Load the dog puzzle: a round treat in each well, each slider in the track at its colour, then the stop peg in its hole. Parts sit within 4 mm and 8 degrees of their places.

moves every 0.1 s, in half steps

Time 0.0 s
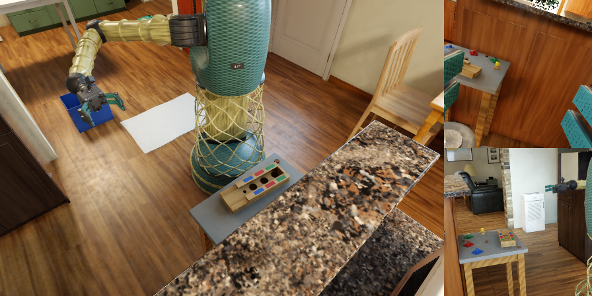C546 R395648435570507429429501429112e336641595

hold
R502500500
R504498499
R505496497
R506496492
R509494487500498498500
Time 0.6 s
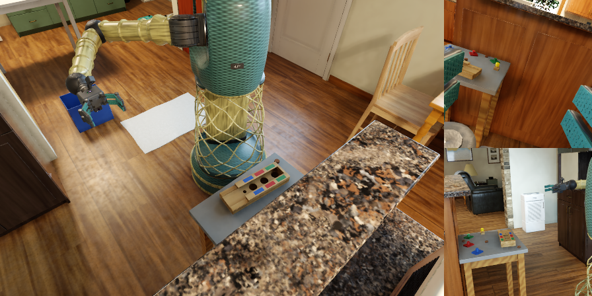C546 R396647434571507430429501429112e336641594

R511492485
R514490482497500497500e491494480
R516490482497500497500
R520490479499498496500
R521488475499498496500
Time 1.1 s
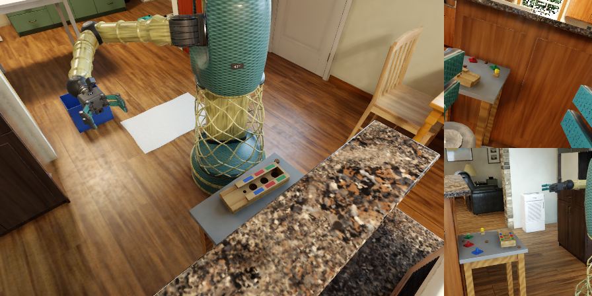C546 R400645429572504431431503428112e333640587

R524486470499498496500e486486458
R526484469499498496500e486486458
R529484468499498496500e487488454
R533484465499498496500e486486450
R534486463499498496500e487486446
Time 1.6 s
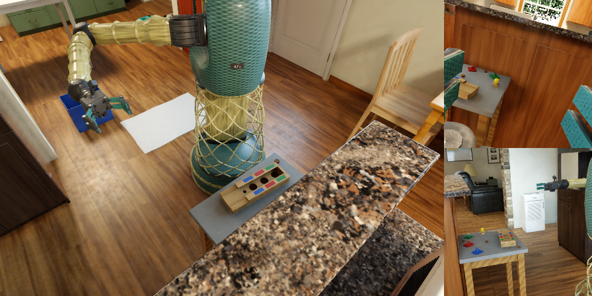C546 R407641420574501432432505427112e329637575

R538486460501498496500e488488441
R540484460501500496500e491488436
R544484459501500496500e489482439
R547486458501498496500e491484434
R549488457503498495500e493484430
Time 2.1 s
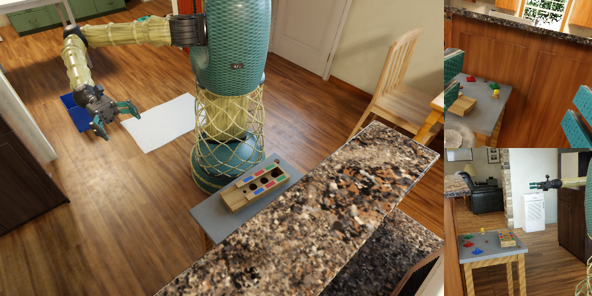C546 R418637408575498434434508425112e326633558

R551488457503498497500e494480432
R556490458503498497500e497480427
R560492457505498497500e500476422
R562494457506498499500
R564494458506500501500
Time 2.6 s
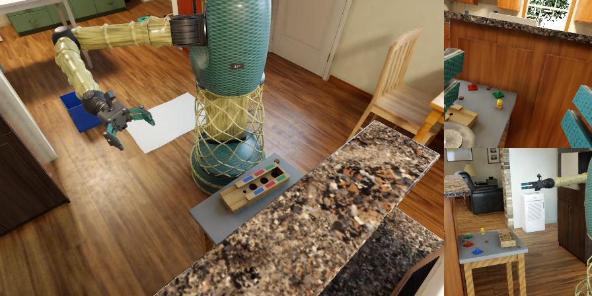C546 R434635396576500435436514425112e326627537

R566496459506500501500
R571500460509498502500
R573502462509498504500
R577506467509498504500
R579508469509498504500
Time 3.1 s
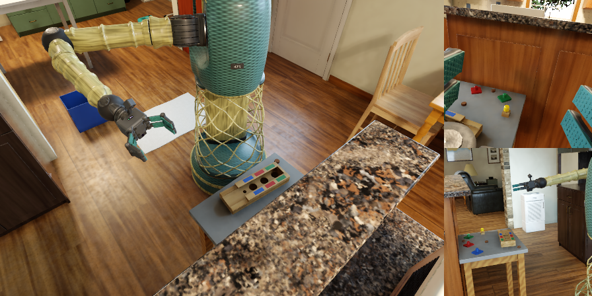C546 R451636387577506437437518425112e329619515

R579512471510498506500
R578514475510498508500
R579516479511496510500
R582518482511496512500
R583518484513498511500e541460422
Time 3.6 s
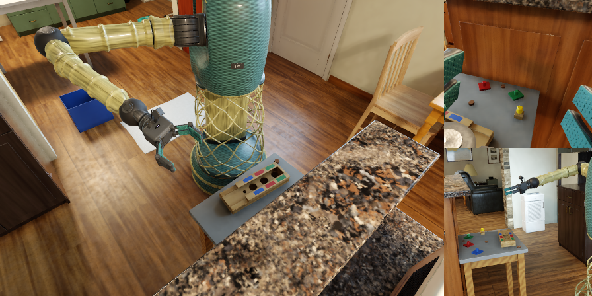C546 R472640380578518440438520424112e338609492

R580522489513498513500e542466426
R578526492514498515500e544466428
R577524494512500516500e547460431
R576526498512500516500e550458435
R573526503510498518500e556458435
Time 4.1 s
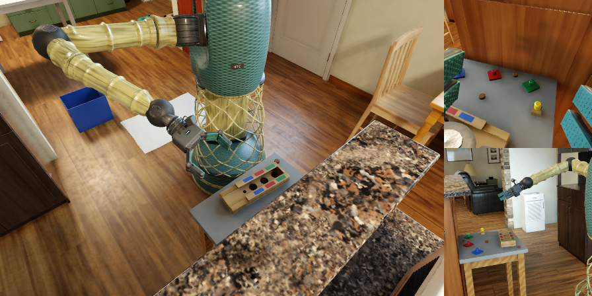C546 R493647377576534444436521426112e351600473

R569528506510498518500e555462439
R568530508512498518500e554462444
R565530513511496520500e559466445
R561530516511496520500e560464449
R558530519511498520500e561464453
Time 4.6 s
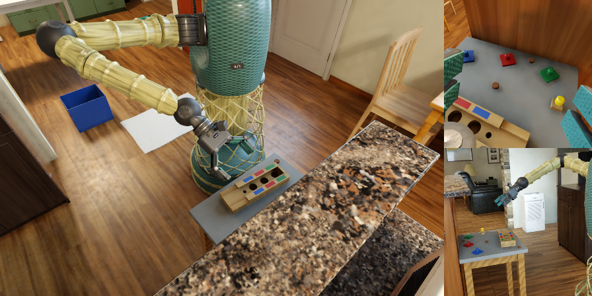C546 R512656380569554452435517426112e366590458

R554532520509498520500e560464457
R551530523509496519500e562470458
R547528524509496519500e559470463
R543528525509496519500e558472466
R539526526509496519500e557472470
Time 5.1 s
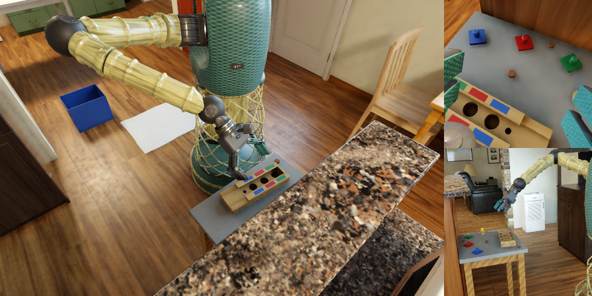C546 R525664386560569459435512425112e382583447

R535526525507496519500e555472472
R533526525507496519500e556474474
R528522524506496517500e550478478
R526520525506496515500
R522520524506498515500
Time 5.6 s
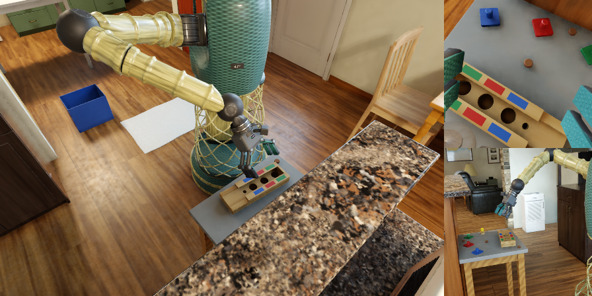C546 R532670393549579465436506424112e395577440

R520518524506498515500
R520516522505496513500
R517516519505496511500
R512514518502498510500
R510510516502498510500
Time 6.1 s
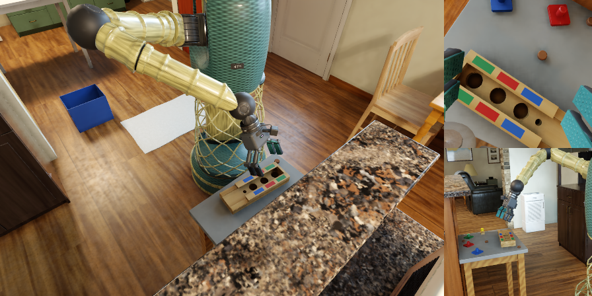C546 R536675398541586469437502422112e406572437

R510508514502498508500
R509508510501500506500
R506508509501500506500
R504504507
R503502503502498501500
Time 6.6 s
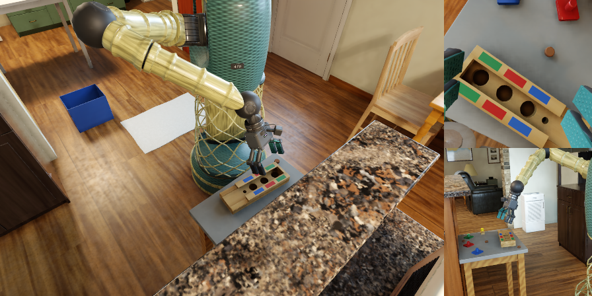C546 R538676400537588470438500422112e411571435

R500500502
hold
hold
R509506512498500500460
R519516526500500502460
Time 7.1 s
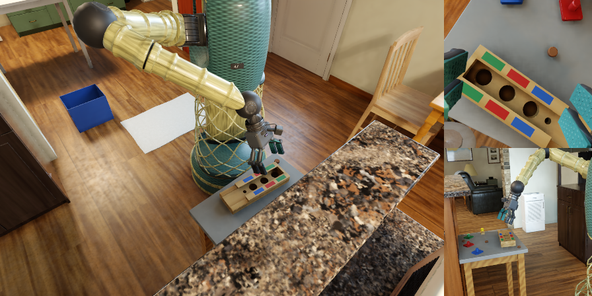C546 R539677402537588471438500421098e412571435

R532528546500500502460
R541536560500500502464
R547542569e553524473
R551544574500498500500
R550544572500498500500
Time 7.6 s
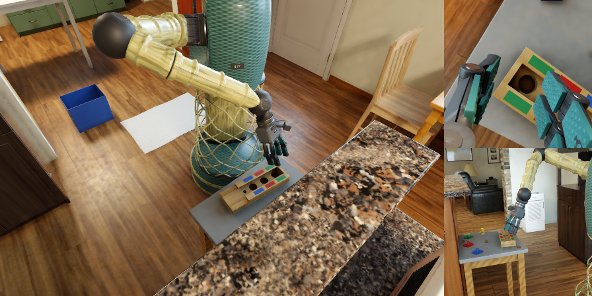C546 R551688419536589472439500421051e425575429

R545540567500498502500
R536534555
R526522539
R513514521
R504506507
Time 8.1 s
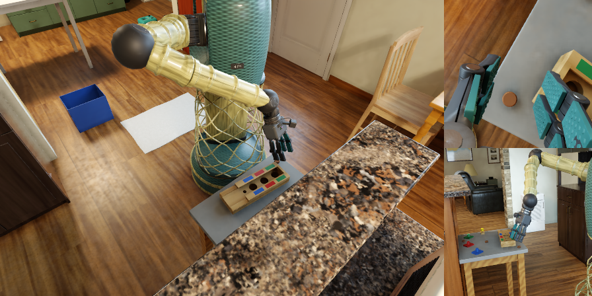C546 R558695430535589472439499421051e437581425

hold
hold
R500500500500500500476
hold
hold
hold
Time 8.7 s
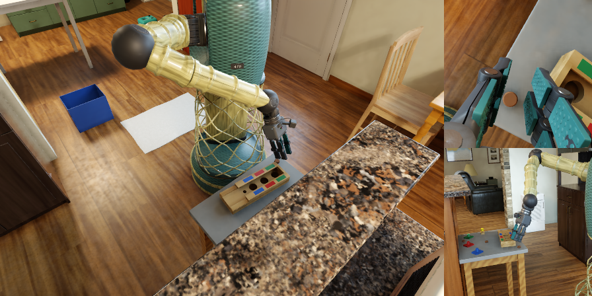C546 R558695430536589472439499421027e437581424

R500502500
R498522500
R497540503
R497546503
R498538500
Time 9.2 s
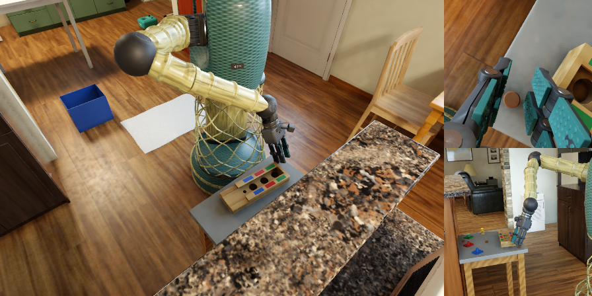C546 R557702430536589472439499421027e438586423

R498524500
R500510500
hold
R500500502
R500500502500500500494
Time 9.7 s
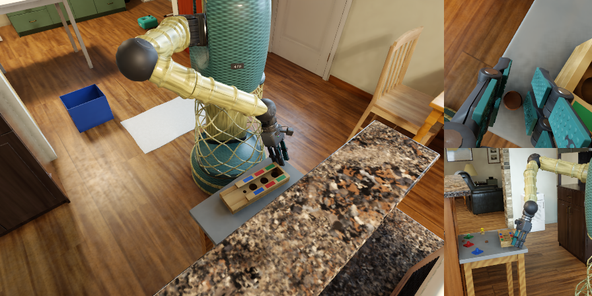C546 R557705431536589472439499421027e438589422

hold
hold
hold
hold
hold
R500486500
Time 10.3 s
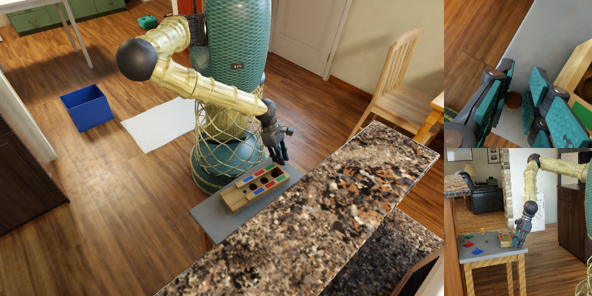C546 R557705431536589472439499421021e438589422

R500470498
R496452493500508500500
R490442486502518500500
R481450465500526500500
R473464447500530500500
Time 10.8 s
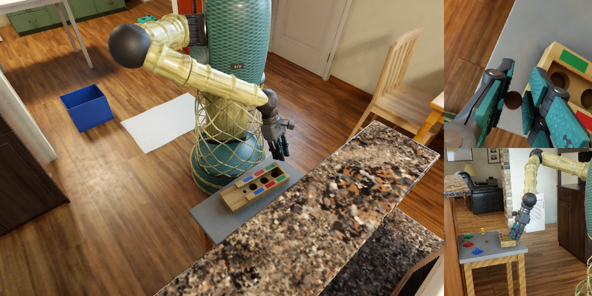C546 R554692425531589467428500430021e435580425

R469482438500532500500
R467496438500528500500
R474506451500522500500e484514500
R482510469500514500500e491516498
R492510485e495512497
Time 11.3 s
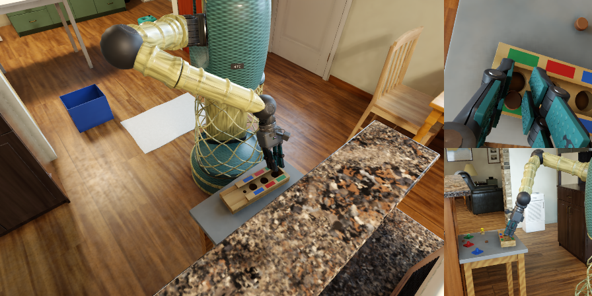C546 R547693412525589462416500446021e429581426

R499506496498502500500
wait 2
R500500500
hold
R502500500
R508500492
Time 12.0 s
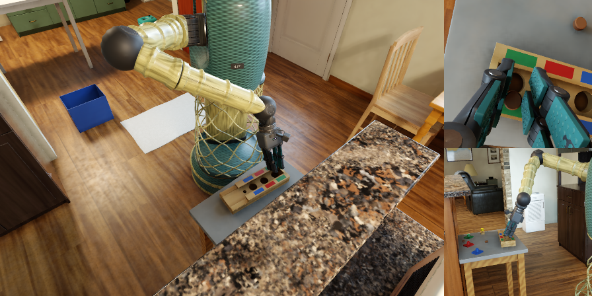C546 R548693412524589462416500446021e429582425

R514502482
R514510480
R510518483
R506522490
R503524497
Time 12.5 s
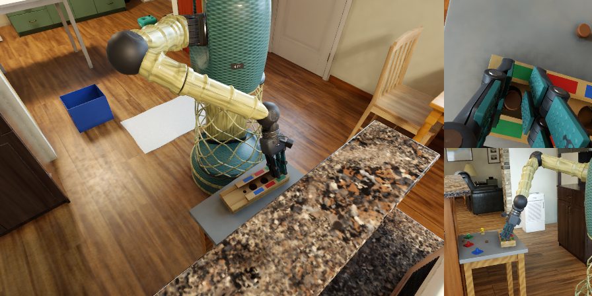C546 R550697408524589462416500446021e432585424

R502516500
R500508500500500500508
hold
hold
hold
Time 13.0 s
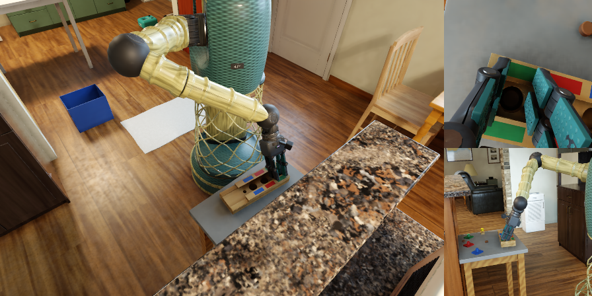C546 R550699408524589462416500446029e433586424

hold
hold
R500484500
R501470496
R500462473
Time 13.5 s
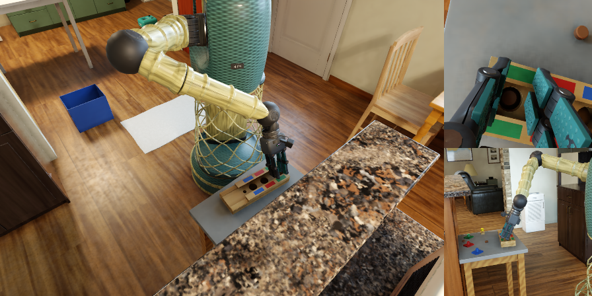C546 R550695407524589462416500446029e432584424

R500464447500500500522
R498478422
R497492410498502499500
R496498404
R496498404
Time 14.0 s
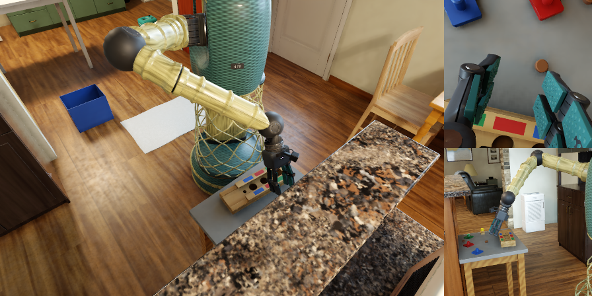C546 R550691385524589461415500447051e431583425

R497500408
R498504416498500499500
R498514441
R498522467
R500520490
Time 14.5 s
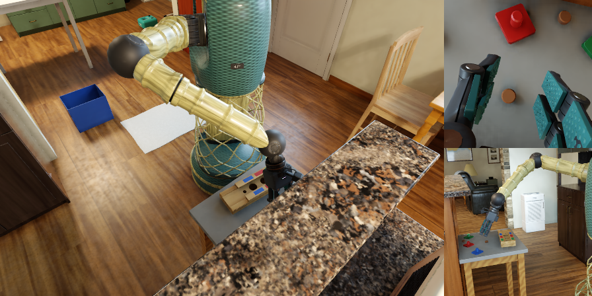C546 R549694369525588460415500447051e432587423

R500510498
hold
hold
hold
R505522503500502500476
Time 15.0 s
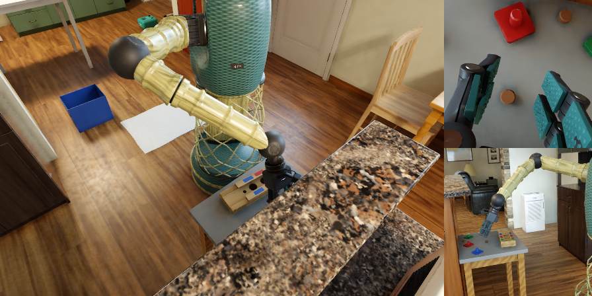C546 R549695368525588460415500447051e433588423

R507542504
R505546503e504536491
R502536500e502528493
R498522500
R500508502
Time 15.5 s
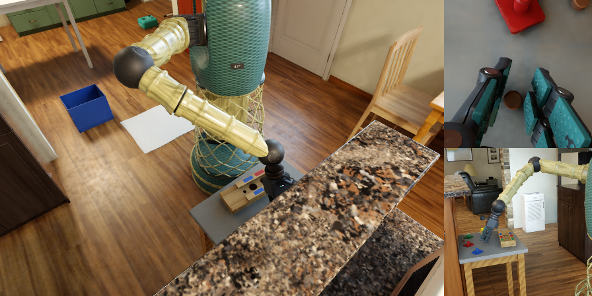C546 R550705369525588460415500448027e435594421

hold
R500500500
R500500500500500500494
hold
hold
hold
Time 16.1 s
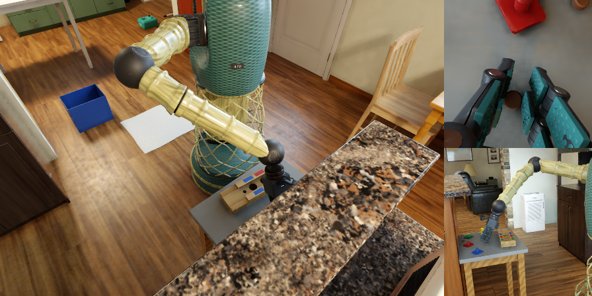C546 R550705369525588460415500448021e435594421

R500500500
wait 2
R500484500
R499464504
R496442519
R490434537500498500500
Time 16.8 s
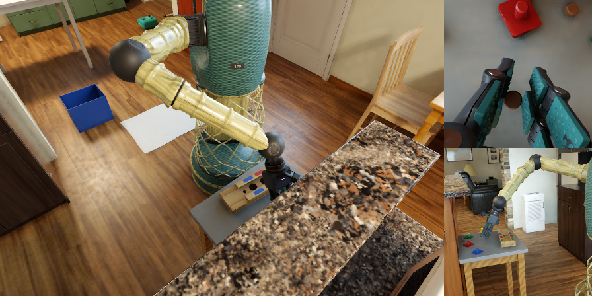C546 R549696372525588460415500447021e433590423

R484448561
R476470582
R474490590
R476498588500498500500
R481510566
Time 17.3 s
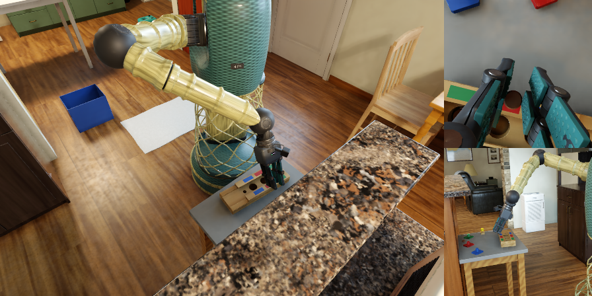C546 R544690391526588459416500446021e424582427

R487518540
R496516517
R499508506
R500502502
hold
hold
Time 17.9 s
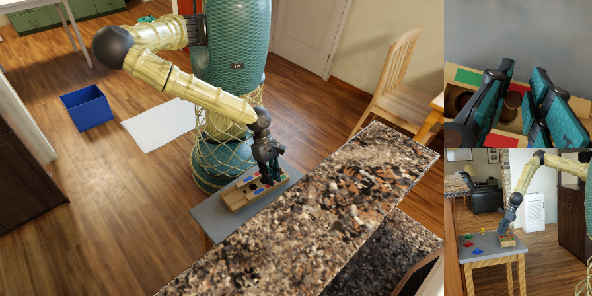C546 R542693397526588460416500446021e422583427

R494502510
R488504519
R487510522
R490518517
R494524510
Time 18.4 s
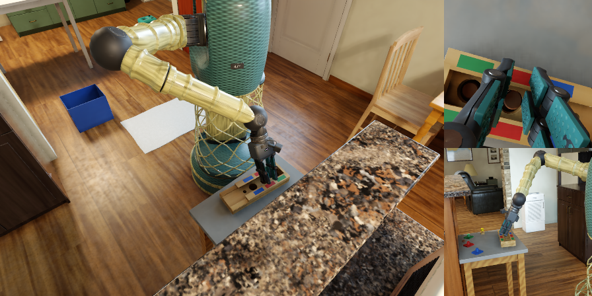C546 R539695400526588460416500446021e420584427

R497526505
R499518502
R500506500500500500515
R502500500
hold
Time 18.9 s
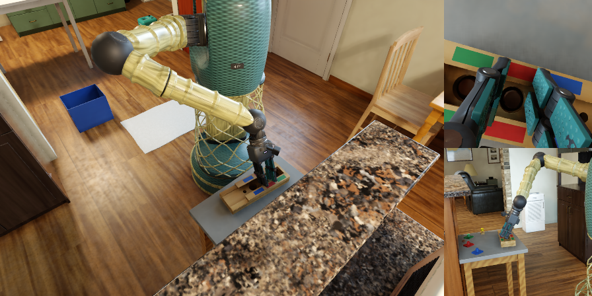C546 R539699401526588460416500446037e421586426

hold
hold
hold
R500484500e495496503
R501466498498500500500
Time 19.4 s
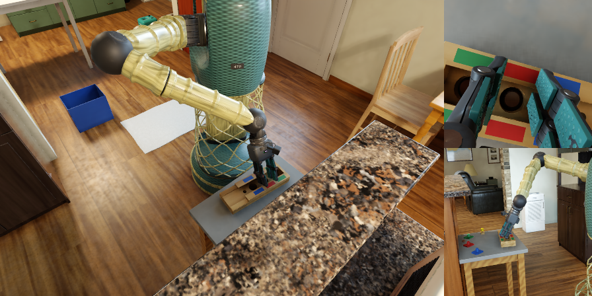C546 R539697401526588460416500446036e420586427

R506448480495498497500
R511444458492498494514
R516462430490496492500
R520484411488496493500
R524496402486496491500
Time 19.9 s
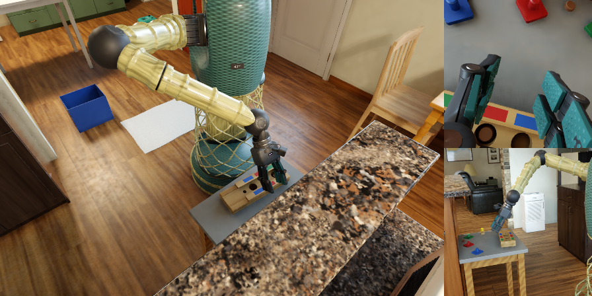C546 R542687387531583454417500444050e419583428

R523498400485496489500
R521498400485496489500
R522500402483496490500
R524500402483496490500
R524500402485496489500
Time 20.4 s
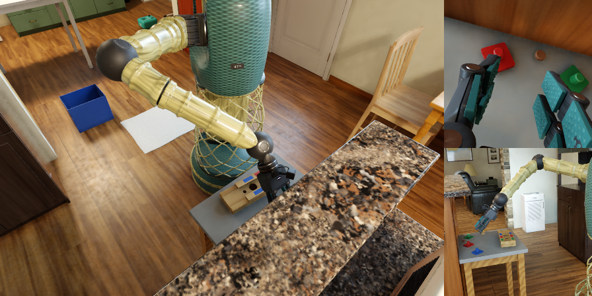C546 R549687357541572444420500441050e423591425

R522498402485496489500
R520500405485494489500
R521508409487496489500
R520516419489498490500
R512528448490498494500
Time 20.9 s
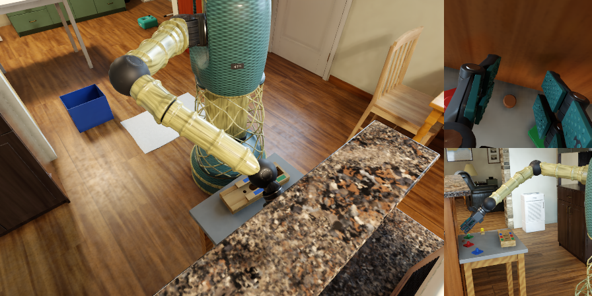C546 R555689333549562439422500438050e430601421

R505534476493498496500
R501528496
R500512500
R502502501
hold
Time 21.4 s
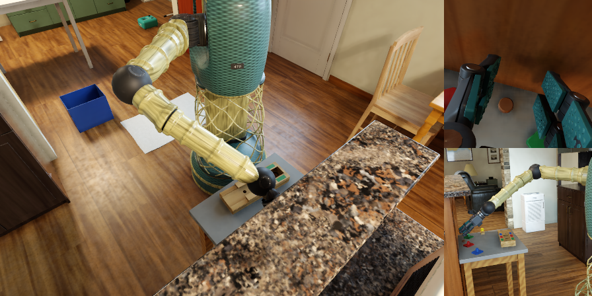C546 R555694332550560438422500437050e430608420

hold
hold
R506522499500500500476
R511544495
R509552496
R503538497
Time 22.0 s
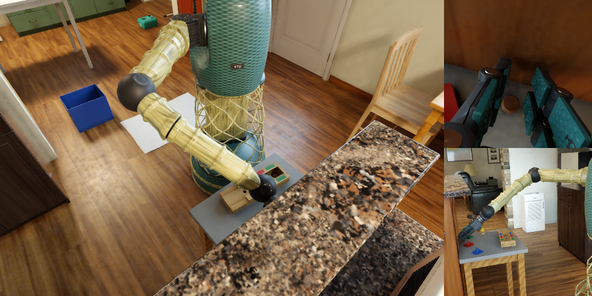C546 R556702331550561438422500437026e432614419

R500522502
R500508502
R500502500
hold
R500500500500500500495
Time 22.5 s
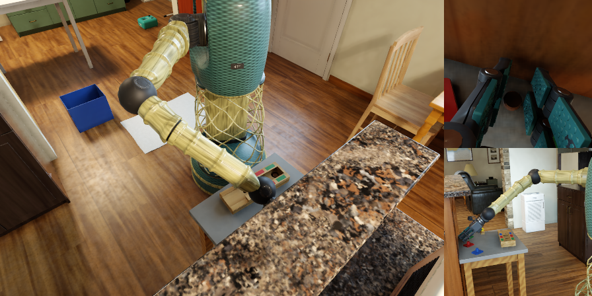C546 R556704331550560438422500437026e432617419

hold
hold
hold
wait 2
R500480502
R499460504
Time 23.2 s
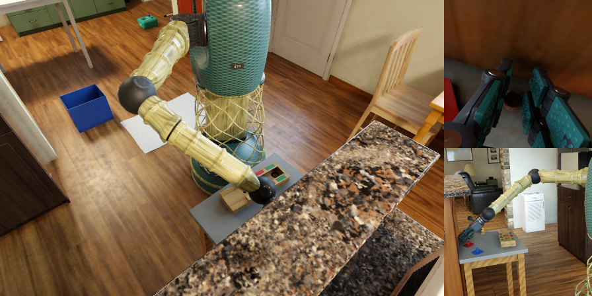C546 R556703331550560438422500437021e432616419

R490438519
R478430538
R464446564500502500500
R454472583
R450490592500504500500
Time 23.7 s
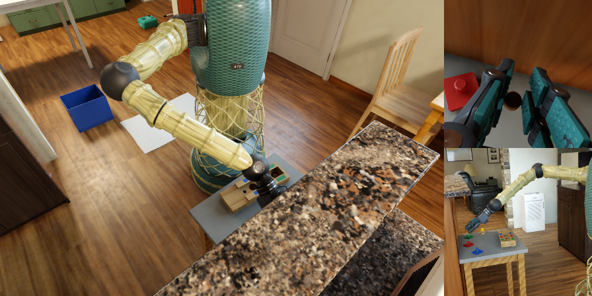C546 R549689344549560437421500438021e419606423

R449498595
R449502596500504500500
R451500596500506500500
R455500597502508500500
R458500600502508501500
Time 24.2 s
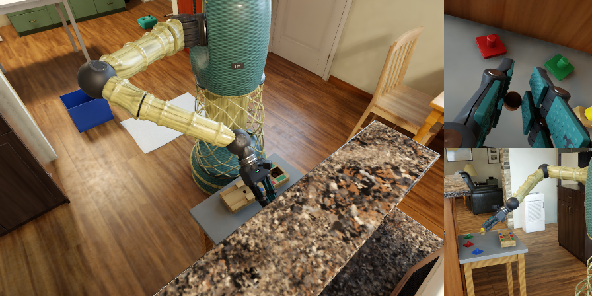C546 R536689370546560435418500442021e399609430

R466500599500506502500
R473502593500506500500e461518518
R482512570e480526511
R491522539
R498520517
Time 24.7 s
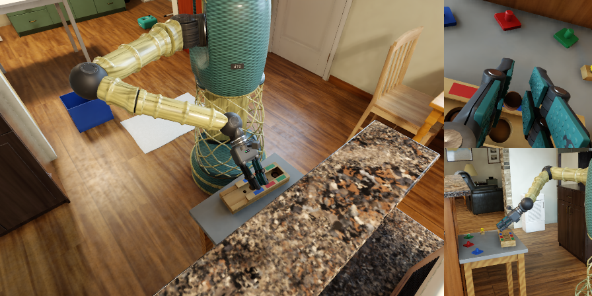C546 R529690390543560433416500446021e391614434

R501510506
hold
hold
R495504512
R489508523
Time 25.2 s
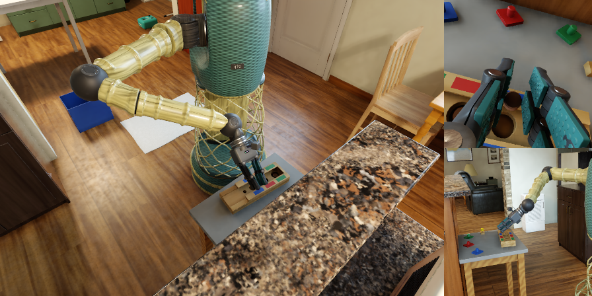C546 R529692392543560433416500446021e391615434

R486514526
R488518519
R494524510
R499524504
R500518502
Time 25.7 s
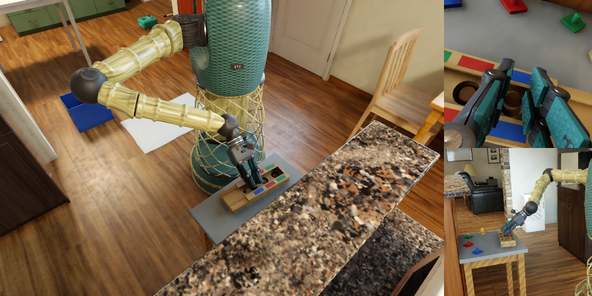C546 R526697396543560433416500446021e389619435

R500508500500500500515
hold
hold
hold
hold
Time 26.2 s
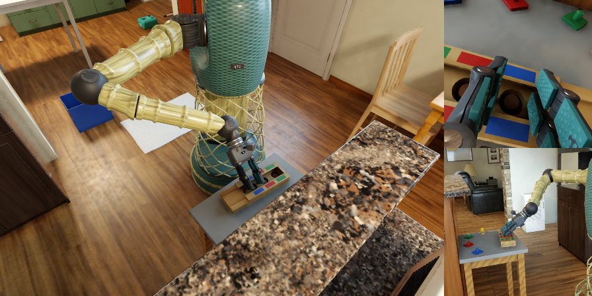C546 R526698396543560433416500446036e389620435

hold
R500484500500500502500
R501466496
R505450478505500503500
R508446455510500506514
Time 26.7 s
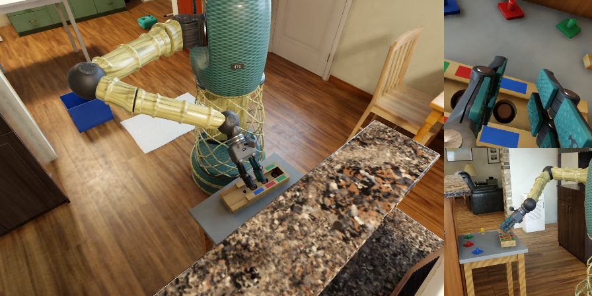C546 R527690393542563434416500446036e389614435

R511462427512498507500
R515486410513498509500
R516498404513498509500
R516498402514498509500
R514498402515498511500e557460480
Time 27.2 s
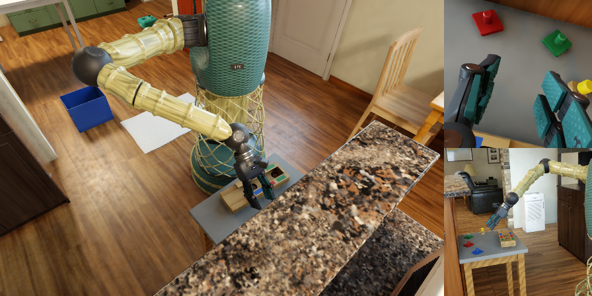C546 R530688368538573444417500444050e400599431

R516498402515498511500
R516502402515498511500
R514500404515498511500
R514498404513498509500e567502478
R514500404513498509500e564522476
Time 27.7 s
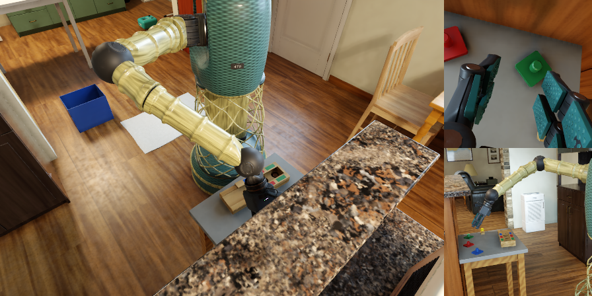C546 R534688341532584455418500442050e419593425

R513506407513500509500e564534476
R513510415510500508500
R509524442506500507500
R503532470503500503500
R500526490500500502500
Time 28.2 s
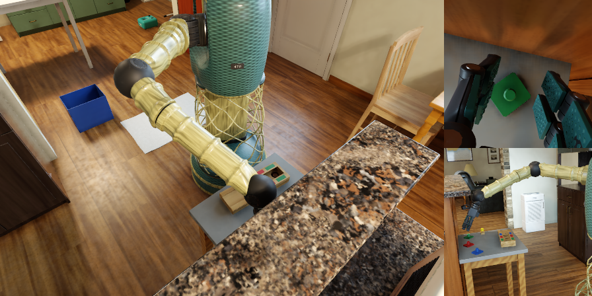C546 R537693325527588462419500442050e433603420

R500512498
R500502502
hold
hold
hold
R502518501500500500476
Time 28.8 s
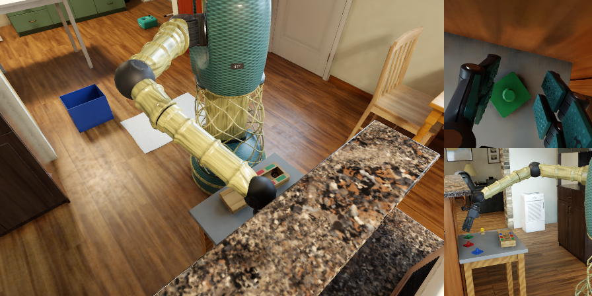C546 R537694325527588462419499442050e433603420

R505534503
R505540503
R502532501
R500518502
R500506500
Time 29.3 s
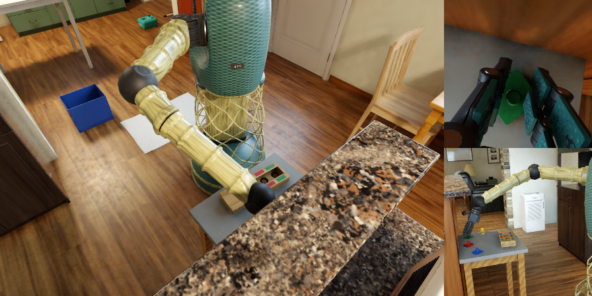C546 R537702325527588462419499442026e435608419

hold
R500500500500500500487
hold
hold
R502500501
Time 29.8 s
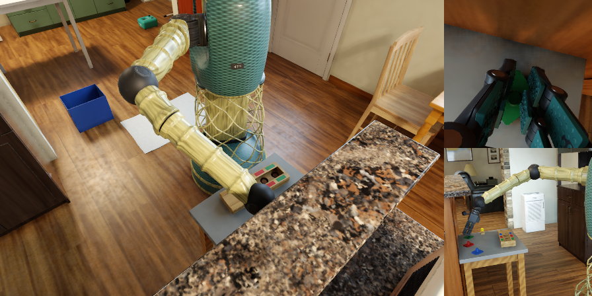C546 R537702325527588462419499442017e435608419

hold
hold
hold
R498482500500506500500
R497462503500512500500
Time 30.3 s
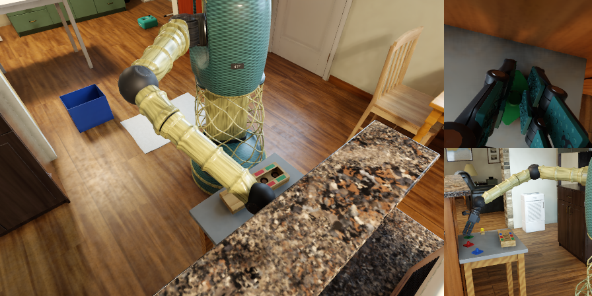C546 R537701325526588461418500443017e435607419

R491444513500522500500
R484442527500532500500
R475454541500538500500
R470472554500538500500
R465488562502538500500
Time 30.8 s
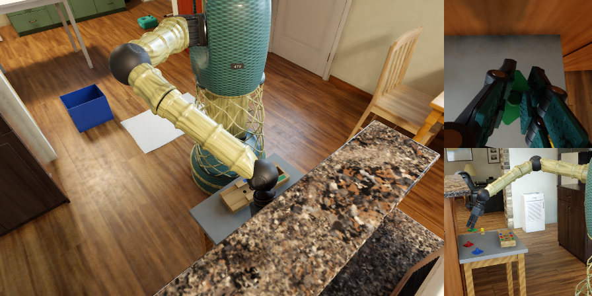C546 R532689334515588455405500468017e431591423

R462496563502538501500
R460500565502538501500
R459502571500538502500
R457500578500538502500
R453502587502538501500
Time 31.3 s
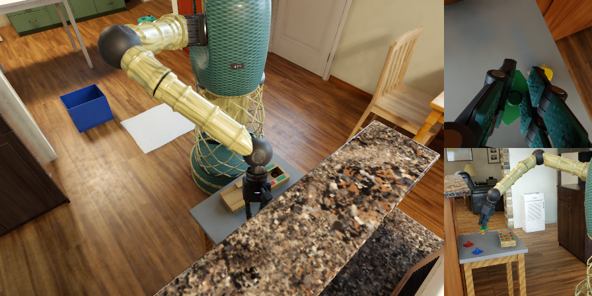C546 R521688352499588452400500503017e426581427

R450500590502534500500
R448502593502530501500
R451500594502524501500
R455502587502518501500
R468510563502512501500e471500509
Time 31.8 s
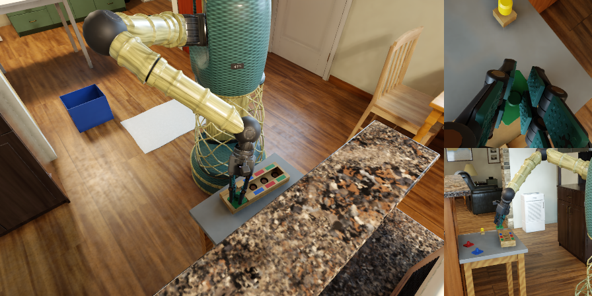C546 R508688377487588454404500528017e417574432

R479520540502508501500e484510502
R490518519
R497510505
R500502502500500500500
hold
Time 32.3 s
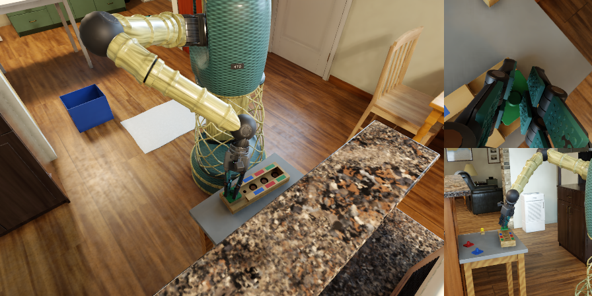C546 R505691382485588456405500531017e415575432

hold
hold
R504506499
R505514497
R505520497
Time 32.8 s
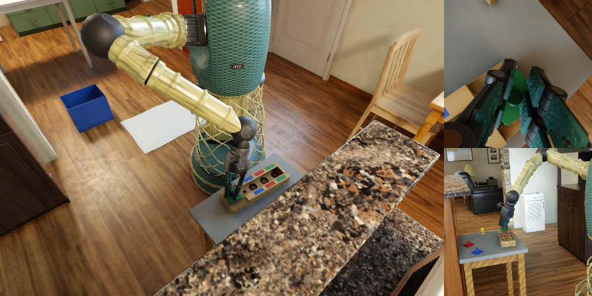C546 R506693381485588456405500531017e416576431

R504518499
R502512501
R502506501
hold
R500504500
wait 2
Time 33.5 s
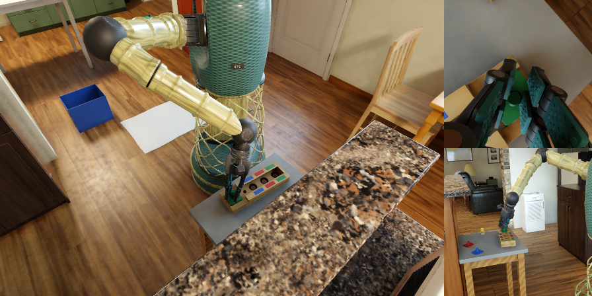C546 R506695382485588455405500531017e417578430

R500502500500500500510
R500502500500498500506
R502500500500486500500
R502496500500472500500
R504496499500466500500
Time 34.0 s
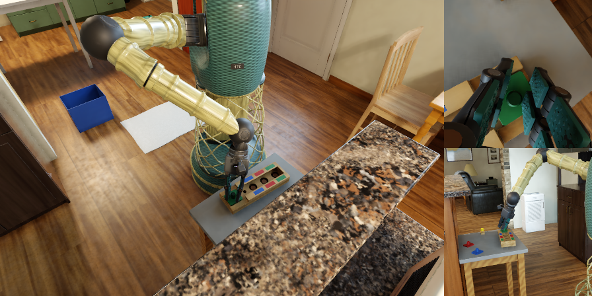C546 R506695381491588454402499518023e415578431

R504498501500466500500
R504498499500464500500
R504498501500466498500
R514498507500480498500
R526500514
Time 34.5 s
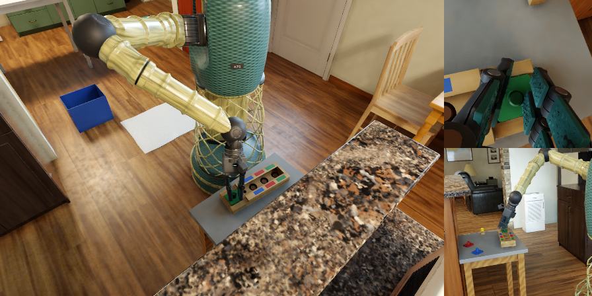C546 R509695382504588453400500492023e409577434

R543502525
R553500535
R564500542
R573500546
R577500547
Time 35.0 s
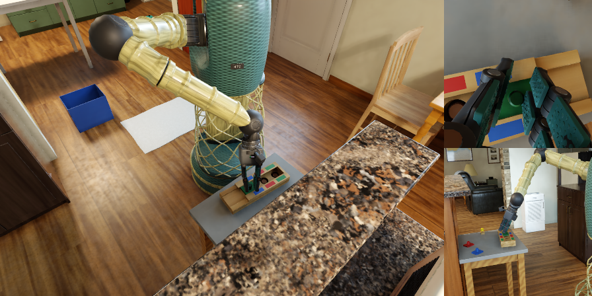C546 R525695392503588453400500493023e422577429

R576500550
R576500550
R573500548
R570500543500498500500
R560500537
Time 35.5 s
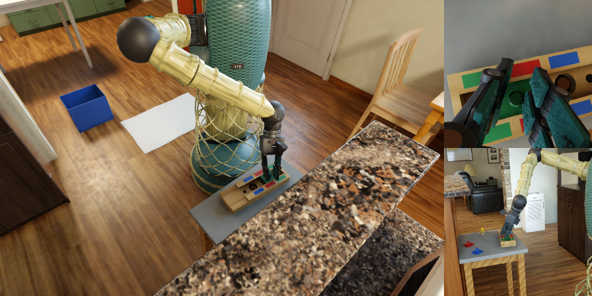C546 R544695405503588453400500492023e441577426

R546500528
R529500520
R515500511
R505500505500500500505
R500500502
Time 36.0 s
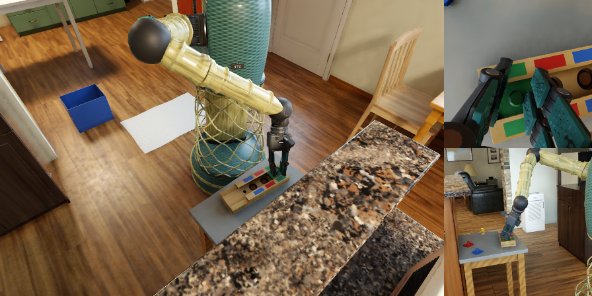C546 R550695408503588453400500492028e449577425

R496500501
hold
hold
hold
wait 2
R500480500
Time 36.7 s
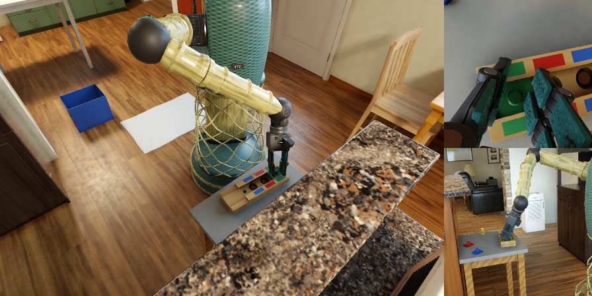C546 R549695409503588453400500492028e448577425

R502462493
R508448473500498500500
R516446447500496500522
R524464420500494500500
R529488405500492500500
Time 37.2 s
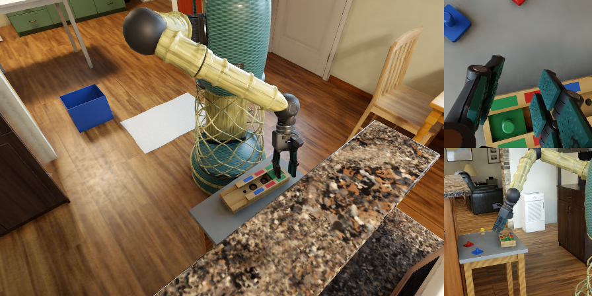C546 R553684395505588453401500488050e446571427

R531500398500492500500
R531500396500492500500
R531500396500492498500
R531500398500492498500
R531500398498494500500
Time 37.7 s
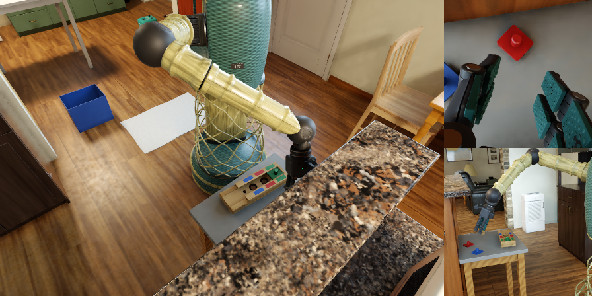C546 R562684367508589455402500482050e452579424

R531502398498494499500
R529516407498492499500
R523530416
R516542447498496499500
R509544477498496499500
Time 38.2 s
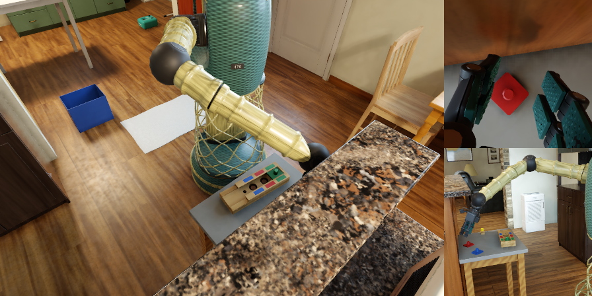C546 R567689347510589455403500477050e461591420

R503530495
R500514500
hold
hold
hold
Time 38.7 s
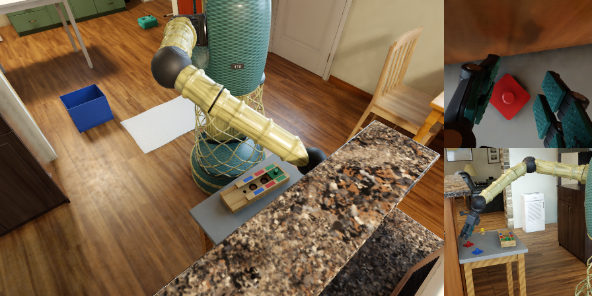C546 R568694347511588454403500476050e461594420

R503518503500500500477
R505534505
R505540505
R502530501
R500518502
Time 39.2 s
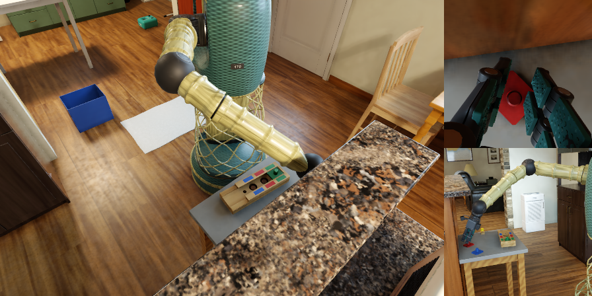C546 R568701347511588454403500476027e463597419

R500508500
hold
hold
R498500500500500500487
hold
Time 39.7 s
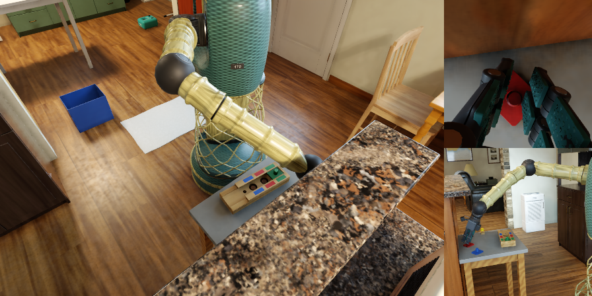C546 R568702347511588454403500476017e463598419

hold
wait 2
R502498501500500500496
hold
R500500500
hold
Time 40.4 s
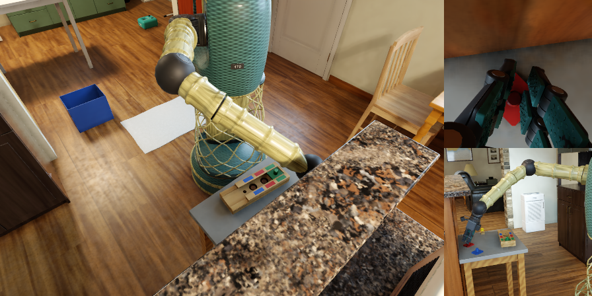C546 R568702347511588454403500476017e463598419

hold
hold
R500484502500498502500
R499466502500494500500
R488444509500488500500
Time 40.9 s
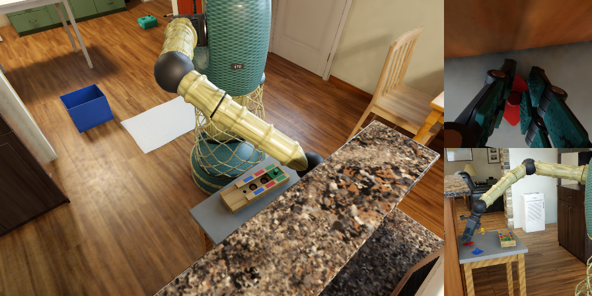C546 R568699347512588454403500474017e462596419

R471436517500482500500
R448448531500474500500
R428470544502470500500e389476510
R417486549502468500500
R415496549502466500500
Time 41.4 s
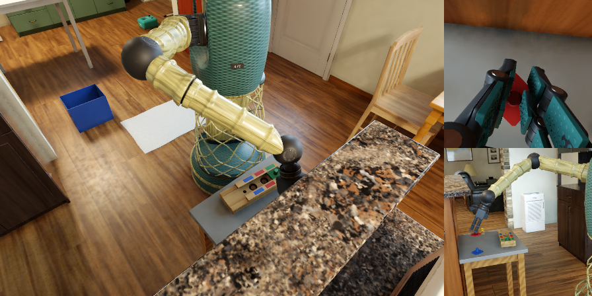C546 R553688356522588458412500453017e439587422

R416500551502464501500
R416500551502464501500
R416502551502464500500
R413502550502464500500
R413502550500466500500
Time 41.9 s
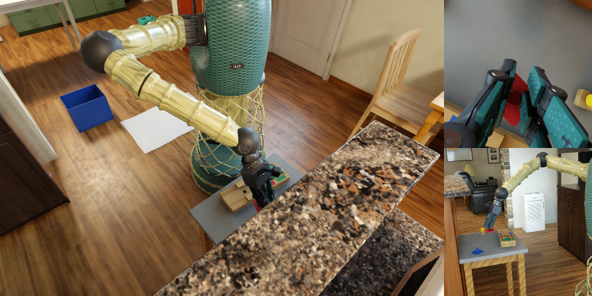C546 R531688370534588468432500427017e409587430

R416500551500468502500
R419502550502470501500
R424504545502474501500e412522544
R446512531502482500500
R468518520502488500500
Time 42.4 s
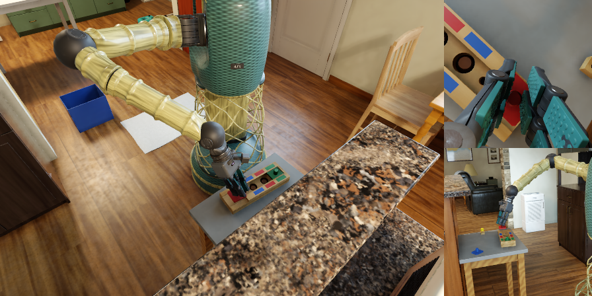C546 R511688382541588477452500413017e386591441

R486516510
R497510503
hold
hold
hold
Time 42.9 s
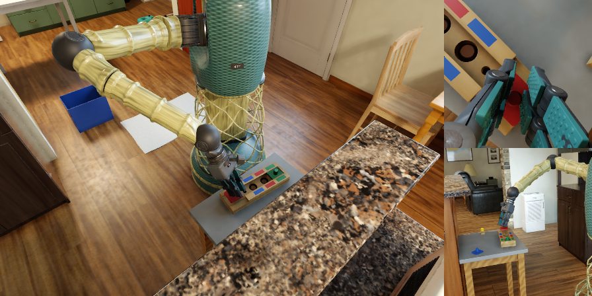C546 R509691383542588478454500411017e384592442

hold
hold
hold
R502498501
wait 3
R498510499
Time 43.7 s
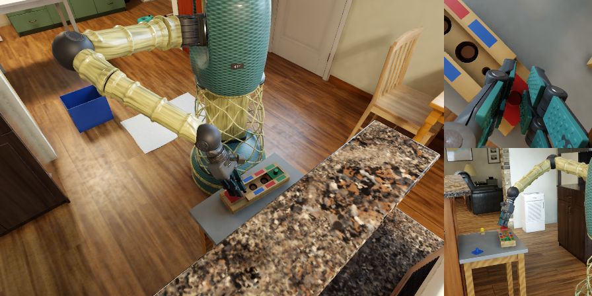C546 R509691383542588478454500411017e385592442

R497518497
R500522498
R502520500
R502514501
hold
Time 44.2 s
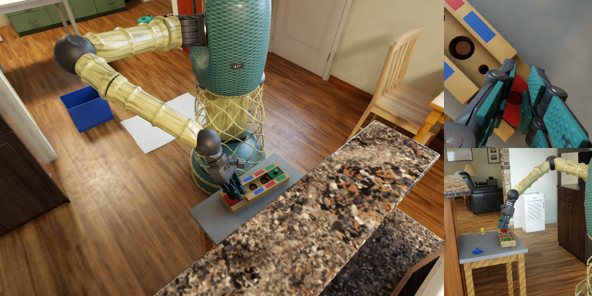C546 R509695382542588478454500411017e385594441

R500502500
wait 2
R500500500500500500510
R502500501500500500506
R510498508498504500500
R520498516499506502500
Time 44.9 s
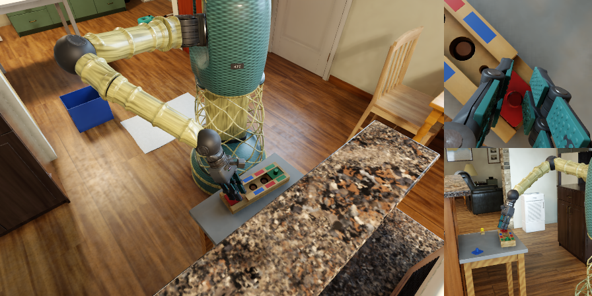C546 R510695383542588478453500412023e386594440

R535496525
R549498532500502500500
R560498537
R566498542
R568500545
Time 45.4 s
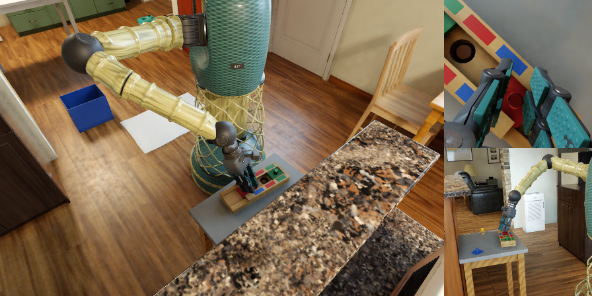C546 R523695392541588477451500413023e396591435

R568500545
R563500540e544504477
R556498536
R539500526
R527500518
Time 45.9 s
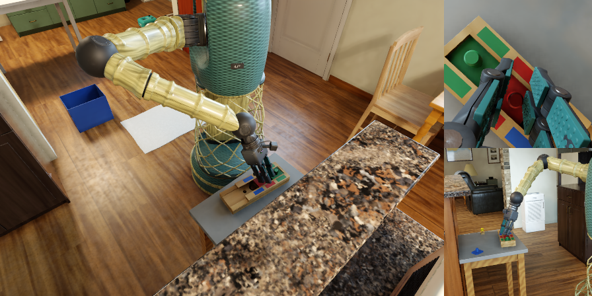C546 R538695401540588477451499413023e408590430

R514500509
R507498504500500500505
R502498500
R499500496
hold
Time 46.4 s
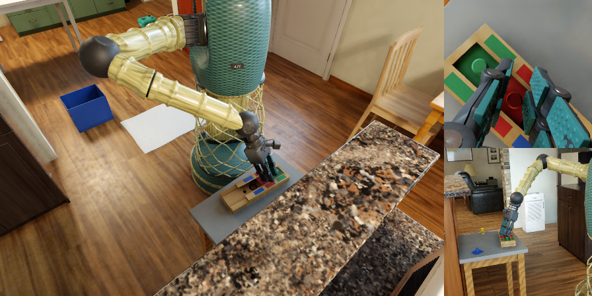C546 R540695402540588477451499413023e410590429

hold
R500498500
hold
hold
hold
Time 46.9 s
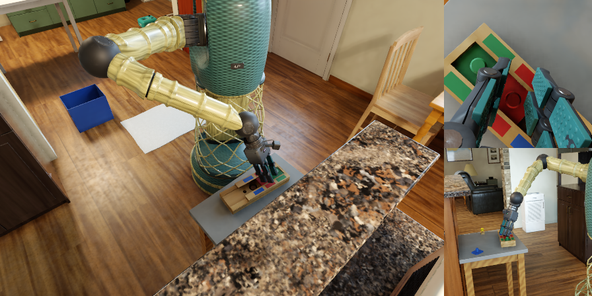C546 R540695402540588477451500413028e409590429

R502484500500502500500
R505464497500506500500
R524448488500516500500
R544448479502526500522
R568466467502532500500
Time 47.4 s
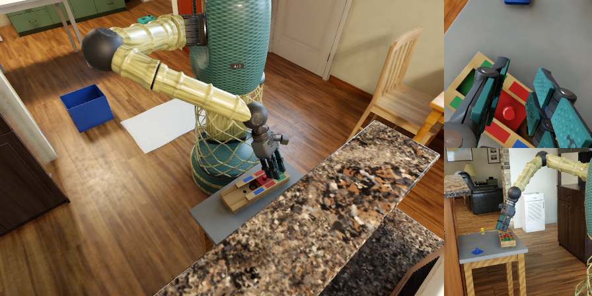C546 R545686399538588473441500419031e414585429

R579486461500536500500
R582498458499538502500
R581500460500538500500
R578500463500538500500
R577500461498538500500
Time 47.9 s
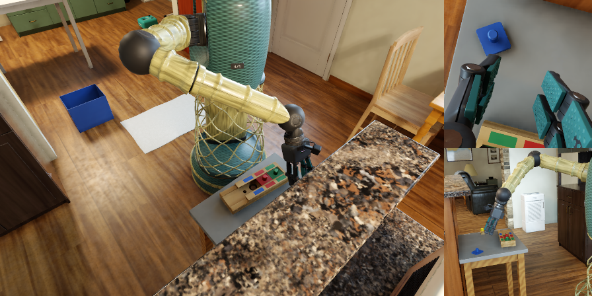C546 R568684387524589462415500447050e441584423

R579500461498536500500e604516489
R581504460500538500500
R577518461500536500500
R568532465498532500500
R542542480498524500500
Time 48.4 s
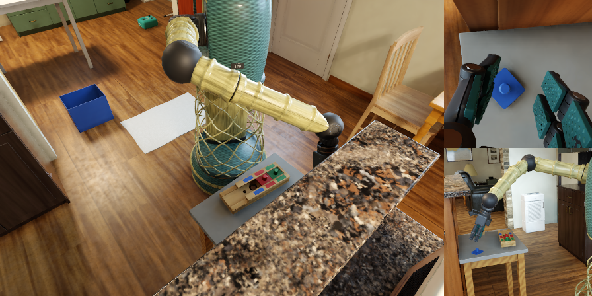C546 R588688378511589456403500475050e469590421

R519542491498516499500
R503530497498510499500
R500514498
hold
hold
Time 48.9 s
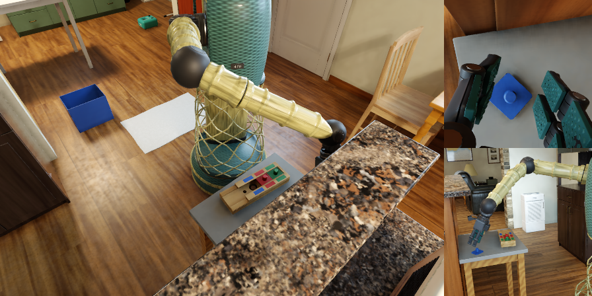C546 R589694377508589455402500482050e475594421

hold
hold
hold
R501518504500500500477
R503534503
R503540503
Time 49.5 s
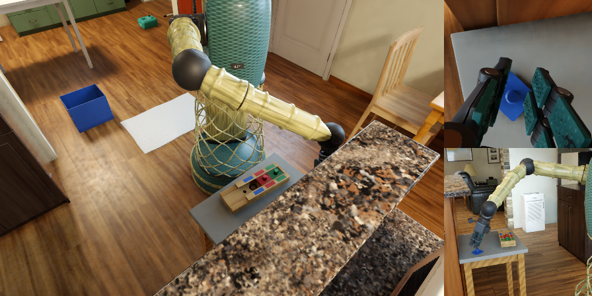C546 R589698377508589455402500481027e476596421

R500532502
R498518500
R500506500
R500502500
R500500500500498500487
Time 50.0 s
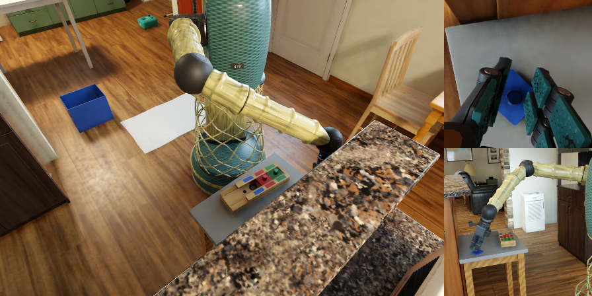C546 R589702377508589455402500481027e476599420

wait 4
R500500502500500500496
hold
hold
hold
R500482500500498500500
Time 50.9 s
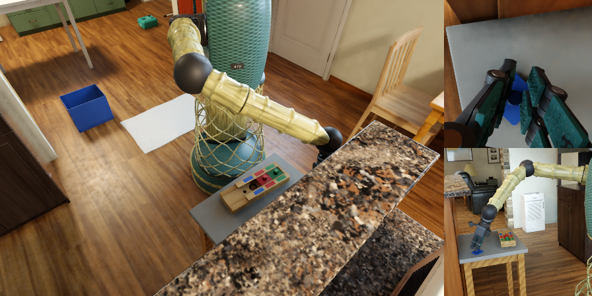C546 R589702378509589455402500481017e476599420

R496464501500492500500
R484444502500482500500
R466436502500472500500
R441448502502466500500
R421470505502464500500
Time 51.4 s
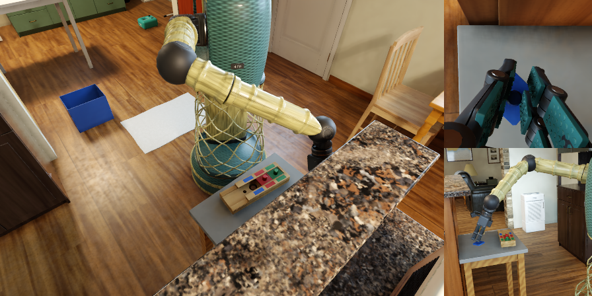C546 R582689378517589457407500462017e462590421

R413490504500464500500
R408496503500462500500
R404500504502464501500
R400502505502464501500
R399502506502466500500
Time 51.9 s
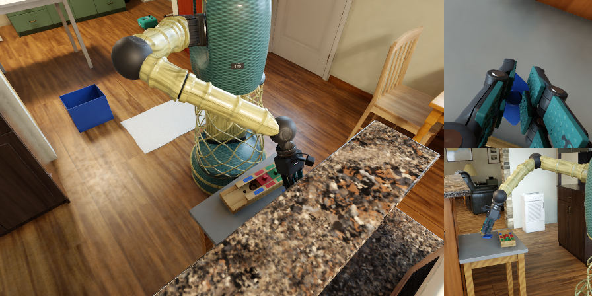C546 R557688379530589465425500434017e432588423

R399500506500468500500e383514526
R397500506500472500500
R397502506502476501500
R397500506502478501500
R398500504500482502500
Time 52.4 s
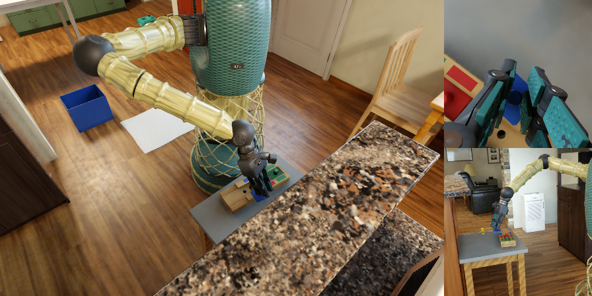C546 R529688381538589474444500417017e402591432

R402500505500486500500
R410502503500490500500
R435512503
R461518501502498501500
R484516500
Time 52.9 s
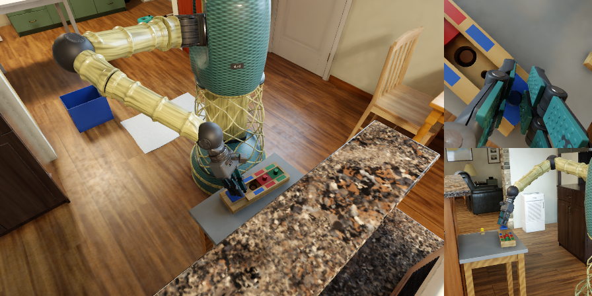C546 R509690382540589477451500413017e384593441

R496508499
hold
R500500502
hold
hold
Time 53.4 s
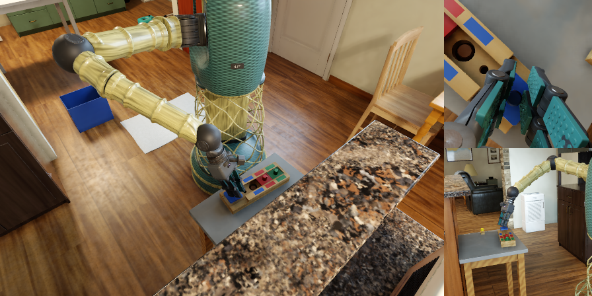C546 R508691382540589478451500413017e384594442

R502510500500498500500
R502520501
R502522501498498500500
R502518501e501518496
R502512501e498512499
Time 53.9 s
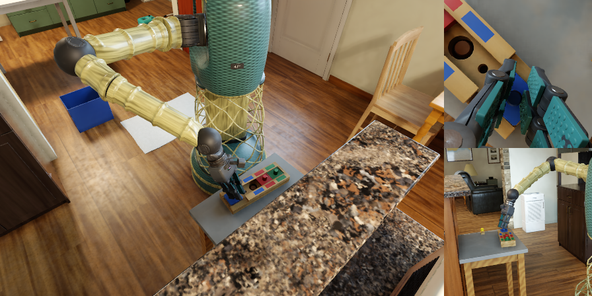C546 R509695382540589478452500412017e385597441

R500508500
hold
hold
R500502500500500500510
R502502501500500500506
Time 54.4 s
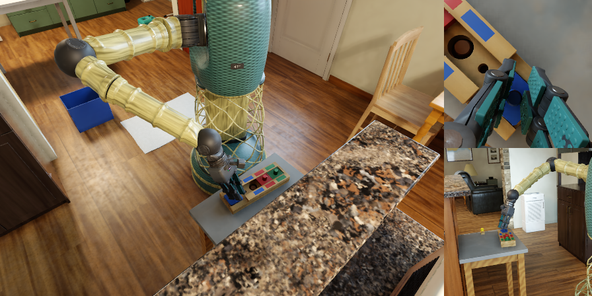C546 R509696382540589478452500412025e384597441

R510500506500502500500
R518496514
R530496522
R539498526
R548498530
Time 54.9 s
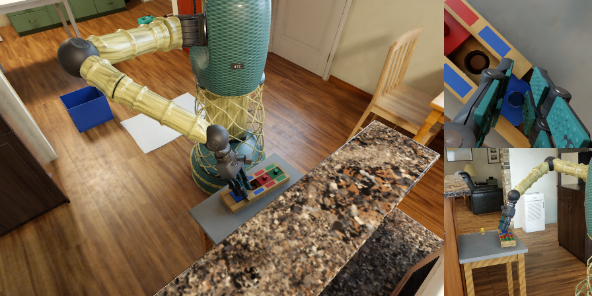C546 R516695387540589478451500413023e388596438

R553498535
R551500533
R544500531
R534500523
R524500515
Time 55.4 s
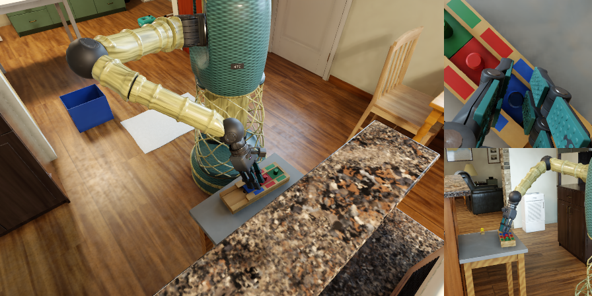C546 R527695395540589478451500413023e397594434

R512500507
R505500505500500500505
R500500500
R499500496
hold
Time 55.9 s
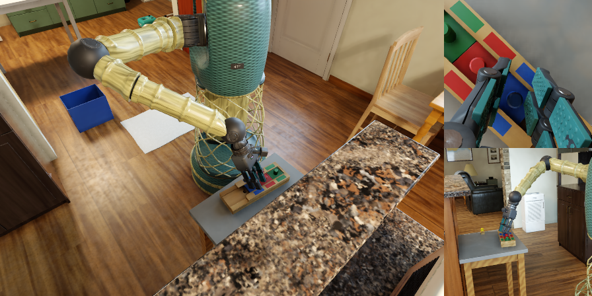C546 R528695395540589478451500413028e399594433

hold
hold
R500484500500502500500
R499466496500504500500
R493450481500510500500e490484509
R489448462500516500523e492484508
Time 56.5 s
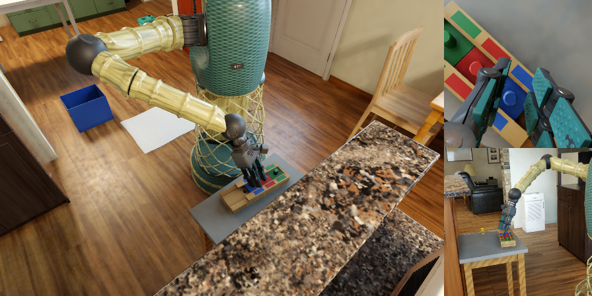C546 R528689393539589476448500415028e397591434

R482464434500520500500
R478484415500524500500
R476494407500526500500
R473498406500528500500
R473500406500528500500
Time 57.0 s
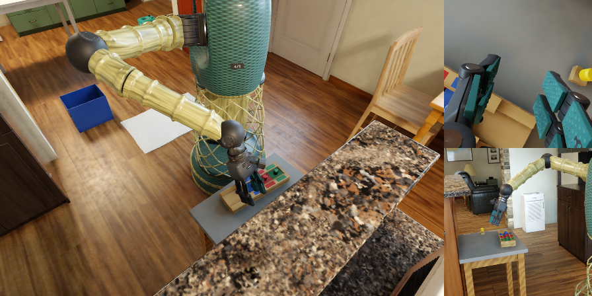C546 R522684374534589469432500426051e399590434

R474500408498528500500
R474500408498528500500
R474500408498526500500
R475506413498524500500
R478516423498522500500
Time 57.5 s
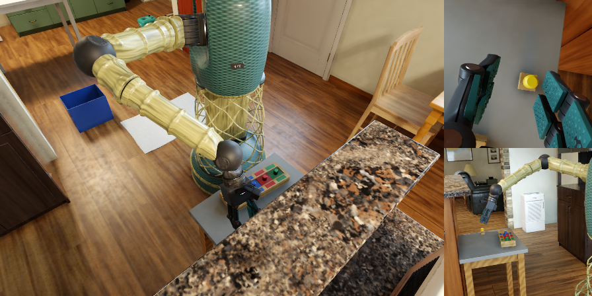C546 R514685347524589462415500447051e406591430

R486528450498516500500
R494534477498510500500e516524488
R499526494
R500510498
hold
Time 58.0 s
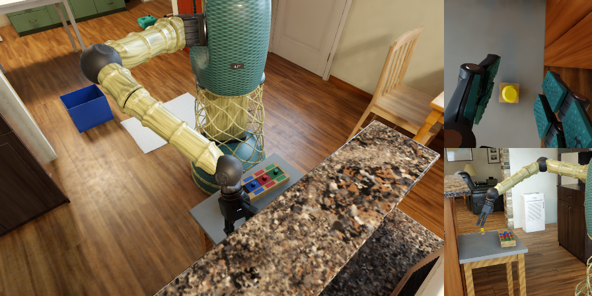C546 R512691339521589459411500454051e409596428

hold
R502518501500502500480
R504534501
R504538501
R502528501
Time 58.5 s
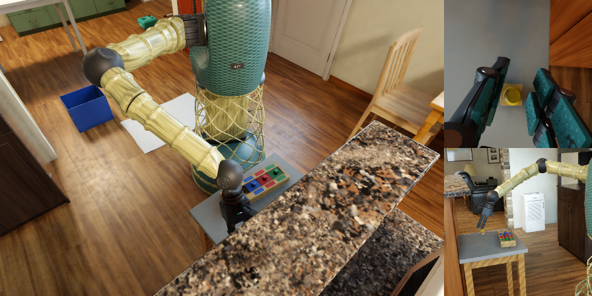C546 R513697339521589459411500455031e410598427

R500514502
R500506500
hold
hold
R502498501500500500484
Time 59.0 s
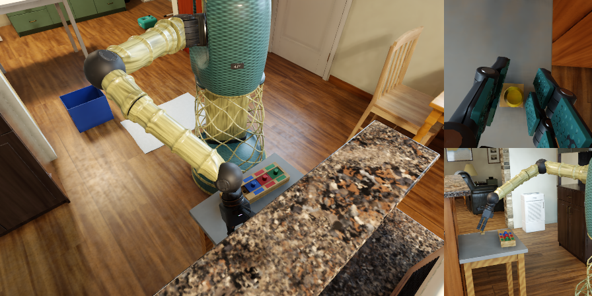C546 R513699339521589459411500455031e410599427

hold
hold
R500500500
hold
R500500500500500500493
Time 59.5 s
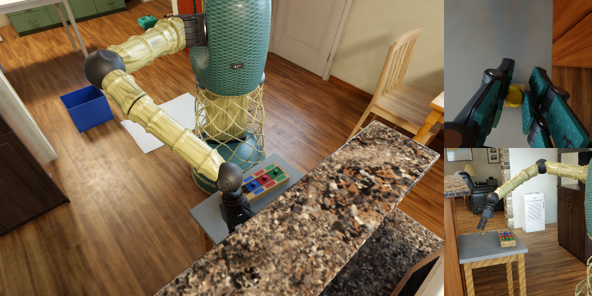C546 R513699340521589459411500455020e411599427

R500500500500500500504
hold
hold
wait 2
R500484502
R501464504
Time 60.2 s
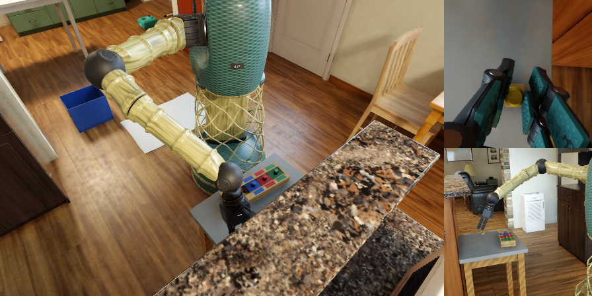C546 R513698340521589459411500455020e410599427

R503440512
R504430526
R508450558
R508480586
R512498600
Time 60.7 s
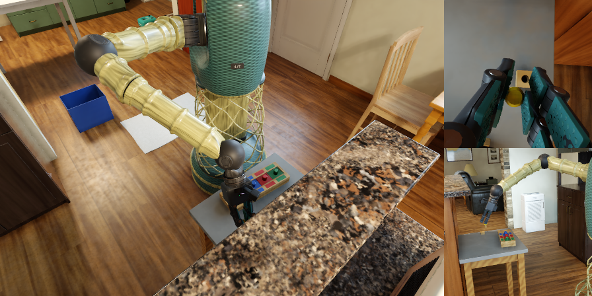C546 R514685349521589459411500455020e405589431

R512500602e475484516
R512500602e479490513
R512502604e482486512
R514500602e488488509
R512502592
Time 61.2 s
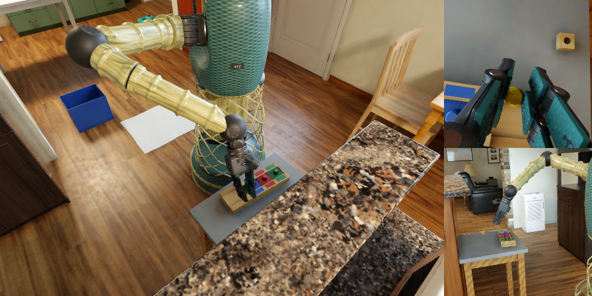C546 R517685378521589459411500455020e400585435

R508510568
R506520542
R502518518
R501510506
hold
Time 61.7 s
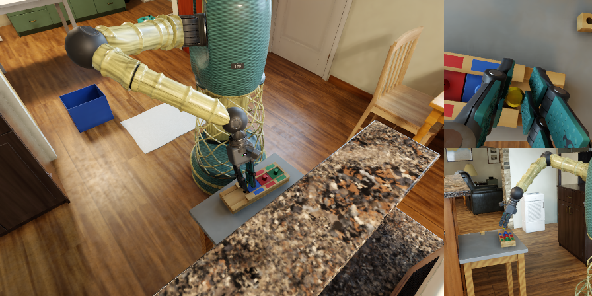C546 R518688389521589459411500455020e400586435

hold
hold
R500510502
R502520501
R502520501
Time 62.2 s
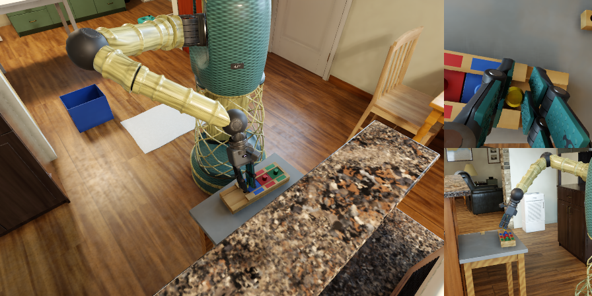C546 R519691389521589459411500455020e400587434

R500516502
R500512502
R500510500
R500506500
R500502500
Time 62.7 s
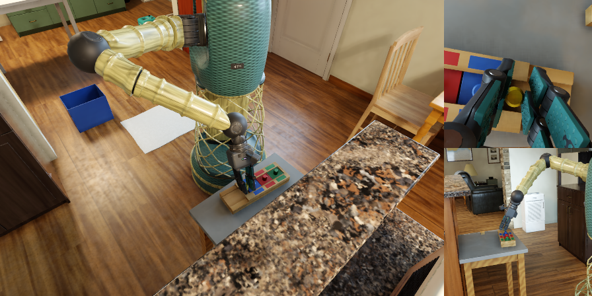C546 R519694389521589459411500455020e401589433

hold
hold
R502506500
R500512502
R500512502
R500506500500498500510
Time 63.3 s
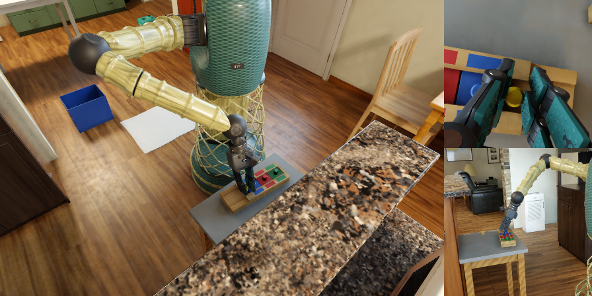C546 R519696389521589459411500455020e401590433

R502502500500498500509
hold
hold
hold
hold
R500486500
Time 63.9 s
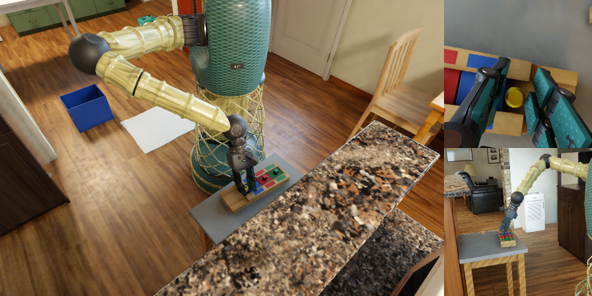C546 R519696389521589459411500455030e401590433

R500470500
R502448501
R505434503500502502540
R514426509503502503540e507458511
R528424514505502503540
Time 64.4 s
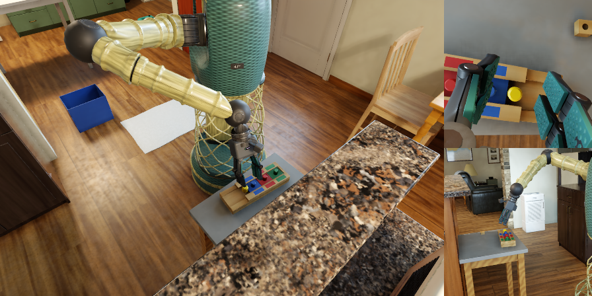C546 R521680390520590460411500455066e401582436

R542438519504502501540
R550458521502500501539
R545480518502500501500
R532492515
R516500508
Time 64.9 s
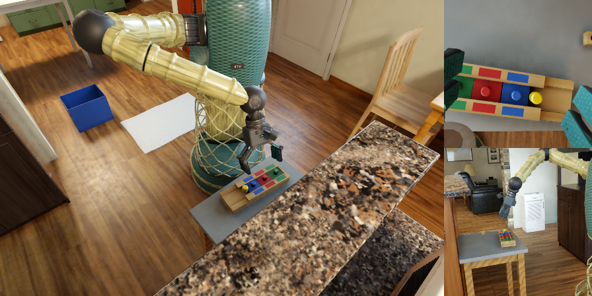C546 R531672395519591462410500456112e409575434

R505500503
hold
hold
hold
hold
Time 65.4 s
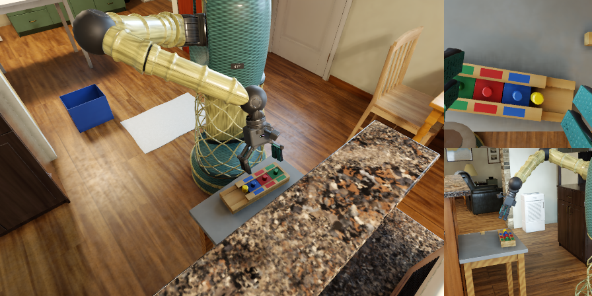C546 R531672395519591462410500456112e410575434

hold
hold
hold
hold
hold
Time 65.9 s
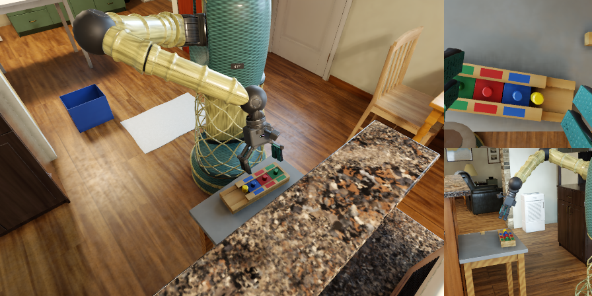C546 R531672395519591462410500456112e410575434

done
